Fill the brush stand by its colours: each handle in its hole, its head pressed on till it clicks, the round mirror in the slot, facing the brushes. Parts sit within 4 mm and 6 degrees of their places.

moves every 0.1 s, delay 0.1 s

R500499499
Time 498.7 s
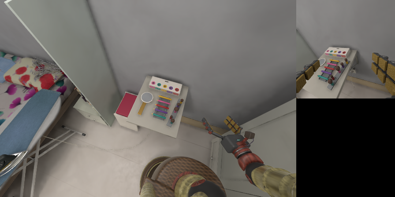C561 R586663307484538591597522508132e551546226

R499500500498499499500
R497501501495496497500
R495503503491493494500
R493505506488491492460
R490507508487490491460
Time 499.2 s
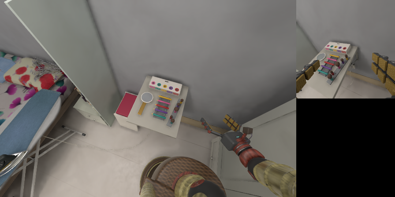C561 R584665309479550584598516514130e548544225

R488508510486490491460
R486508511486489491460
R485508513487488490460
R484510514488488490460
R483511516488488491460
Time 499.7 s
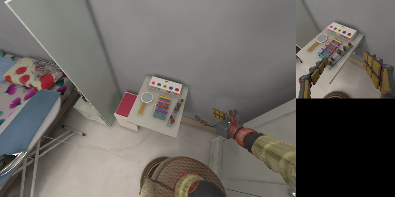C561 R577670316475573564595504531088e548540225

R482512517488488491460
R480513518488488491460
R479514520488488491460
R478516521489487491466
R477518522489487490500
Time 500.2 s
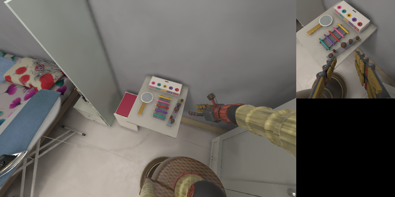C561 R566678328477589541586498551042e555537240

R476519523489487490500
R474521524490487491500
R474523525491487491500
R474524526491487490500
R474525527491487489500
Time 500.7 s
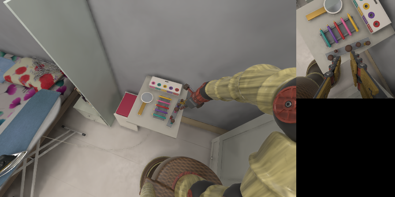C561 R552691342487598518571496571026e553540267

R474528528491487489500
R473530528491487489500
R473532528492487489500
R473532528493487489500
R475532526493487488500
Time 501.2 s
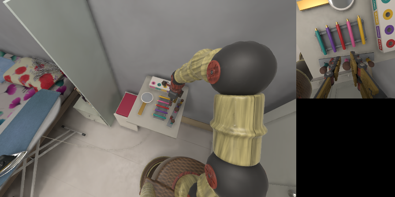C562 R537708358506600500551497586026e540556293

R476532524492488487500
R480528520493490488500
R486521515494492490500
R493512508496494492500
R497507503498497495500
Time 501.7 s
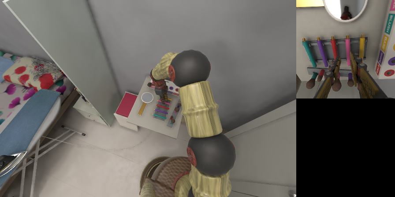C562 R528721367527596489536501593026e527575308

R499503500499499497500
R499500500500499499500
hold
hold
hold
hold
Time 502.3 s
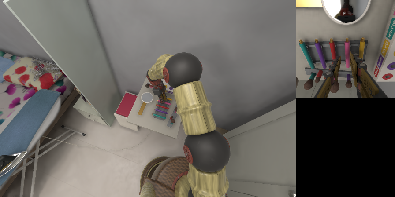C562 R527723368530595489534501594026e525578310

R501498498
R501497497
hold
R501497498
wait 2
R500501503502501501500
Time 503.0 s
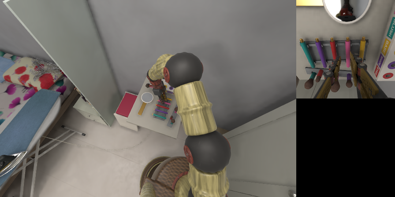C562 R528722368530595489534500594026e525577309

R499503506504501502500
R501506504
R503507500
R503508498
R503507498
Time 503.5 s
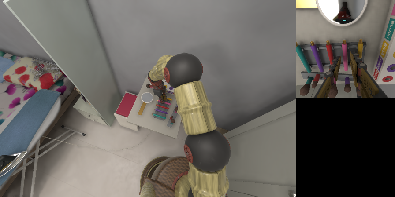C562 R528726370528596491535498594026e525579311

R503505498
R502502498500500500474
R501500498
R501500498
hold
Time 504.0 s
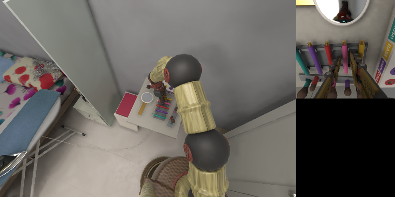C562 R529728369528596491535498594025e525580312

hold
hold
hold
hold
R501497499
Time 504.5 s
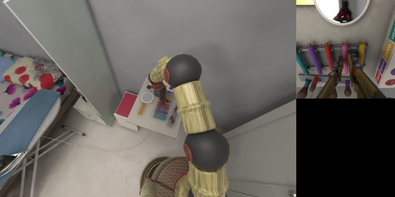C562 R529729369528596491535498594013e526581312

R501492499
R500487499501500501500
R499486500502501505500
R498488502503502511500
R497487506504504516500
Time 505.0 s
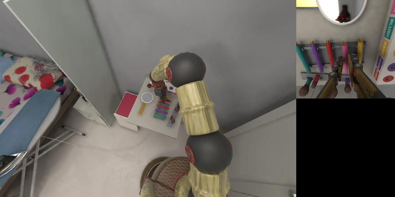C562 R529724370521598494536498593013e529576309

R495486510505504518500
R493484516506504519500
R492484519507504519500
R491483524508505519500
R490483526508505519500
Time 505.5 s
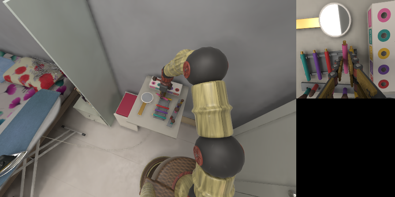C562 R525717379489599504543501590013e540570306

R489483528509504519500
R489483528510504519500
R490484528510505518500
R490485527510505518500
R491487524511504518500
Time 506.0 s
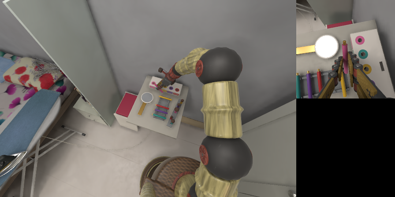C562 R520709393460589522550501587013e548571307

R491489522512504517500
R492490519512505517500
R493492516512505517500
R495493513512505517500
R495496510512505517500
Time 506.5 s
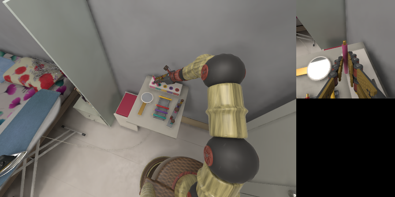C562 R516705403439568541556500583013e554578307

R496498509513505517500
R497500506513505516500
R498501504512505515500
R498502503510505514500
R498502501508504511500
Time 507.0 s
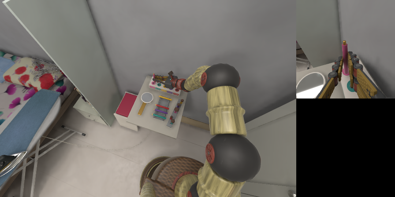C562 R514706407428539558563499578013e557591310

R499502500507503508500
R500500499504502505500
hold
hold
R499501499
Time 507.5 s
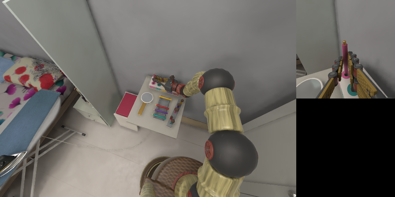C562 R514708407427530562565500576013e558596312

R499504499501500501500
R499507499
R500509499
R501512499
R501515498
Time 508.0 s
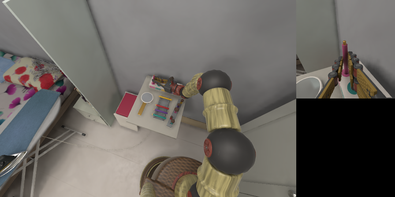C562 R513713407427529562565500576013e558601314

R501514498
R500511498500500500515
R500504499
hold
hold
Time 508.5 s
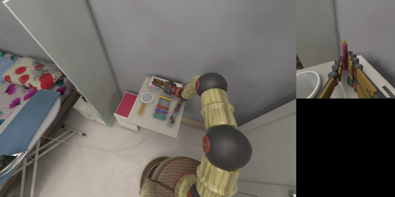C562 R513718407427529562565500576015e558606315

hold
hold
R501497498
R506492493
R511487489
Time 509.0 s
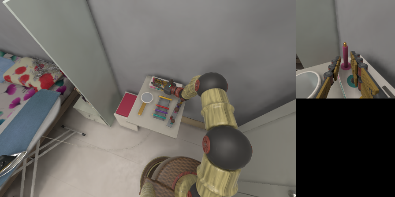C562 R514717406427529562565500576028e559605314

R511488490497499497500
R506493494494498494500
R502496494490496490500
R501498491488495487497
R502496489487495486497
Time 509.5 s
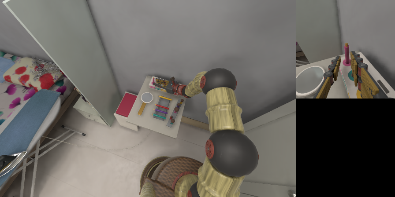C562 R517714403429546554561501579028e559593311

R501497486487495486500
R500498484487494485500
R500499481487494485500
R500499479488495485500
R499500476489494484500
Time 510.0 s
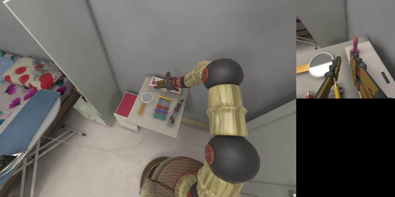C562 R518714394441573535555505583025e554580308

R498501473489494484500
R498502470489494484500
R498503467489494483500
R498503465490494483500
R498503462490495483500
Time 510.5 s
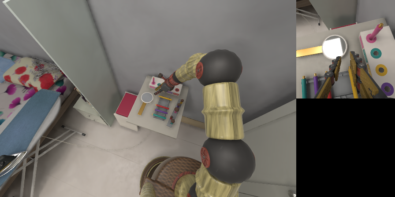C562 R516716380463592515548505587025e544570305

R499503460490495483500
R500503458491494482500
R500504457492494482500
R500504456492495482500
R501504456493495481500
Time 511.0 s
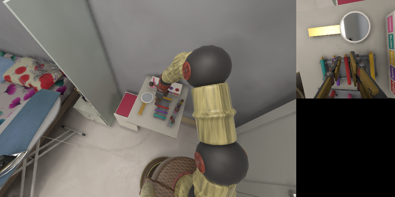C562 R516718359492600499542504591025e533564300

R502504458494495480500
R502504461495495481500
R502503469496496483500
R503502478497497485500
R503500487498498489500
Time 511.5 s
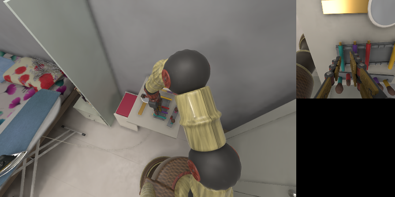C561 R516721343523597492536499593025e520565297

R502500493499498493500
R501499496500499497500
hold
hold
hold
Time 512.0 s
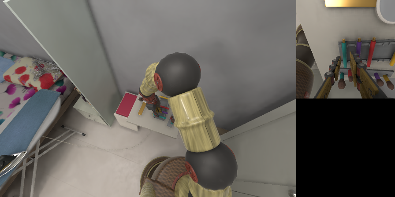C562 R516721341529595492535498594025e517566297

R502505497
R503512495499499500500
R504514495
R504511497
R503507498
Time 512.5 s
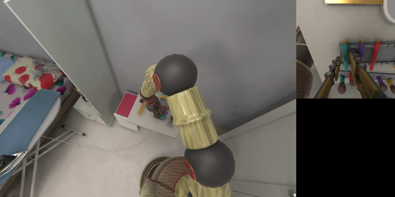C562 R518727340529595491534499594025e517570299

R502504498501500500475
R501502498
R501501498
hold
hold
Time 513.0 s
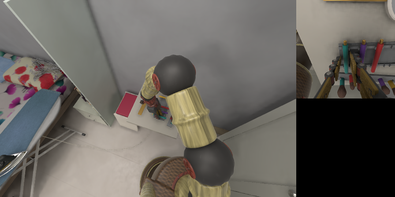C562 R518729339529595491534498594021e516571300

hold
hold
hold
R501497499
R501492499
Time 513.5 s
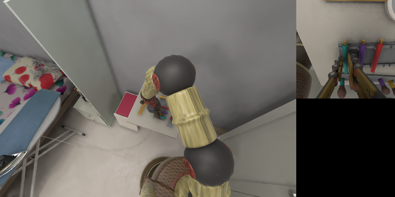C562 R518729339530595491534498594013e516571300

R500488499500500501500
R499487501500501504500
R499489504501502508500
R499488509502504514500
R498485515503505518500
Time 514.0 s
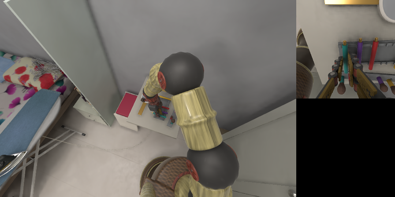C562 R518724342519598492536501593013e522565298

R499482523504505519500
R499481528505506519500
R499480533506507518500
R500480536507507518500
R501481538509506518500
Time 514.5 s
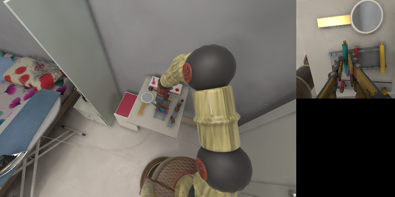C562 R517714357486599501545505589013e536560297

R503482540510507518500
R504484541510507517500
R505486540510507516500
R506488539511507516500
R506490537512507516500
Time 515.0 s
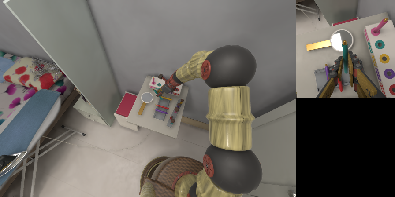C562 R520707378460589521554505584013e548564299

R506492535513507516500
R507494532513507515500
R507496529513507515500
R506497525513507515500
R505498522514506515500
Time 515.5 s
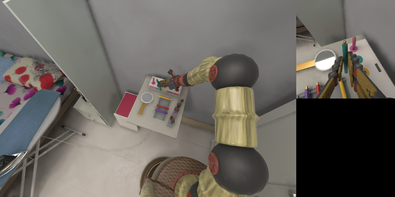C562 R523705395442569544562503578013e556574302

R505499518514506514500
R504501514514506514500
R503501511514506514500e509532514
R502501507513505512500e508529515
R502501504511504510500e506526512
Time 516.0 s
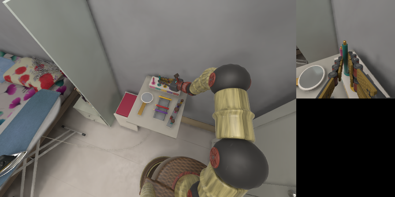C562 R525706403434541563569500573013e562588307

R501501500508503507500
R500500498505502505500
hold
R500498499
hold
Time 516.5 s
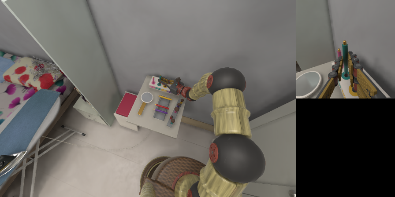C562 R525706403433531568571499571013e563592309

hold
hold
hold
R499498499
hold
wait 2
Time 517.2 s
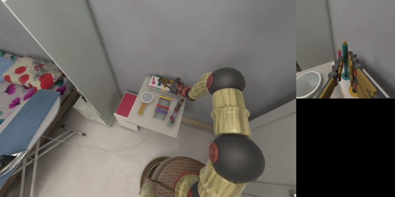C562 R525706403433531567571499571013e563592309

R501501498
R502505497499500500500
R501508497
R501509498
R500513499
R500516499
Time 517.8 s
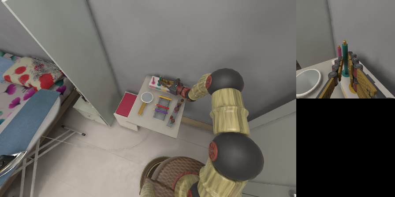C562 R525710403433531567571500571013e563596311

R500515498
R501510498500500500515
R501504498
hold
hold
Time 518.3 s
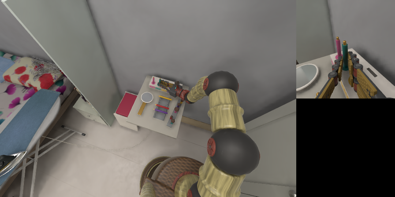C562 R525717403433531567571500571013e564601312

hold
hold
R501497498
R506492493
R510486488500500499500
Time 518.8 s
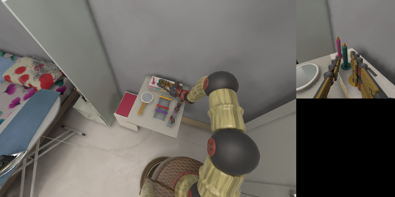C562 R525716402433532567571500571028e564599312

R510486488498498497500
R506490491495496495497
R502495491491493492497
R499496490488492489500
R499496488487492487497
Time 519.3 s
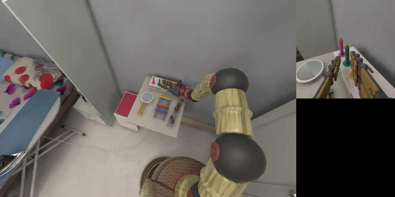C562 R528712397432544559566501575027e565589308

R499497487487492487500
R499500486487492486500
R499501488487492486500
R499501488488492486500
R499502488489492485500
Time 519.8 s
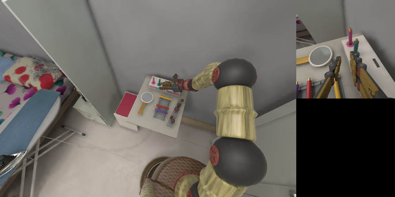C562 R528713391440571537556504583025e560578306

R499503488489492484500
R500504487489493484500
R500505488490493484500
R501505489491493484500
R501505489491494483500
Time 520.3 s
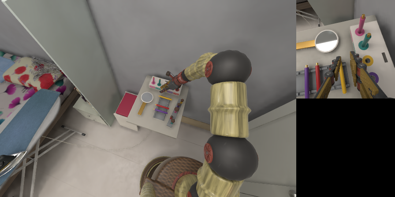C562 R528715386462591514545506589025e552573308

R501504490492494482500
R502504490492495481500
R502504491493495481500
R503504492494495481500
R503504493494496481500
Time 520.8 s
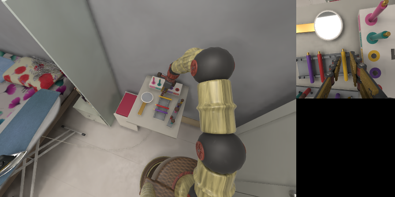C562 R529718382489599500540504592025e540574310

R503503494495497480500
R502503494495497480500
R502501495497497483500
R502500496498498486500
R502499497498499489500
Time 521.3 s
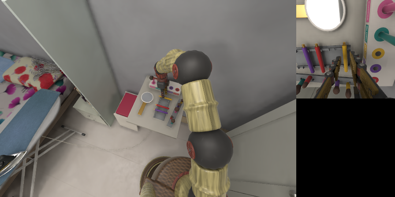C562 R530720380521598493535499594025e530579312

R502500497499499493500
R501499499500500497500
R501499498500500499500
hold
hold
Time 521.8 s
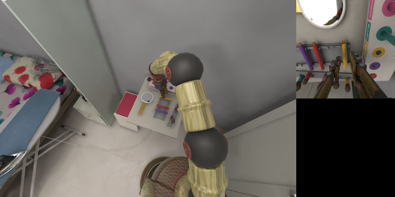C562 R530720380529595491535498594025e527581313

hold
R500498499
R501501498
R503507496
R505511495
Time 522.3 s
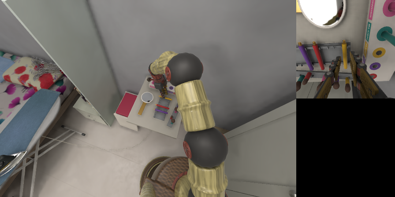C562 R530721380529595491535498594025e527581313

R505511496
R504509497
R503506498
R502503498500500500475
hold
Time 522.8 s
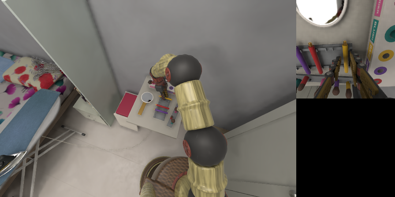C562 R532727379529595491535498594025e527584315

R501499498
hold
hold
hold
hold
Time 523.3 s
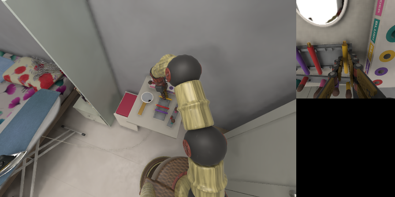C562 R532727379529595491535498594014e527584315

hold
R500495499
R500490499
R500486500501500503500
R501487500503501508500
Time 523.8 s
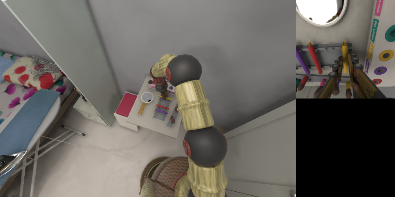C562 R532725379529595491535498594013e528582314

R501488502504501513500
R502488503505502517500
R502485506506503519500
R502483508507503520500
R502481510507503519500
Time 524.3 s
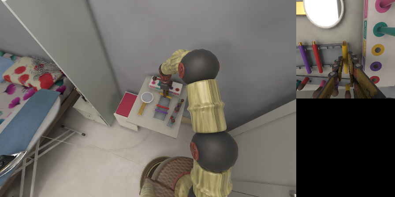C562 R533719381503600500538499593013e540573309

R503481511508503519500
R503482512508503519500
R504482513509503519500
R504482513509504519500
R504483514510504518500
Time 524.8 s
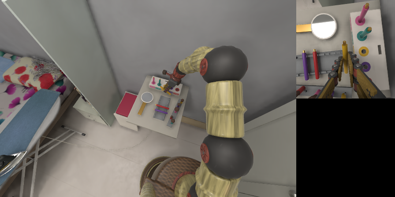C562 R534710388471595515543499590013e553569305

R503486513510504518500
R503488513510504518500
R503490511511505518500
R503493510511505518500
R502495509511505517500
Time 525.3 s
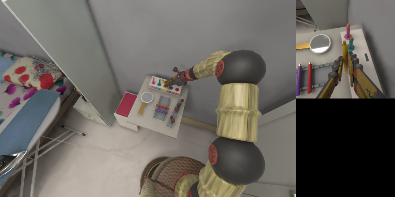C562 R536705394446577533550498587013e563573304

R501497508511505517500
R501498507512506517500
R501499505512506517500
R501500503511506516500
R500500502510506515500
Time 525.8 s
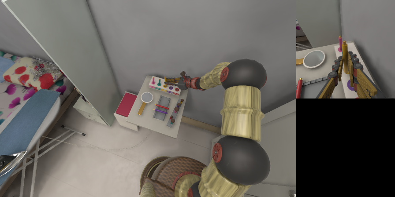C562 R537705398431551551558497581013e570584307

R500500501509506513500
R500500500507504511500
R501499500505503507500
hold
R500498498
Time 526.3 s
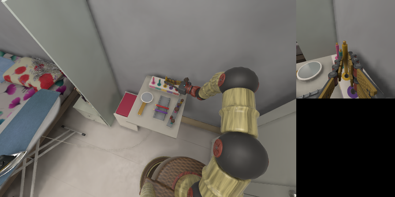C562 R537706399428531562565499576013e573592309

hold
hold
R501504498
R502509497499500500500
R502510497
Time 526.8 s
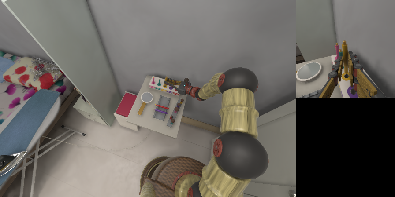C562 R537707399428531562564499576013e573594310

R501509498
R500513498
R500516498
R500515498
R500511498500500500510
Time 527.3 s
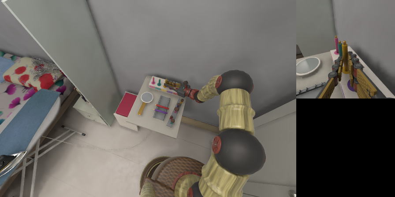C562 R537715399428531562565499576013e574600312

R500504498500499500509
hold
hold
R501498499
hold
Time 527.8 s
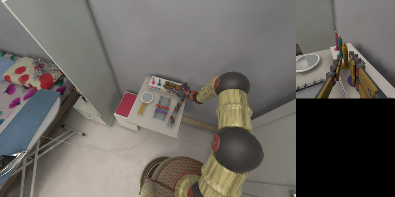C562 R537717398427531561564499577022e574602313

R502497499
R506492494
R511486489499500500500
R510486489496499496500
R506490491492498492504
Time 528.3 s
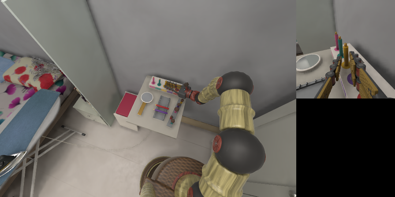C562 R540714396427533561564500577022e576596310

R502494492489496488500
R500496491488495486500
R498495492488495485500
R496497489487495485500
R494498488487495485500
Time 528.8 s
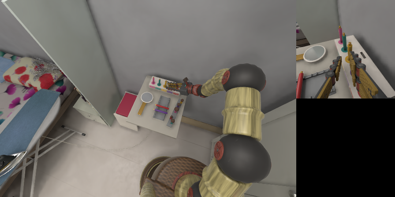C562 R540712392435559547559502580026e570581306

R492499487488494485500
R490501485488494485500
R489501483488494484500
R487502481488494484500
R486502479489494484500
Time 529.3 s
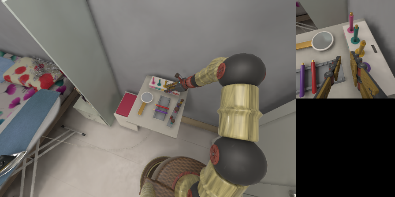C562 R536713385451583526552504585026e559571304

R485504476489494484500
R484504475490494483500
R484505472490494483500
R485505470491493483500
R486505468491493482500
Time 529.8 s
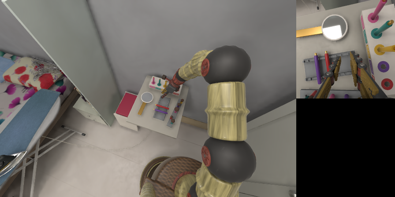C562 R528716373476597506545506589026e544566304

R486505467492494481500
R488505466493495481500
R490505466494495481500
R493504470495495482500
R495503474497496483500
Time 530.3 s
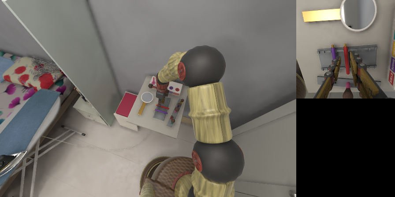C562 R521719357509599493538503592026e528566302

R498502481498497485500
R499501488499498487500
R500500494
hold
R502498498500500500500
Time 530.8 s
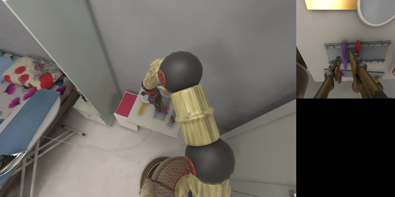C562 R520721351529595491535498594026e520569301

R501498498
hold
hold
hold
R502504497
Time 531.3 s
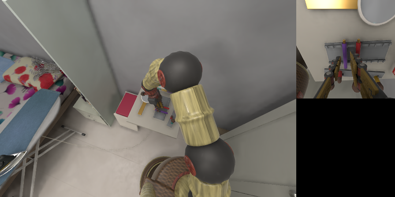C562 R519721351529595491535498594026e520569301

R504510496500499500500
R505513495
R505511497
R504507498
R503504498500500500474
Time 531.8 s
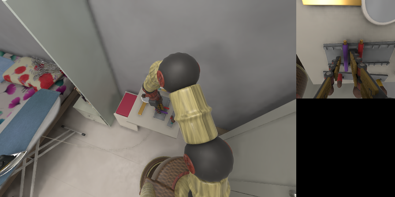C562 R521726349529595491534498594026e520572303

R501502498
hold
hold
R501498499
hold
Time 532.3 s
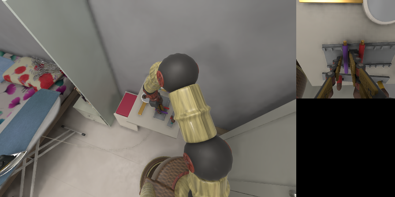C562 R521728349529595491534498594015e519573304

hold
hold
hold
R500493499
R500487499501500501500
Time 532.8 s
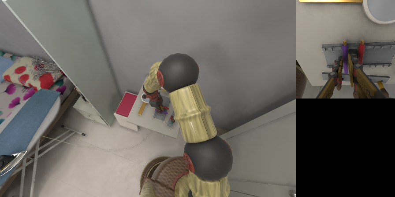C562 R522727349529595491534498594013e520572303

R502485501501500504500
R505487504501501508500
R508486510502502513500e523488502
R510484515503503517500e530486501
R513481521505504519500e535487500
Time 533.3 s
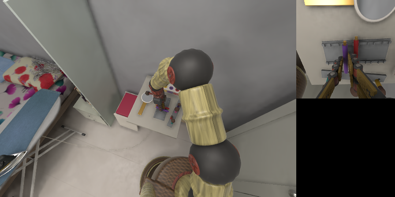C562 R524721354512599494536501593013e530566301

R516482522505505519500e536492499
R517480525506506518500e535494499
R518481527507506517500e533498500
R518483528509507517500e532500501
R518485528509507516500e530503503
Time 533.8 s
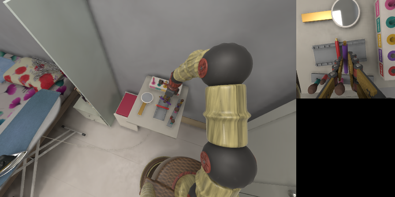C562 R533712368481598507545503589013e547561299

R517486528510507516500
R516488527510506516500
R516490525511506516500
R515491523511506516500
R513493521512506515500
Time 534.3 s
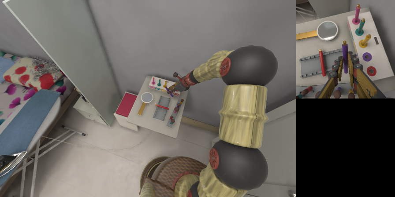C562 R542707382456586526554501584013e561565300

R512495519512506515500
R510497517512505515500
R508498514512504516500
R507499512512504516500
R506499510512504515500
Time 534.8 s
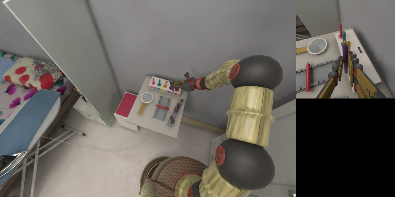C562 R548706391439564547560500580013e572575302

R504500508512503515500
R502500506513503515500
R501501503511502514500
R500501501509502512500
R499500499506501508500
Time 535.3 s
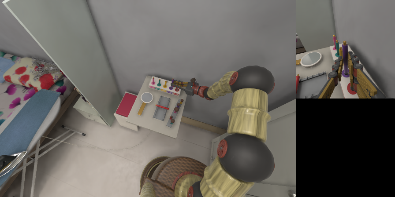C562 R549707395429537560564499577013e580589306

R499500498504500505500
R499499498502500503500
hold
hold
R501498499
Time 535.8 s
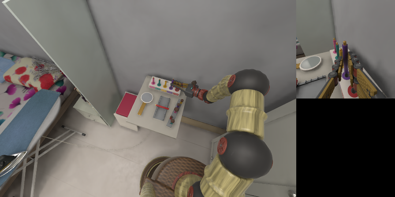C562 R548707394427531561564500577013e581593308

hold
hold
R501502499
R501506498500500499500
R501508498
R501509499
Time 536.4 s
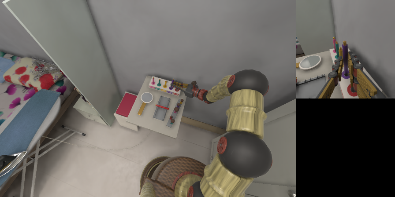C562 R549709394427532561564500577013e582595308

R500513499
R500516498
R500515498
R501511499500500500510
R500504499500500500507
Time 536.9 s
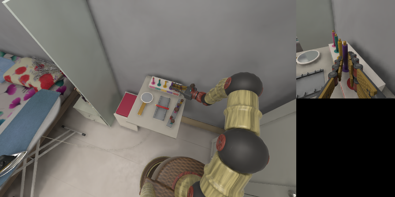C562 R549717394427532561564499577013e583601311

R500500498
hold
hold
hold
R502497498
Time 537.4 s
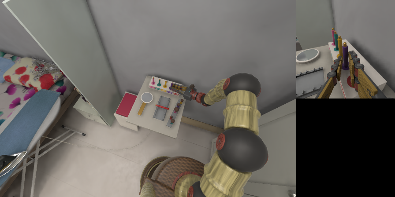C562 R549718394427532561564499577020e583602311

R507492494
R511487490
R510488490498500497500
R505492494494499493500
R502496495490499490500
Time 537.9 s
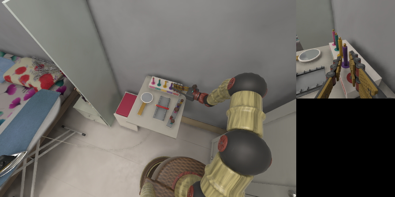C562 R552715391429535560564499577020e583595308

R501496494488498487500
R499497492487497486500
R498497491487497485506
R496499489487497485500
R494499488487496486500
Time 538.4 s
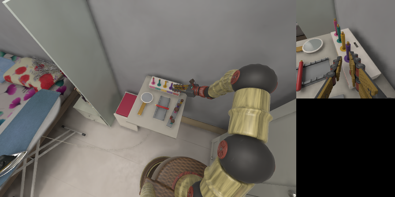C562 R552714388439563547562501579020e575580304

R491501486487496486500
R489501485487495486500
R485502483487494486500
R482502482487494486500
R479504479488493485500
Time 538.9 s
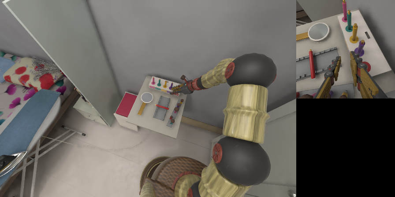C562 R546715381455585526556505582026e563571304

R477504477489493485500
R474504475489492485500
R474503475490492485500
R475503476491492484500
R476503476492492483500
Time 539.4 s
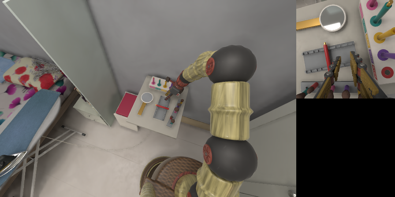C562 R534718371478597505547507588026e547567304

R479503478494492482500
R482502481495493482500
R487502485495494482500
R491502488496495482500
R496503492497496484500
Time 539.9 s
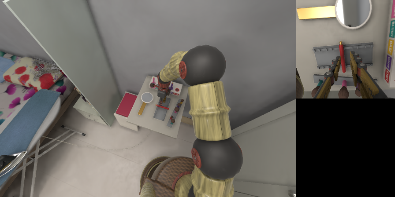C562 R524720362509599493538502593026e529568304

R499502494498497486500
R501501497499498490500
R502500498500499493500
hold
R501498498500500499500
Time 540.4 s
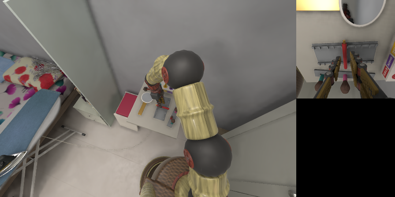C562 R523721360529595492534498594026e522572305

hold
R500498499
R500499499
R502505498
R504511496
R505512496
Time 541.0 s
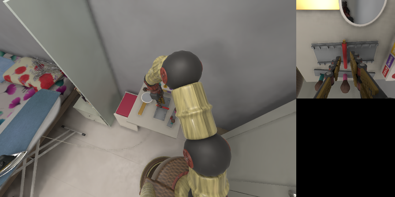C562 R523723360529595491534498594026e522574307

R504510497
R503507498
R502505498500500500474
R502502498
hold
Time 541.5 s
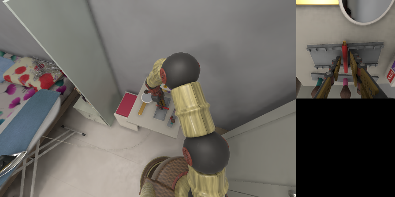C562 R525728359529595491535498594026e522576308

hold
hold
hold
hold
hold
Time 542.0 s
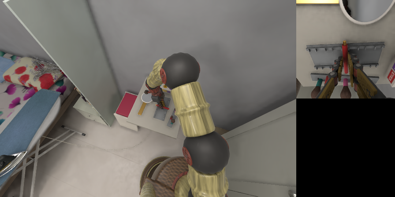C562 R525729359529595491535498594013e522576308

hold
R500493499
R500487499501500501500
R502486501501500505500
R505489503501501509500
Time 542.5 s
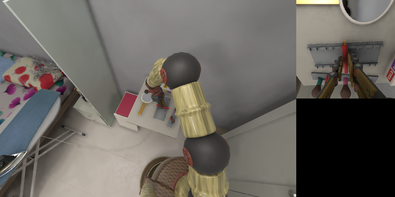C562 R525726359528596492534498594013e524573306

R510489508502502514500
R514485513503504517500
R517482516505505519500
R518481517506506519500
R520482517507507518500
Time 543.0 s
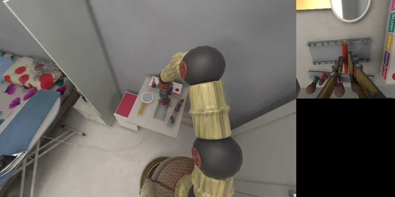C562 R531719365501600497539502592013e540566304

R520483518508507517500
R520485517508507517500
R520485518509507516500
R520486517510507516500
R520487516510507516500
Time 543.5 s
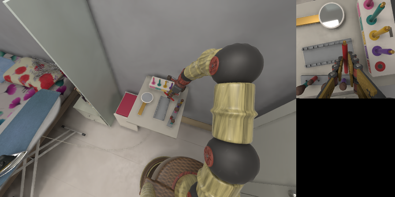C562 R542711375472595513550503587013e557564301

R519489515510507516500
R518490514511507516500
R517491513512507515500
R516492512512507515500
R515494511512507515500
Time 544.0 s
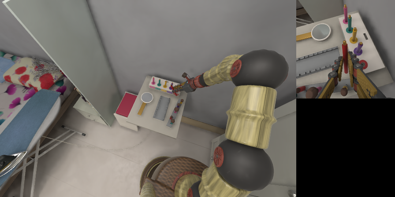C562 R552707383451580534559502581013e570568299

R514495510512506515500
R513497509513506514500
R511497508513506514500e523526509
R508499506514505514500e522528511
R507500505514505514500
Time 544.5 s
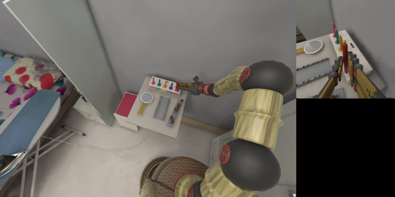C562 R559706388438555555567501574013e582580301

R505501502512504512500
R503500501510503510500
R501500500507502507500
R500501499505501504500
hold
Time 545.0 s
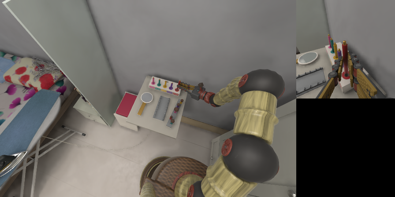C562 R560707390433533567571500571013e587590304

hold
hold
R500503498499500501500
R500508499
R500510499
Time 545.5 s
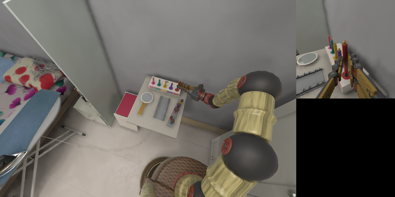C562 R560709390433531567571500571013e588593305

R500509499
R500512498
R500516498
R500515498
R500511498500500500515
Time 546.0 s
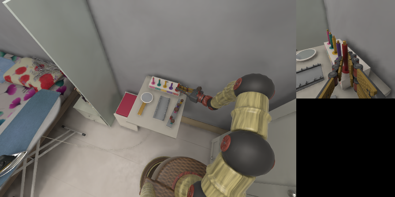C562 R560717390433531567571500571013e589599307

R500504498
hold
hold
R501498499
hold
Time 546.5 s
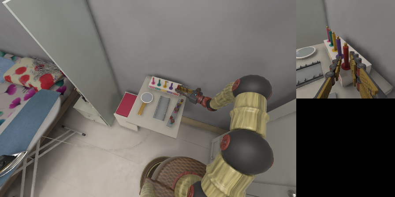C562 R560719390433531567571500571028e589600308

R502497498
R506492493
R510486488500501500520
R508482482500503501500
R503481475500506501500
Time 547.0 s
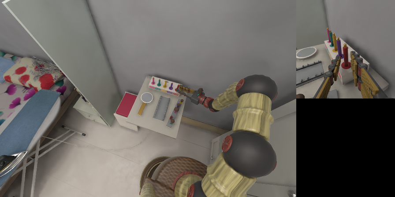C562 R563714385434531568572501569028e591596304

R496481464497510500500
R492482453492512498500
R489487446489512496500
R489494444488511495500
R490501444487509493500
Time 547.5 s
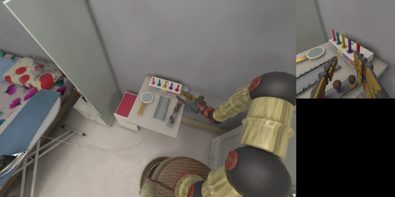C561 R559708362451544575585505552048e584576291

R492506445487507492500
R493509452488504491500
R495510462491502491500
R497508475494500493500
R498506485497499495500
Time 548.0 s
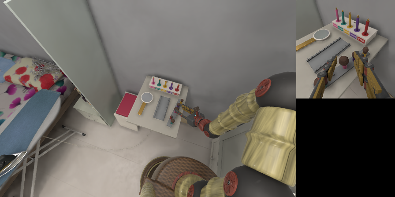C561 R556712340465563569590501544048e576566282

R499502494
hold
hold
R498506504499500500500
R496513510
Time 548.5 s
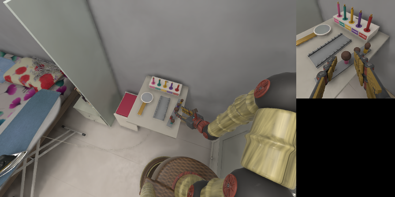C561 R555714340466564568589500545048e575567283

R495515513499500500500
R495511512
R495507508
R497504505500500500460
R499502502500500500460
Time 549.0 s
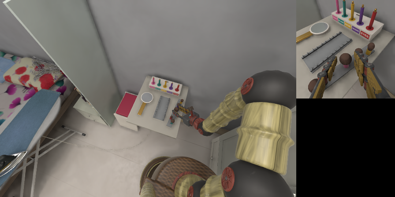C561 R553721345466565568589500545048e573572289

R500500501501500500460
R500499500
hold
R500498499500500500460
R500498499500500500465
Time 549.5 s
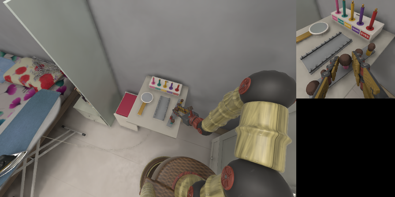C561 R552721346466565568589500545033e573573289

hold
R500497498
R500491498
R499484500
R493479508499500498500
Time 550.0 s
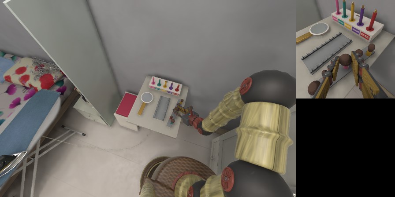C561 R552718346466565568589500545032e572570287

R484478517498500498500
R475475529498500498500
R470473536
R469471540500500501500
R470473540500500503500
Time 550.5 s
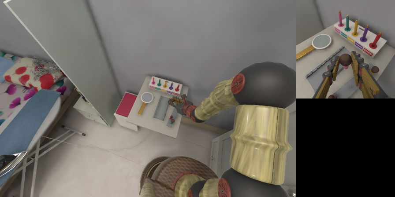C561 R540705362468567566589499545032e557560284

R471474542501499504500
R471475543502499503500
R471475544502499503500
R471476544502499502500
R472477545502498502500
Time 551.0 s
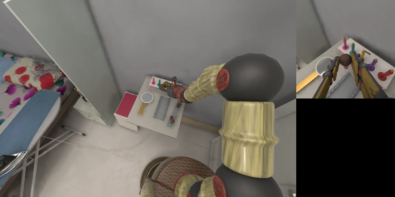C561 R524693386463565567589503546032e549558288

R473479544502498501500
R477481542502497499500
R480484537502497497500
R485488528
R490492519501499499500
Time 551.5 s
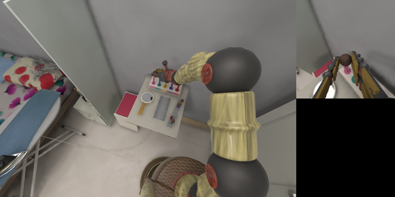C562 R512685407462564567587500550032e543560294

R496495509
hold
R501498498
hold
R500499498
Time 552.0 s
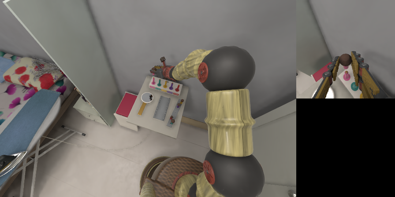C562 R511684409462564567586499550032e542560295

R502504496
R504510493
R504513494
R502512497
R500509498
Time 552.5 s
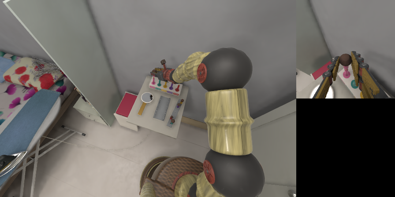C562 R512689408461564567586499550032e543563297

R500506498
R500505499
R501507498
R501505498
hold
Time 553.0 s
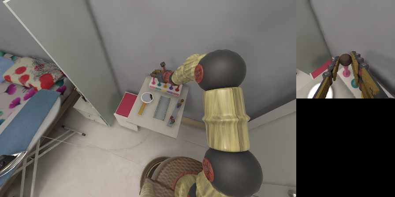C562 R512693408461564567586499550032e543566299

R500499498500501499500
hold
R500499499500500500500
hold
R501499499
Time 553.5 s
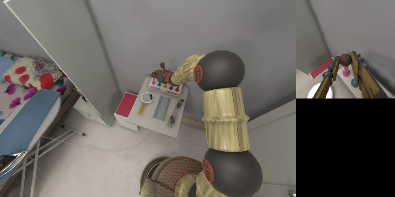C562 R512694408462564567587499550032e543566299

hold
R500502498
R500505498
R500505498
hold
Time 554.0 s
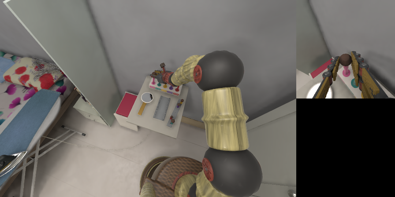C561 R512695408462563567587499550032e542567300

R500500498
R500497499500500500517
hold
hold
hold
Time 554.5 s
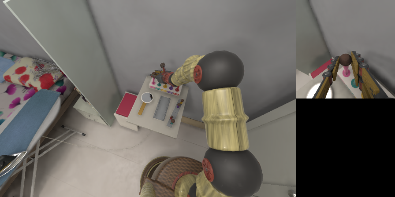C562 R512694408462563567587499550033e543567299

hold
hold
hold
hold
R501497498
R503492495
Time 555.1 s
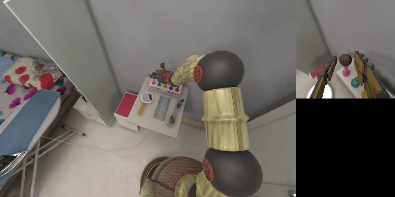C562 R512694408462563567587499550049e543567299

R505487491
R507483488
R508482486500500500484
R513491482500498499500
R519502478501496498500
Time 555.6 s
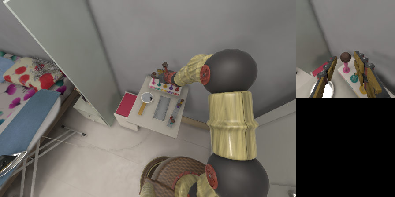C562 R516688402462563567586498551049e545560293

R527512471501494497500
R534516465501493495500
R537518461501493495500
R537518459500495495500
R536518459500497497500
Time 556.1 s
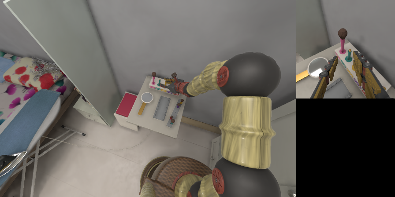C562 R533697384460566564580491560035e555561289

R535518461499498498500
R535520461498500501500
R536519461498502503500
R536519460498504506500
R534518461498505508500
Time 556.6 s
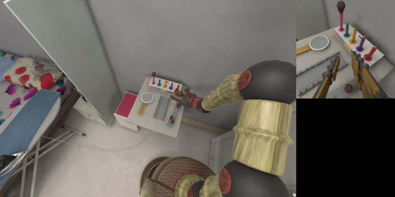C561 R551708364458566563581495559033e569565287

R529516466499504505500
R524513473499502502500
R516510480
R511507487
R506503493
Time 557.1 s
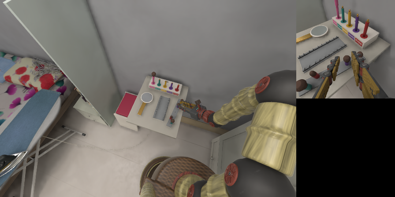C561 R562715351457564563583500556033e581570286

hold
hold
hold
R497506505500500499500
R495513510
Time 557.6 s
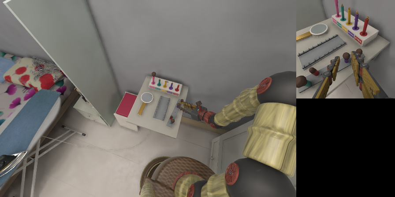C561 R562717352457565563583499556033e581571287

R492515512
R493512511
R494508508
R496505505500500500467
R498501502
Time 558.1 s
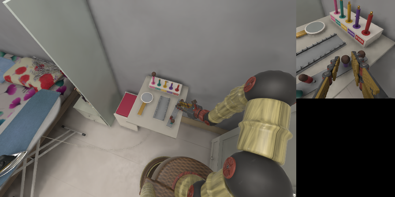C562 R559723357457565563583499556033e579577293

R499500500
hold
hold
hold
hold
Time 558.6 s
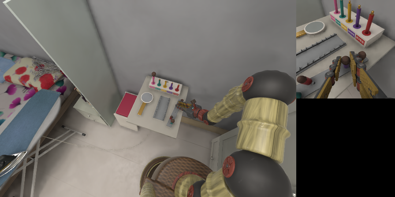C561 R558724357457565563583499556023e579577293

hold
R501497499
R501491499
R500483500500501500500
R498476504500502503500
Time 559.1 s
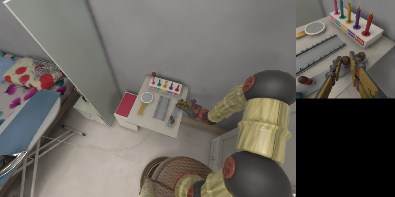C562 R558721357458565563583500556022e578575291

R495472510499504505500
R491467521498507505500
R488462533498509502500
R485462539498510499500
R485464541500511498500
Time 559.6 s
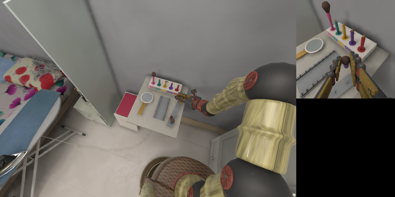C561 R553704371463565567589505544022e567563287

R486465543501512497500
R488467542501511496500
R490471538501509496500
R492478531502507498500
R495484523502505500500
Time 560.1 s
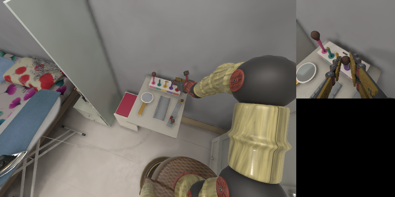C561 R547689392479566573596500528022e555557284

R498489515502503500500
R499493506
hold
hold
hold
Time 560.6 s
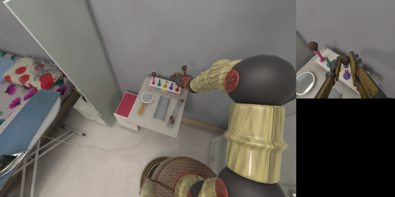C562 R546686396481564574597499525022e553557284

R501498499500500501500
hold
R501503498
R502510496500500501500
R502514495
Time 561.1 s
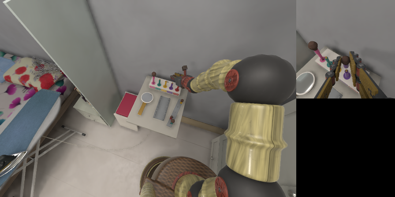C561 R547688396480564574597501525022e554558286

R502514497500500501500
R501511498
R500508499
R500506498
R500507498
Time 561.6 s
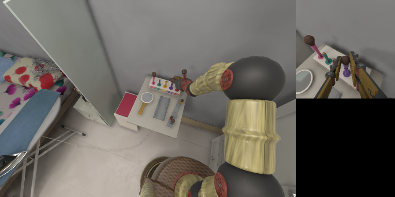C562 R547695395480564574597502525022e555562289

R500506498
hold
hold
hold
R501502499
R501506499
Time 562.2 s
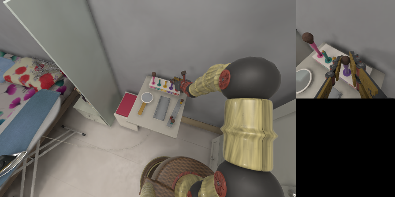C562 R547697395480564574597502525022e555563290

R501506499
R500503498
R500501498
R500498498499500500517
R500497498
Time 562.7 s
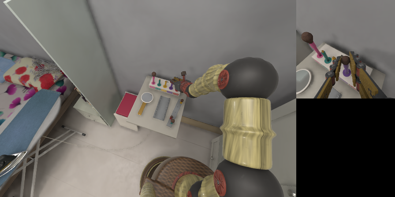C561 R547697396480564574597502525022e555564291

hold
hold
hold
hold
hold
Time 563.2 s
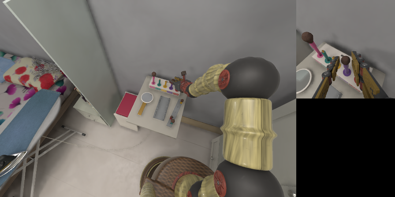C562 R547697395480564574597502525039e555564290

hold
R501497498
R502493494
R503488490
R503483487
R504482483500500500503
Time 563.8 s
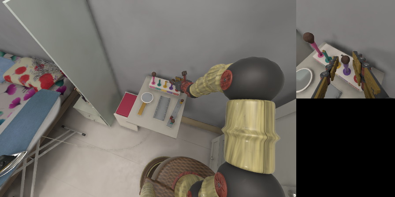C562 R548694393480564574597502525039e555560286

R503490473502497500500
R502502461503494500500
R501511451503490500500
R500512446502487500500
R501514443500486500500
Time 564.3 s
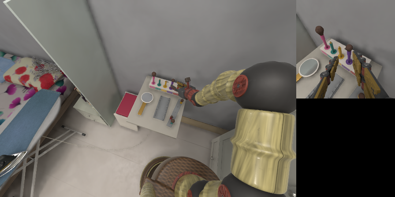C561 R548694375472562574594500535042e560557279

R501516443499486500500
R500516443498486499500
R500517443498486499500
R501517444498487499500
R501518444499488500500
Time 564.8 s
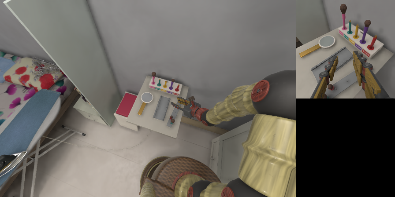C561 R548703346457564564582499557042e570559276

R502517447499491500500
R502517451
R501516459
R500514467
R500508481
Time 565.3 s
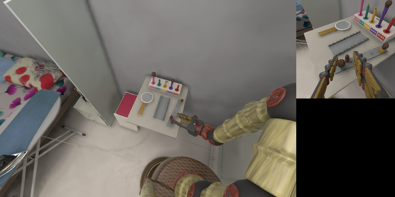C561 R549713322451564559576500565042e579565273

hold
Re513500519
Re513500519
Re512500516
Re511500514
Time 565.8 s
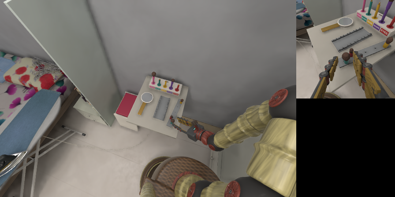C561 R549714319451565558576500565042e581566274

Re511501514
R500499499
R500503500
R500507501501499499500
R497510504
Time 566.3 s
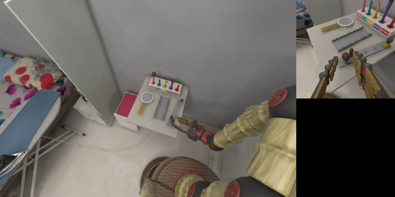C561 R549715319451565558576500565042e581568276

R493510507500500500500
R491510508
R492509508
R494507506
R496504505500500500460
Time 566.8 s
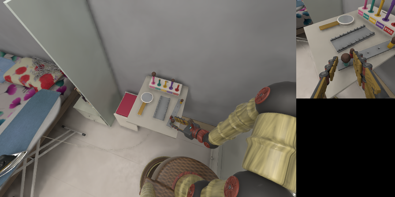C561 R545721323450565558576500565042e579573281

R498502502500500500460
R499500500501500500460
hold
hold
R501499499500500500460
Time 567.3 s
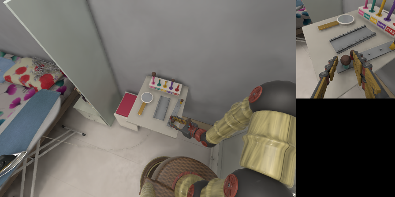C561 R544722324450564558575499566038e578574283

hold
hold
R500497498
R500491498
R500484499499500500500
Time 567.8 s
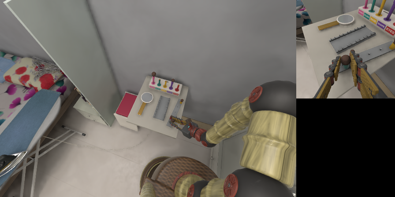C561 R544722324450564558576499566026e577573282

R499475502497499500500
R497468508495499501500
R492464521494499501500
R487464534494500501500
R485469545496502501500
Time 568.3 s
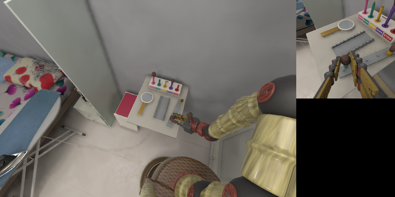C561 R542708331450568553575504566026e567557276

R484475550499504501500
R484479552501504500500
R485481552502505500500
R486483553503506500500
R487485553504506500500
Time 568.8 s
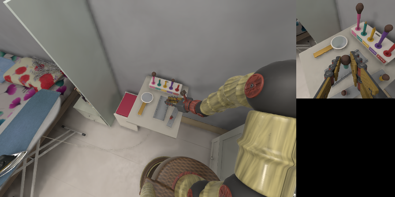C561 R533696358454569555580506560026e557553279

R487484554504505500500
R488485554504505500500
R489485554504505499500
R489486553504505499500
R490487549504505499500
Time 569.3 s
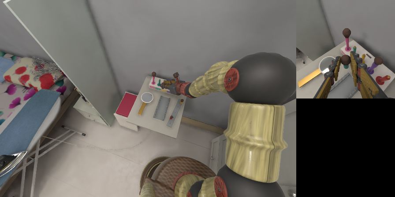C562 R526689387459566563585502553026e551556287

R492489542503504499500
R496491531
R498493520
R500496508
R501498501
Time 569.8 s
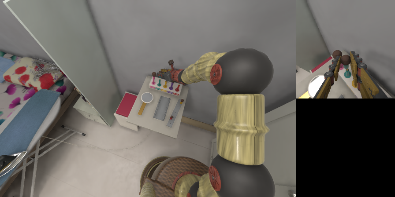C562 R523684404463565566587500549026e548559291

hold
hold
hold
hold
R501499499
hold
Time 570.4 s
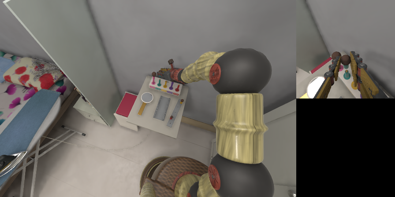C562 R523685405463565567587500549026e548559292

hold
R501498498
hold
R501499498
R502504496501500500500
R503510494502500501500
R502513495
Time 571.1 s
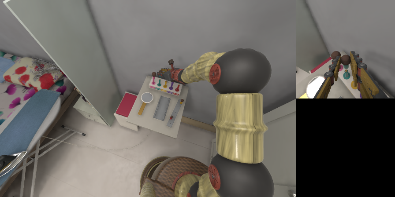C562 R524687404463564567587499549026e549561293

R501513497
R500510498
R500507499
R500505499
R500506498
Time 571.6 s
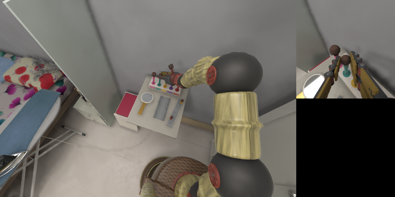C562 R524693404462563567587500549026e549565295

R500504498
R500502498
hold
hold
R501502498
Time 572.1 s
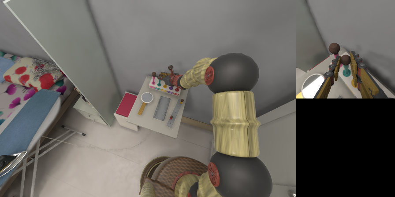C562 R524695404462563568587500549026e549566296

R501506499
R501505499
hold
R500501498
R500498498499500499517
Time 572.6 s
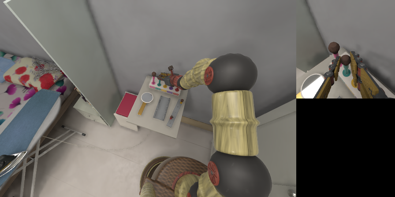C561 R524696404462563568587500549026e549567297

R500497498
hold
hold
hold
hold
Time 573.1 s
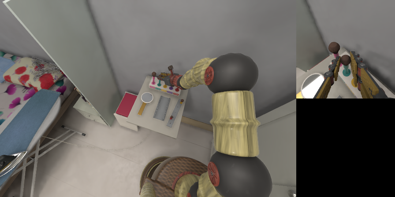C562 R524696403462564567587500549032e549566296

hold
hold
R501497498
R503493495
R505488491
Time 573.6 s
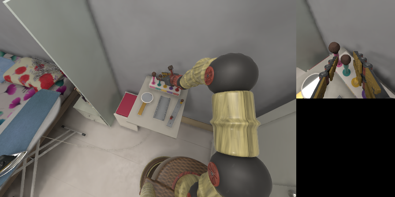C562 R524695403462564567587500549043e549565295

R506483488
R507482486500499500488
R508490480500496500500
R510501473500491499500
R513510463501486500500
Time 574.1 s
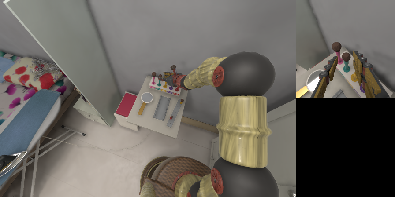C561 R528690396460564566585499552043e553560290

R515514455501482500500
R517516450501481501500
R518517449500480501500
R518518449500480501500
R518519451500480501500
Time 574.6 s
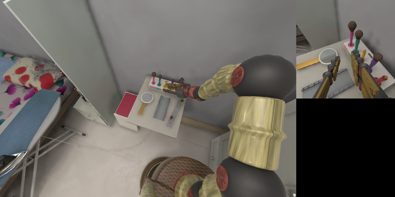C561 R535698372441563551564498577031e566563290

R519521450500480501500
R520521450500480501500
R521522451500480501500
R521521453500481500500
R518520459499483500500
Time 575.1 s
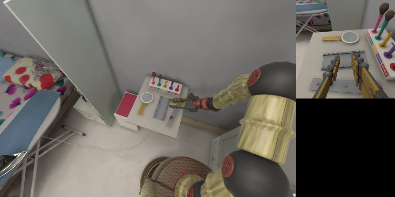C561 R546710347427562528534498594031e581571292

R515517466499486499500
R511513475498491498500
R507508484498494498500
R503504492
hold
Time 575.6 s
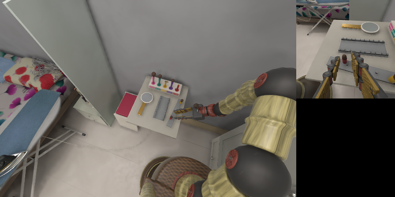C561 R551718334424564513516500599031e587576294

hold
hold
R500502498500500499500
R498506499500500498500
R493509500
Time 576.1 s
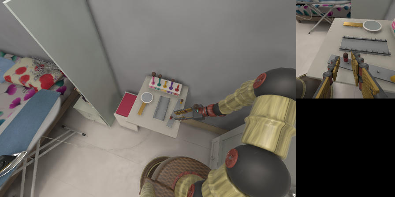C561 R551720334425565512516500599031e586576294

R488510501
R487510500
R488509500
R491506500
R493504500501500499469
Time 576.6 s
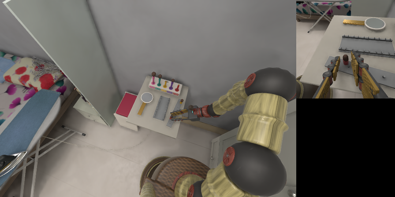C562 R545725334426566512516500599031e583580298

R497501500
R498500499500500500500
hold
hold
R501498499
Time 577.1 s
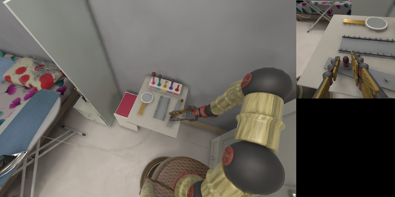C562 R544726335426566512516500599031e583581299

hold
hold
R500497499
R500491499
R500485501500501500500
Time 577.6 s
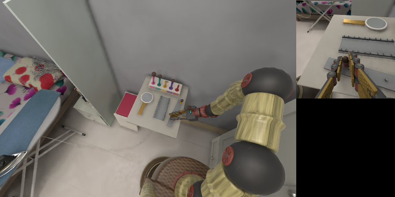C562 R544725335426566512516500599017e582580298

R501482511500504501500
R501482523500508502500
R503480537500514503500
R505476547501518503500
R508473551501520502500
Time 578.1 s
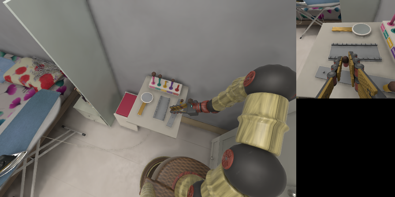C562 R545715350427564526534500594017e580575296

R510471550501520501500
R511471549501521501500
R513470548501521500500
R515469547501521500500
R517469544501520500500
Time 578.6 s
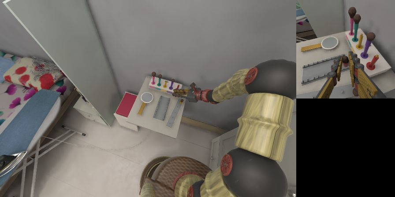C562 R551700376441562551565500576017e574566292

R517471539500518499500
R517474533499516498500
R513480523499512498500
R509487514499507499500
R505493506500503499500
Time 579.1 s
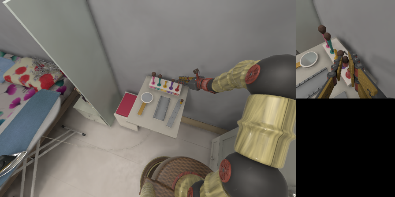C562 R558689391456564563582500558017e569561289

R503497501
hold
hold
hold
hold
R502506497499500499500
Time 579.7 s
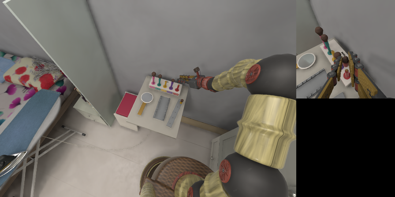C562 R559689392457564563582499557017e569560289

R504513495498500499500
R503515495
R502513497
R501509498
R500506499
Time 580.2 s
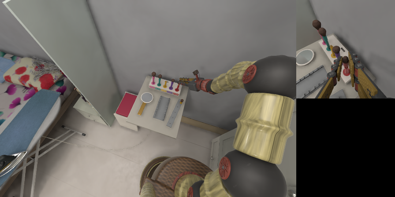C562 R560696391457566562582500557017e571564292

R500506499
R500508498
hold
hold
hold
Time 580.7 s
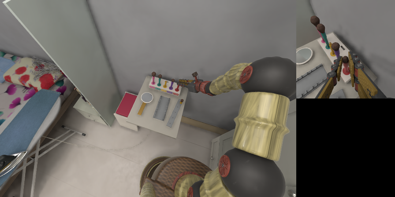C562 R560699391457566562582500557017e571566293

R500499499
hold
R501501499
R501504498
R500506498
hold
R500505498
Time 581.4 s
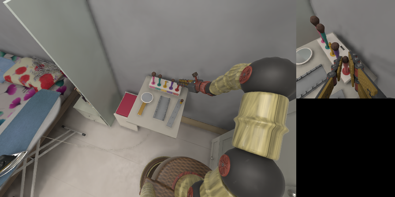C561 R560700392457565563582500557017e572568295

R500501498
R499500498499500499515
R499500498
hold
hold
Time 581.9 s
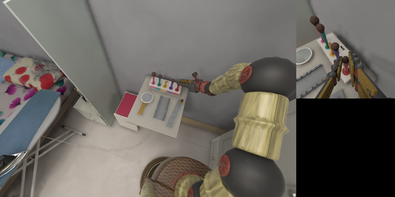C562 R560700391457566562582499557019e571567294

hold
hold
R502494496
R504490493
R506484490
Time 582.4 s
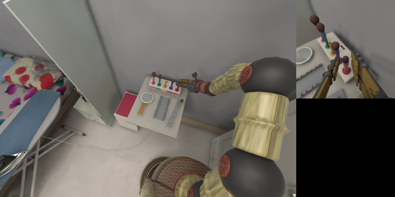C562 R560699390457566562582499557032e571566292

R508481489
R508490484501501501504
R508508478501502503500
R508525470501503503500
R510533463502503501500
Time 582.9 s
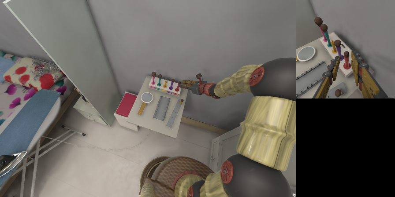C561 R564698382457564564583501555032e574565289

R512532458
R512528458501501499500
R511522463500501499500
R509516470499501499500
R506509479498501499500
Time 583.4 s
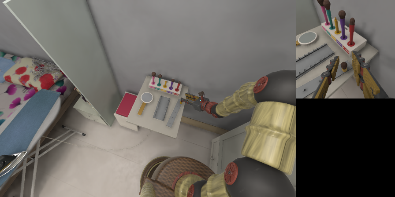C561 R569713363459563566585499553036e582572286

Re508500507
hold
R500499500
hold
R499502501
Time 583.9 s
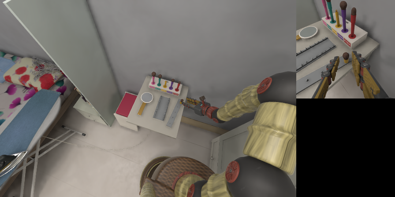C561 R570715359460565565585500552036e583571286

R496510507500499500500e502512515
R494515511e500515519
R493514513e498515517
R493510510e497512513
R495505506
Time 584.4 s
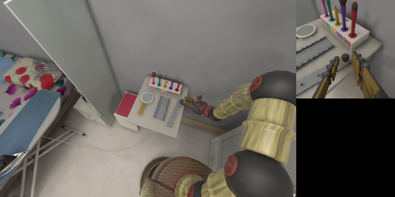C562 R567721364460565564585500553036e582577293

R497502503500500500464
R499501501
hold
R500499499
hold
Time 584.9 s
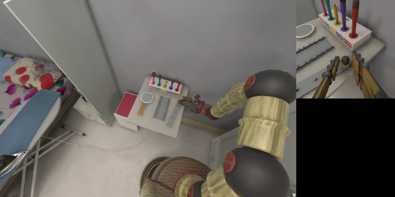C561 R566723366460565564585500553028e582579294

hold
hold
hold
R500494499
R500487499
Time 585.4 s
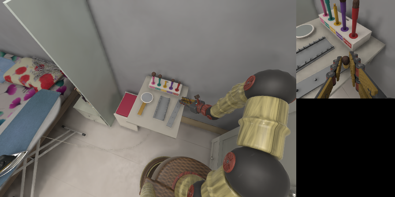C561 R566723366460565564585500553020e581578294

R500482499498501499500
R498481500495503499500
R493478503490505498500
R486473507486508496500
R480468513486511493500
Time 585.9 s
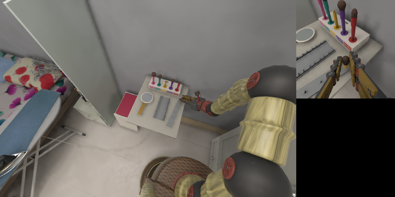C561 R564714367465572560588503548020e572565289

R475466517488513492500
R471466521491515491500
R469467525494516490500
R469469527497516490500
R471472529500517491500
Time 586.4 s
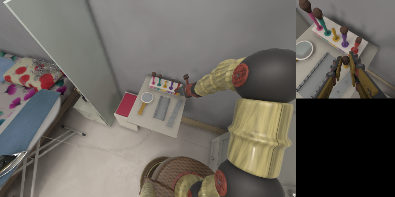C561 R550697378492585552597495523019e550551284

R474476528503517493500
R476480526505517494500e474517497
R480483524509516496500
R484488524511515498500
R490493520513514500500
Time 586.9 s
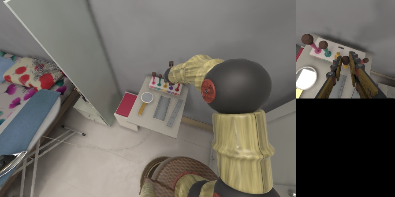C562 R538686393518580557598484491020e537559279

R494496516514513502500
R496499510514511505500
R498501506513509506500
R500502502511506505500
R501502500508504504500
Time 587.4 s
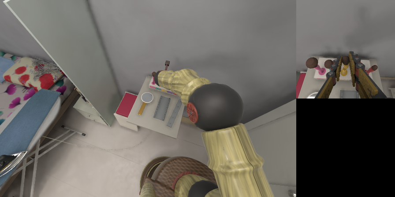C561 R534685401527566570595495468020e535572274

R501500500504502503500
R501499499
hold
hold
hold
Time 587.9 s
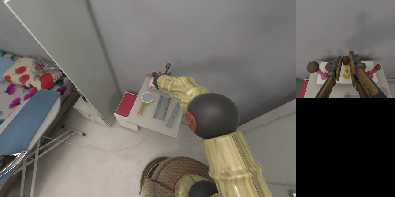C561 R534686401526564573594500466019e535574273

hold
R501504497501501501500
R501509495e499508504
R501513495501500500500e499509506
R501511497
R501510498
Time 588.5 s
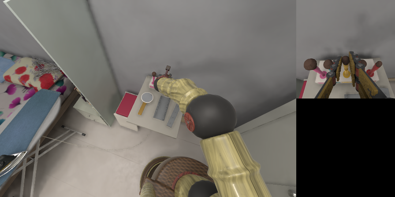C561 R535691400527563573594501465019e535577274

R500505499
R500506498
R501508498
R501505498
hold
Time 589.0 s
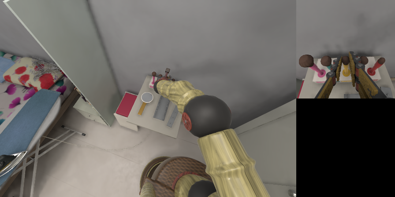C561 R535695400527563573594501465019e535580275

hold
R501503499
R501506499
R501506498
hold
R501502498
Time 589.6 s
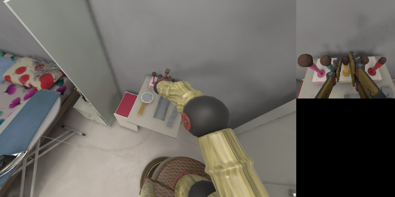C561 R535696401527562574594501465019e535581276

R501499498499500500515
R501498498
hold
hold
hold
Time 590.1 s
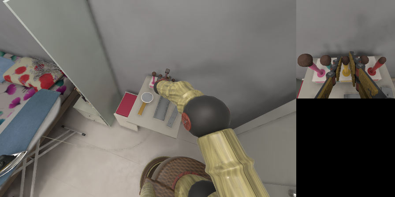C561 R535696400527563573594501465025e535580275

hold
R500497498
R499493495
R498487491
R497482487
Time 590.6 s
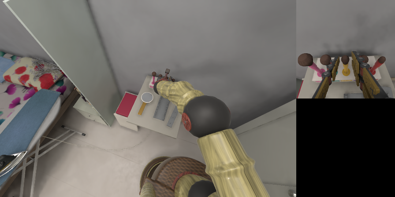C562 R534694399527563573594501465035e535578273

R496479485501500500509
R495478484
R494475482
R494466480
R494460480499499499500
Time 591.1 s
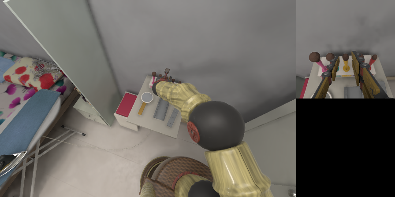C561 R531683391526562574594501465036e535569264

R496470487496492491500
R499488494493483481500
R501499500489475471500
R501500500487469465500
R500498499487466462500
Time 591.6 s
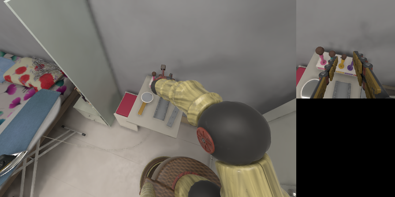C561 R530674387526563573595468494044e535559264

R501498497487466461500
R501497497487466461500
R501498498487466462500
R501499499487466462500
R501499499487466462500
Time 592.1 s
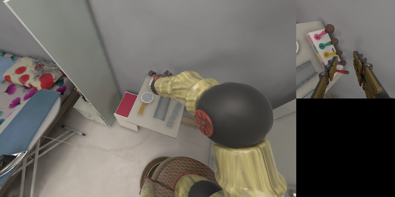C561 R530674387526563573537423552044e533554269

R501498499487466461500
R501497498487466461500
R500498498487466462500
R500498499487466462500
R501499499486467461500
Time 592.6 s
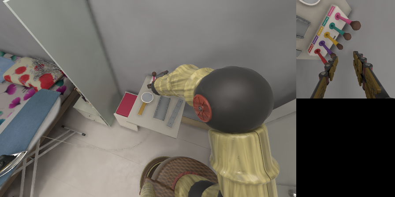C561 R530674387525563574439451563044e532550273

R501498499487467461500
R501498498487466462500
R501498498487466462500
R501498498487466461500
R501499499486466461500
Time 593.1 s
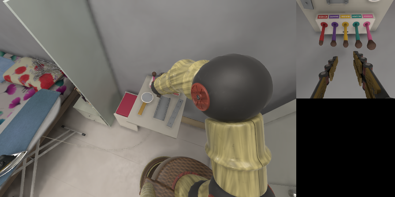C561 R530674387526563573403516521044e531547276

R500498499486466461500
R500498499487466462500
R501498498487466462500
R501498498487466462500
R501498498487466461500
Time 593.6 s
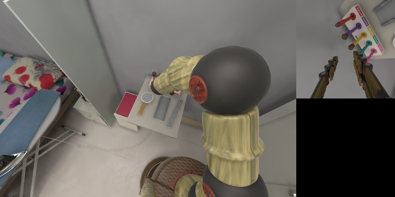C561 R530674386526563573445572458044e530546278

R499499499487467464500
R494504495490475476500
R488509491493483490500
R481515487492485497500
R477518485490484498500
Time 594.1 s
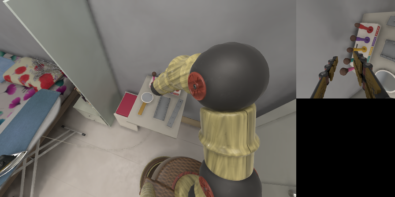C562 R526677384521566572504573432044e530545278

R476521485490483499500
R475523485489483500500
R476523485489483500500
R476523484489483500500
R476523484489483500500
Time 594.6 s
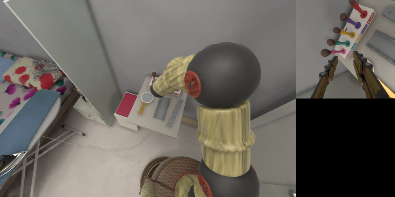C561 R513690378502579562529559424044e529548282

R477523484489483500500
R478522485489483500500
R480521485489484499500
R485515489491487499500
R491510493494491499500
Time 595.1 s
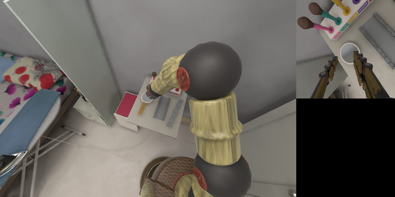C561 R501703371488589543552543426044e526552289

R495506494496494500500
R496506493496495499500
R495505493496495499500
R494508493495493498500
R491513491492489497500
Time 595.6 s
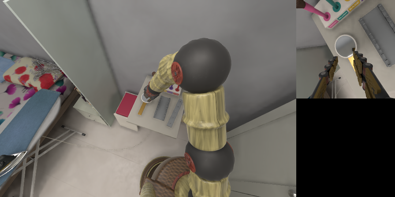C562 R498707368485593534561536430044e525554293

R489517489490486497500
R489517489489485496500
R490516490489484495500
R492514491489484495500
R494513492489485495500
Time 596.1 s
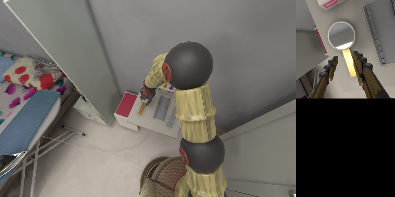C562 R492716363487598512581518443044e520563300

R496510494489487494500
R498508495491488494500
R499506496493491496500
R500504497495494497500
hold
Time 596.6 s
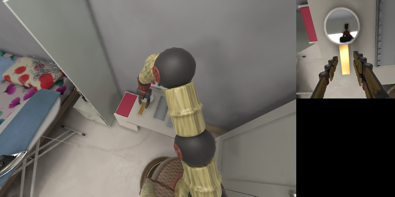C562 R490722361496600493592501460044e516571306

R501499499
hold
hold
R498500499501500501500
R496503500
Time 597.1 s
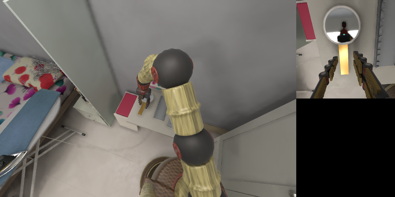C562 R490723361497600492592500461044e516571306

R497507499
R498509499501500500500
R500509498
R500508497
R501506497
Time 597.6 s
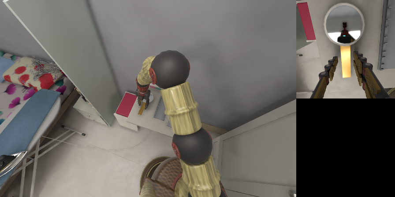C562 R489727361497600494592501461044e514574308

R500504498500500500460
R500502499500500500460
R500501499500500500460
hold
R501498499500500500460
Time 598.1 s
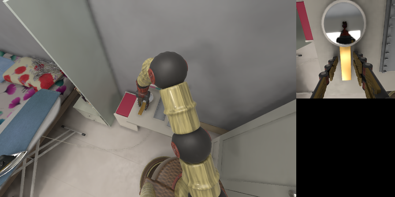C562 R489730360497600493592500461039e514576309

hold
hold
hold
R500497498
R500492498
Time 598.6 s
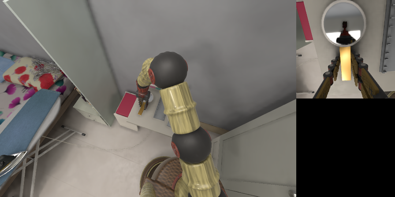C562 R489730361497600493592500461029e514576309

R500486499501500500500
R501481501504499497500
R503478501507497494500
R505471505511496491500
R507464510514496489500
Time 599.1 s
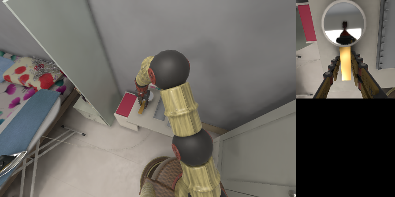C562 R489722361502600500593498464029e513568302

R509459516516496488500
R511458519517496488500
R513458523517497489500
R516457525517498489500
R518457528518498490500
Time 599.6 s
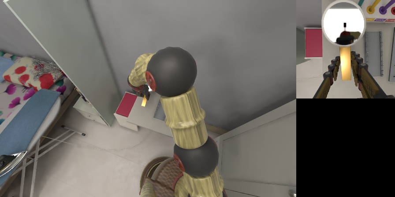C562 R495702371520594528594490467029e513557291

R519458529519498490500
R521460529519498490500
R523461530519499491500
R525464531519499492500
R526468530519499492500
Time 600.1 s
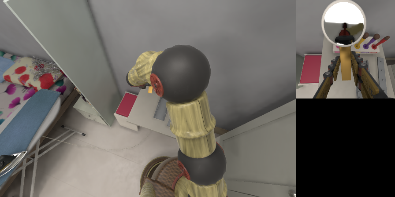C562 R506682386533576556593485466029e516551285

R528473529520499492500
R529476528520499492500
R530482526520499493500
R530487524520499494500
R531495520521499495500
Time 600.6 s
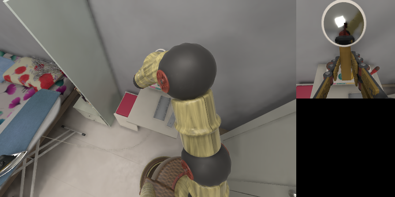C562 R520671401540549577591485462029e519555291

R531502518521498496500
R530513514521498497500
R527522511520497498500
R520529505517496500500
R514529501513496502500
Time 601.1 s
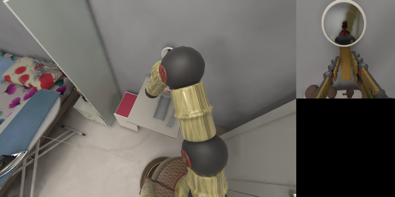C562 R535678410539517590592493462029e521573308

R508524498509497503500
R503516498506497502500
R501507498
hold
hold
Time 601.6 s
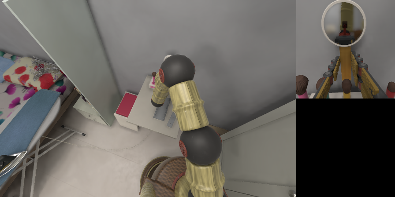C562 R537688409534507594594500466029e522584314

hold
R501500499500500501500
R501504499500500502500
R501515498
R501525498500500501500
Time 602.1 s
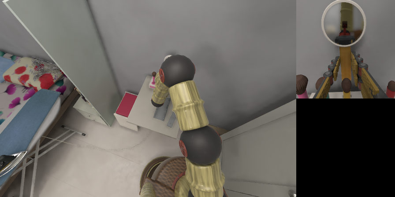C562 R537690410534508594594502466029e522586316

R500530498
R500527498
R500519497
R501510498
R501504498
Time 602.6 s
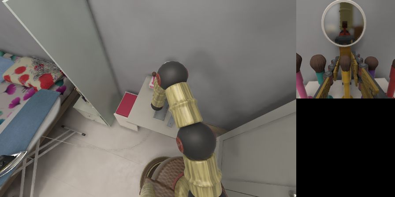C562 R537704409534508594594502466029e521597320

R501501499
hold
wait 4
R500497498
hold
hold
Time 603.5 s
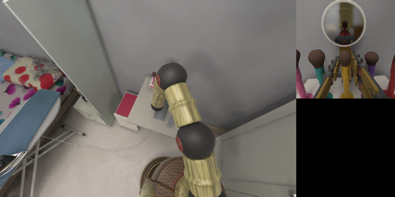C562 R537705409534509594594502466029e521598321

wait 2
R500499499499501500500
R500500499
R500500499
R501503498
R501504498
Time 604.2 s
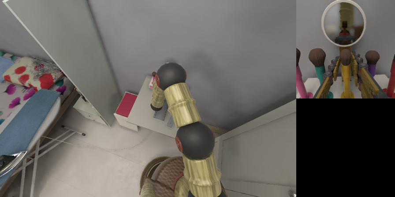C562 R537706410535510593594502465029e520599321

R501503498
hold
hold
R500497499
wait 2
R501505498
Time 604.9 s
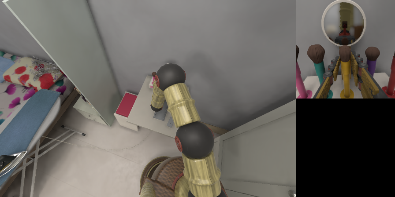C562 R537708409535510593594502465029e520600321

R501513498
R500515498
R500511499
R500505499
R501503499500500500510
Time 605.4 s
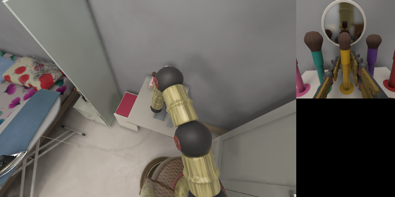C562 R537714409535510593594502465029e519606323

R501500498500500500509
hold
hold
R500498499
hold
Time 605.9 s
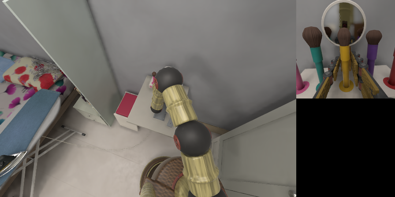C562 R537715409535510593594502465035e519607323

hold
hold
R500498497
R498497492
R496496485
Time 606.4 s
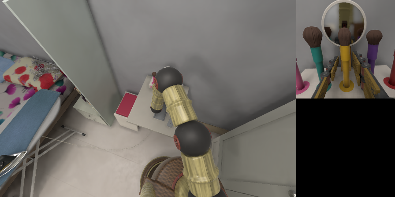C562 R537715409535510593594502465038e519607323

R492495474
R488494463
R485490456
R484485454501500499500
R485478457
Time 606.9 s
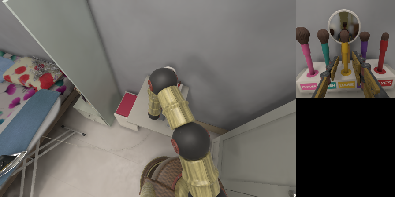C562 R531713392535510593594502465038e510601317

R487473463
R491474473
R495479482
R498487491
hold
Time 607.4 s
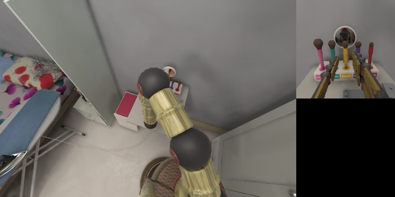C561 R526702378535509593594501465038e504591310

R500498499
hold
hold
hold
hold
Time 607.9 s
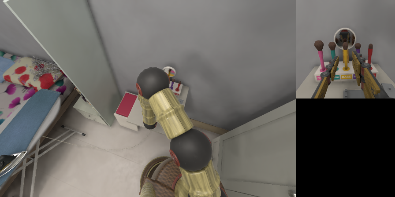C562 R526701378535509593594501465038e503591309

hold
hold
hold
hold
hold
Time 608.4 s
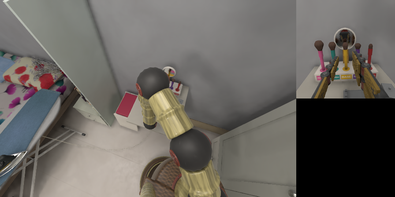C562 R526701378535509593594501465038e503592309

done
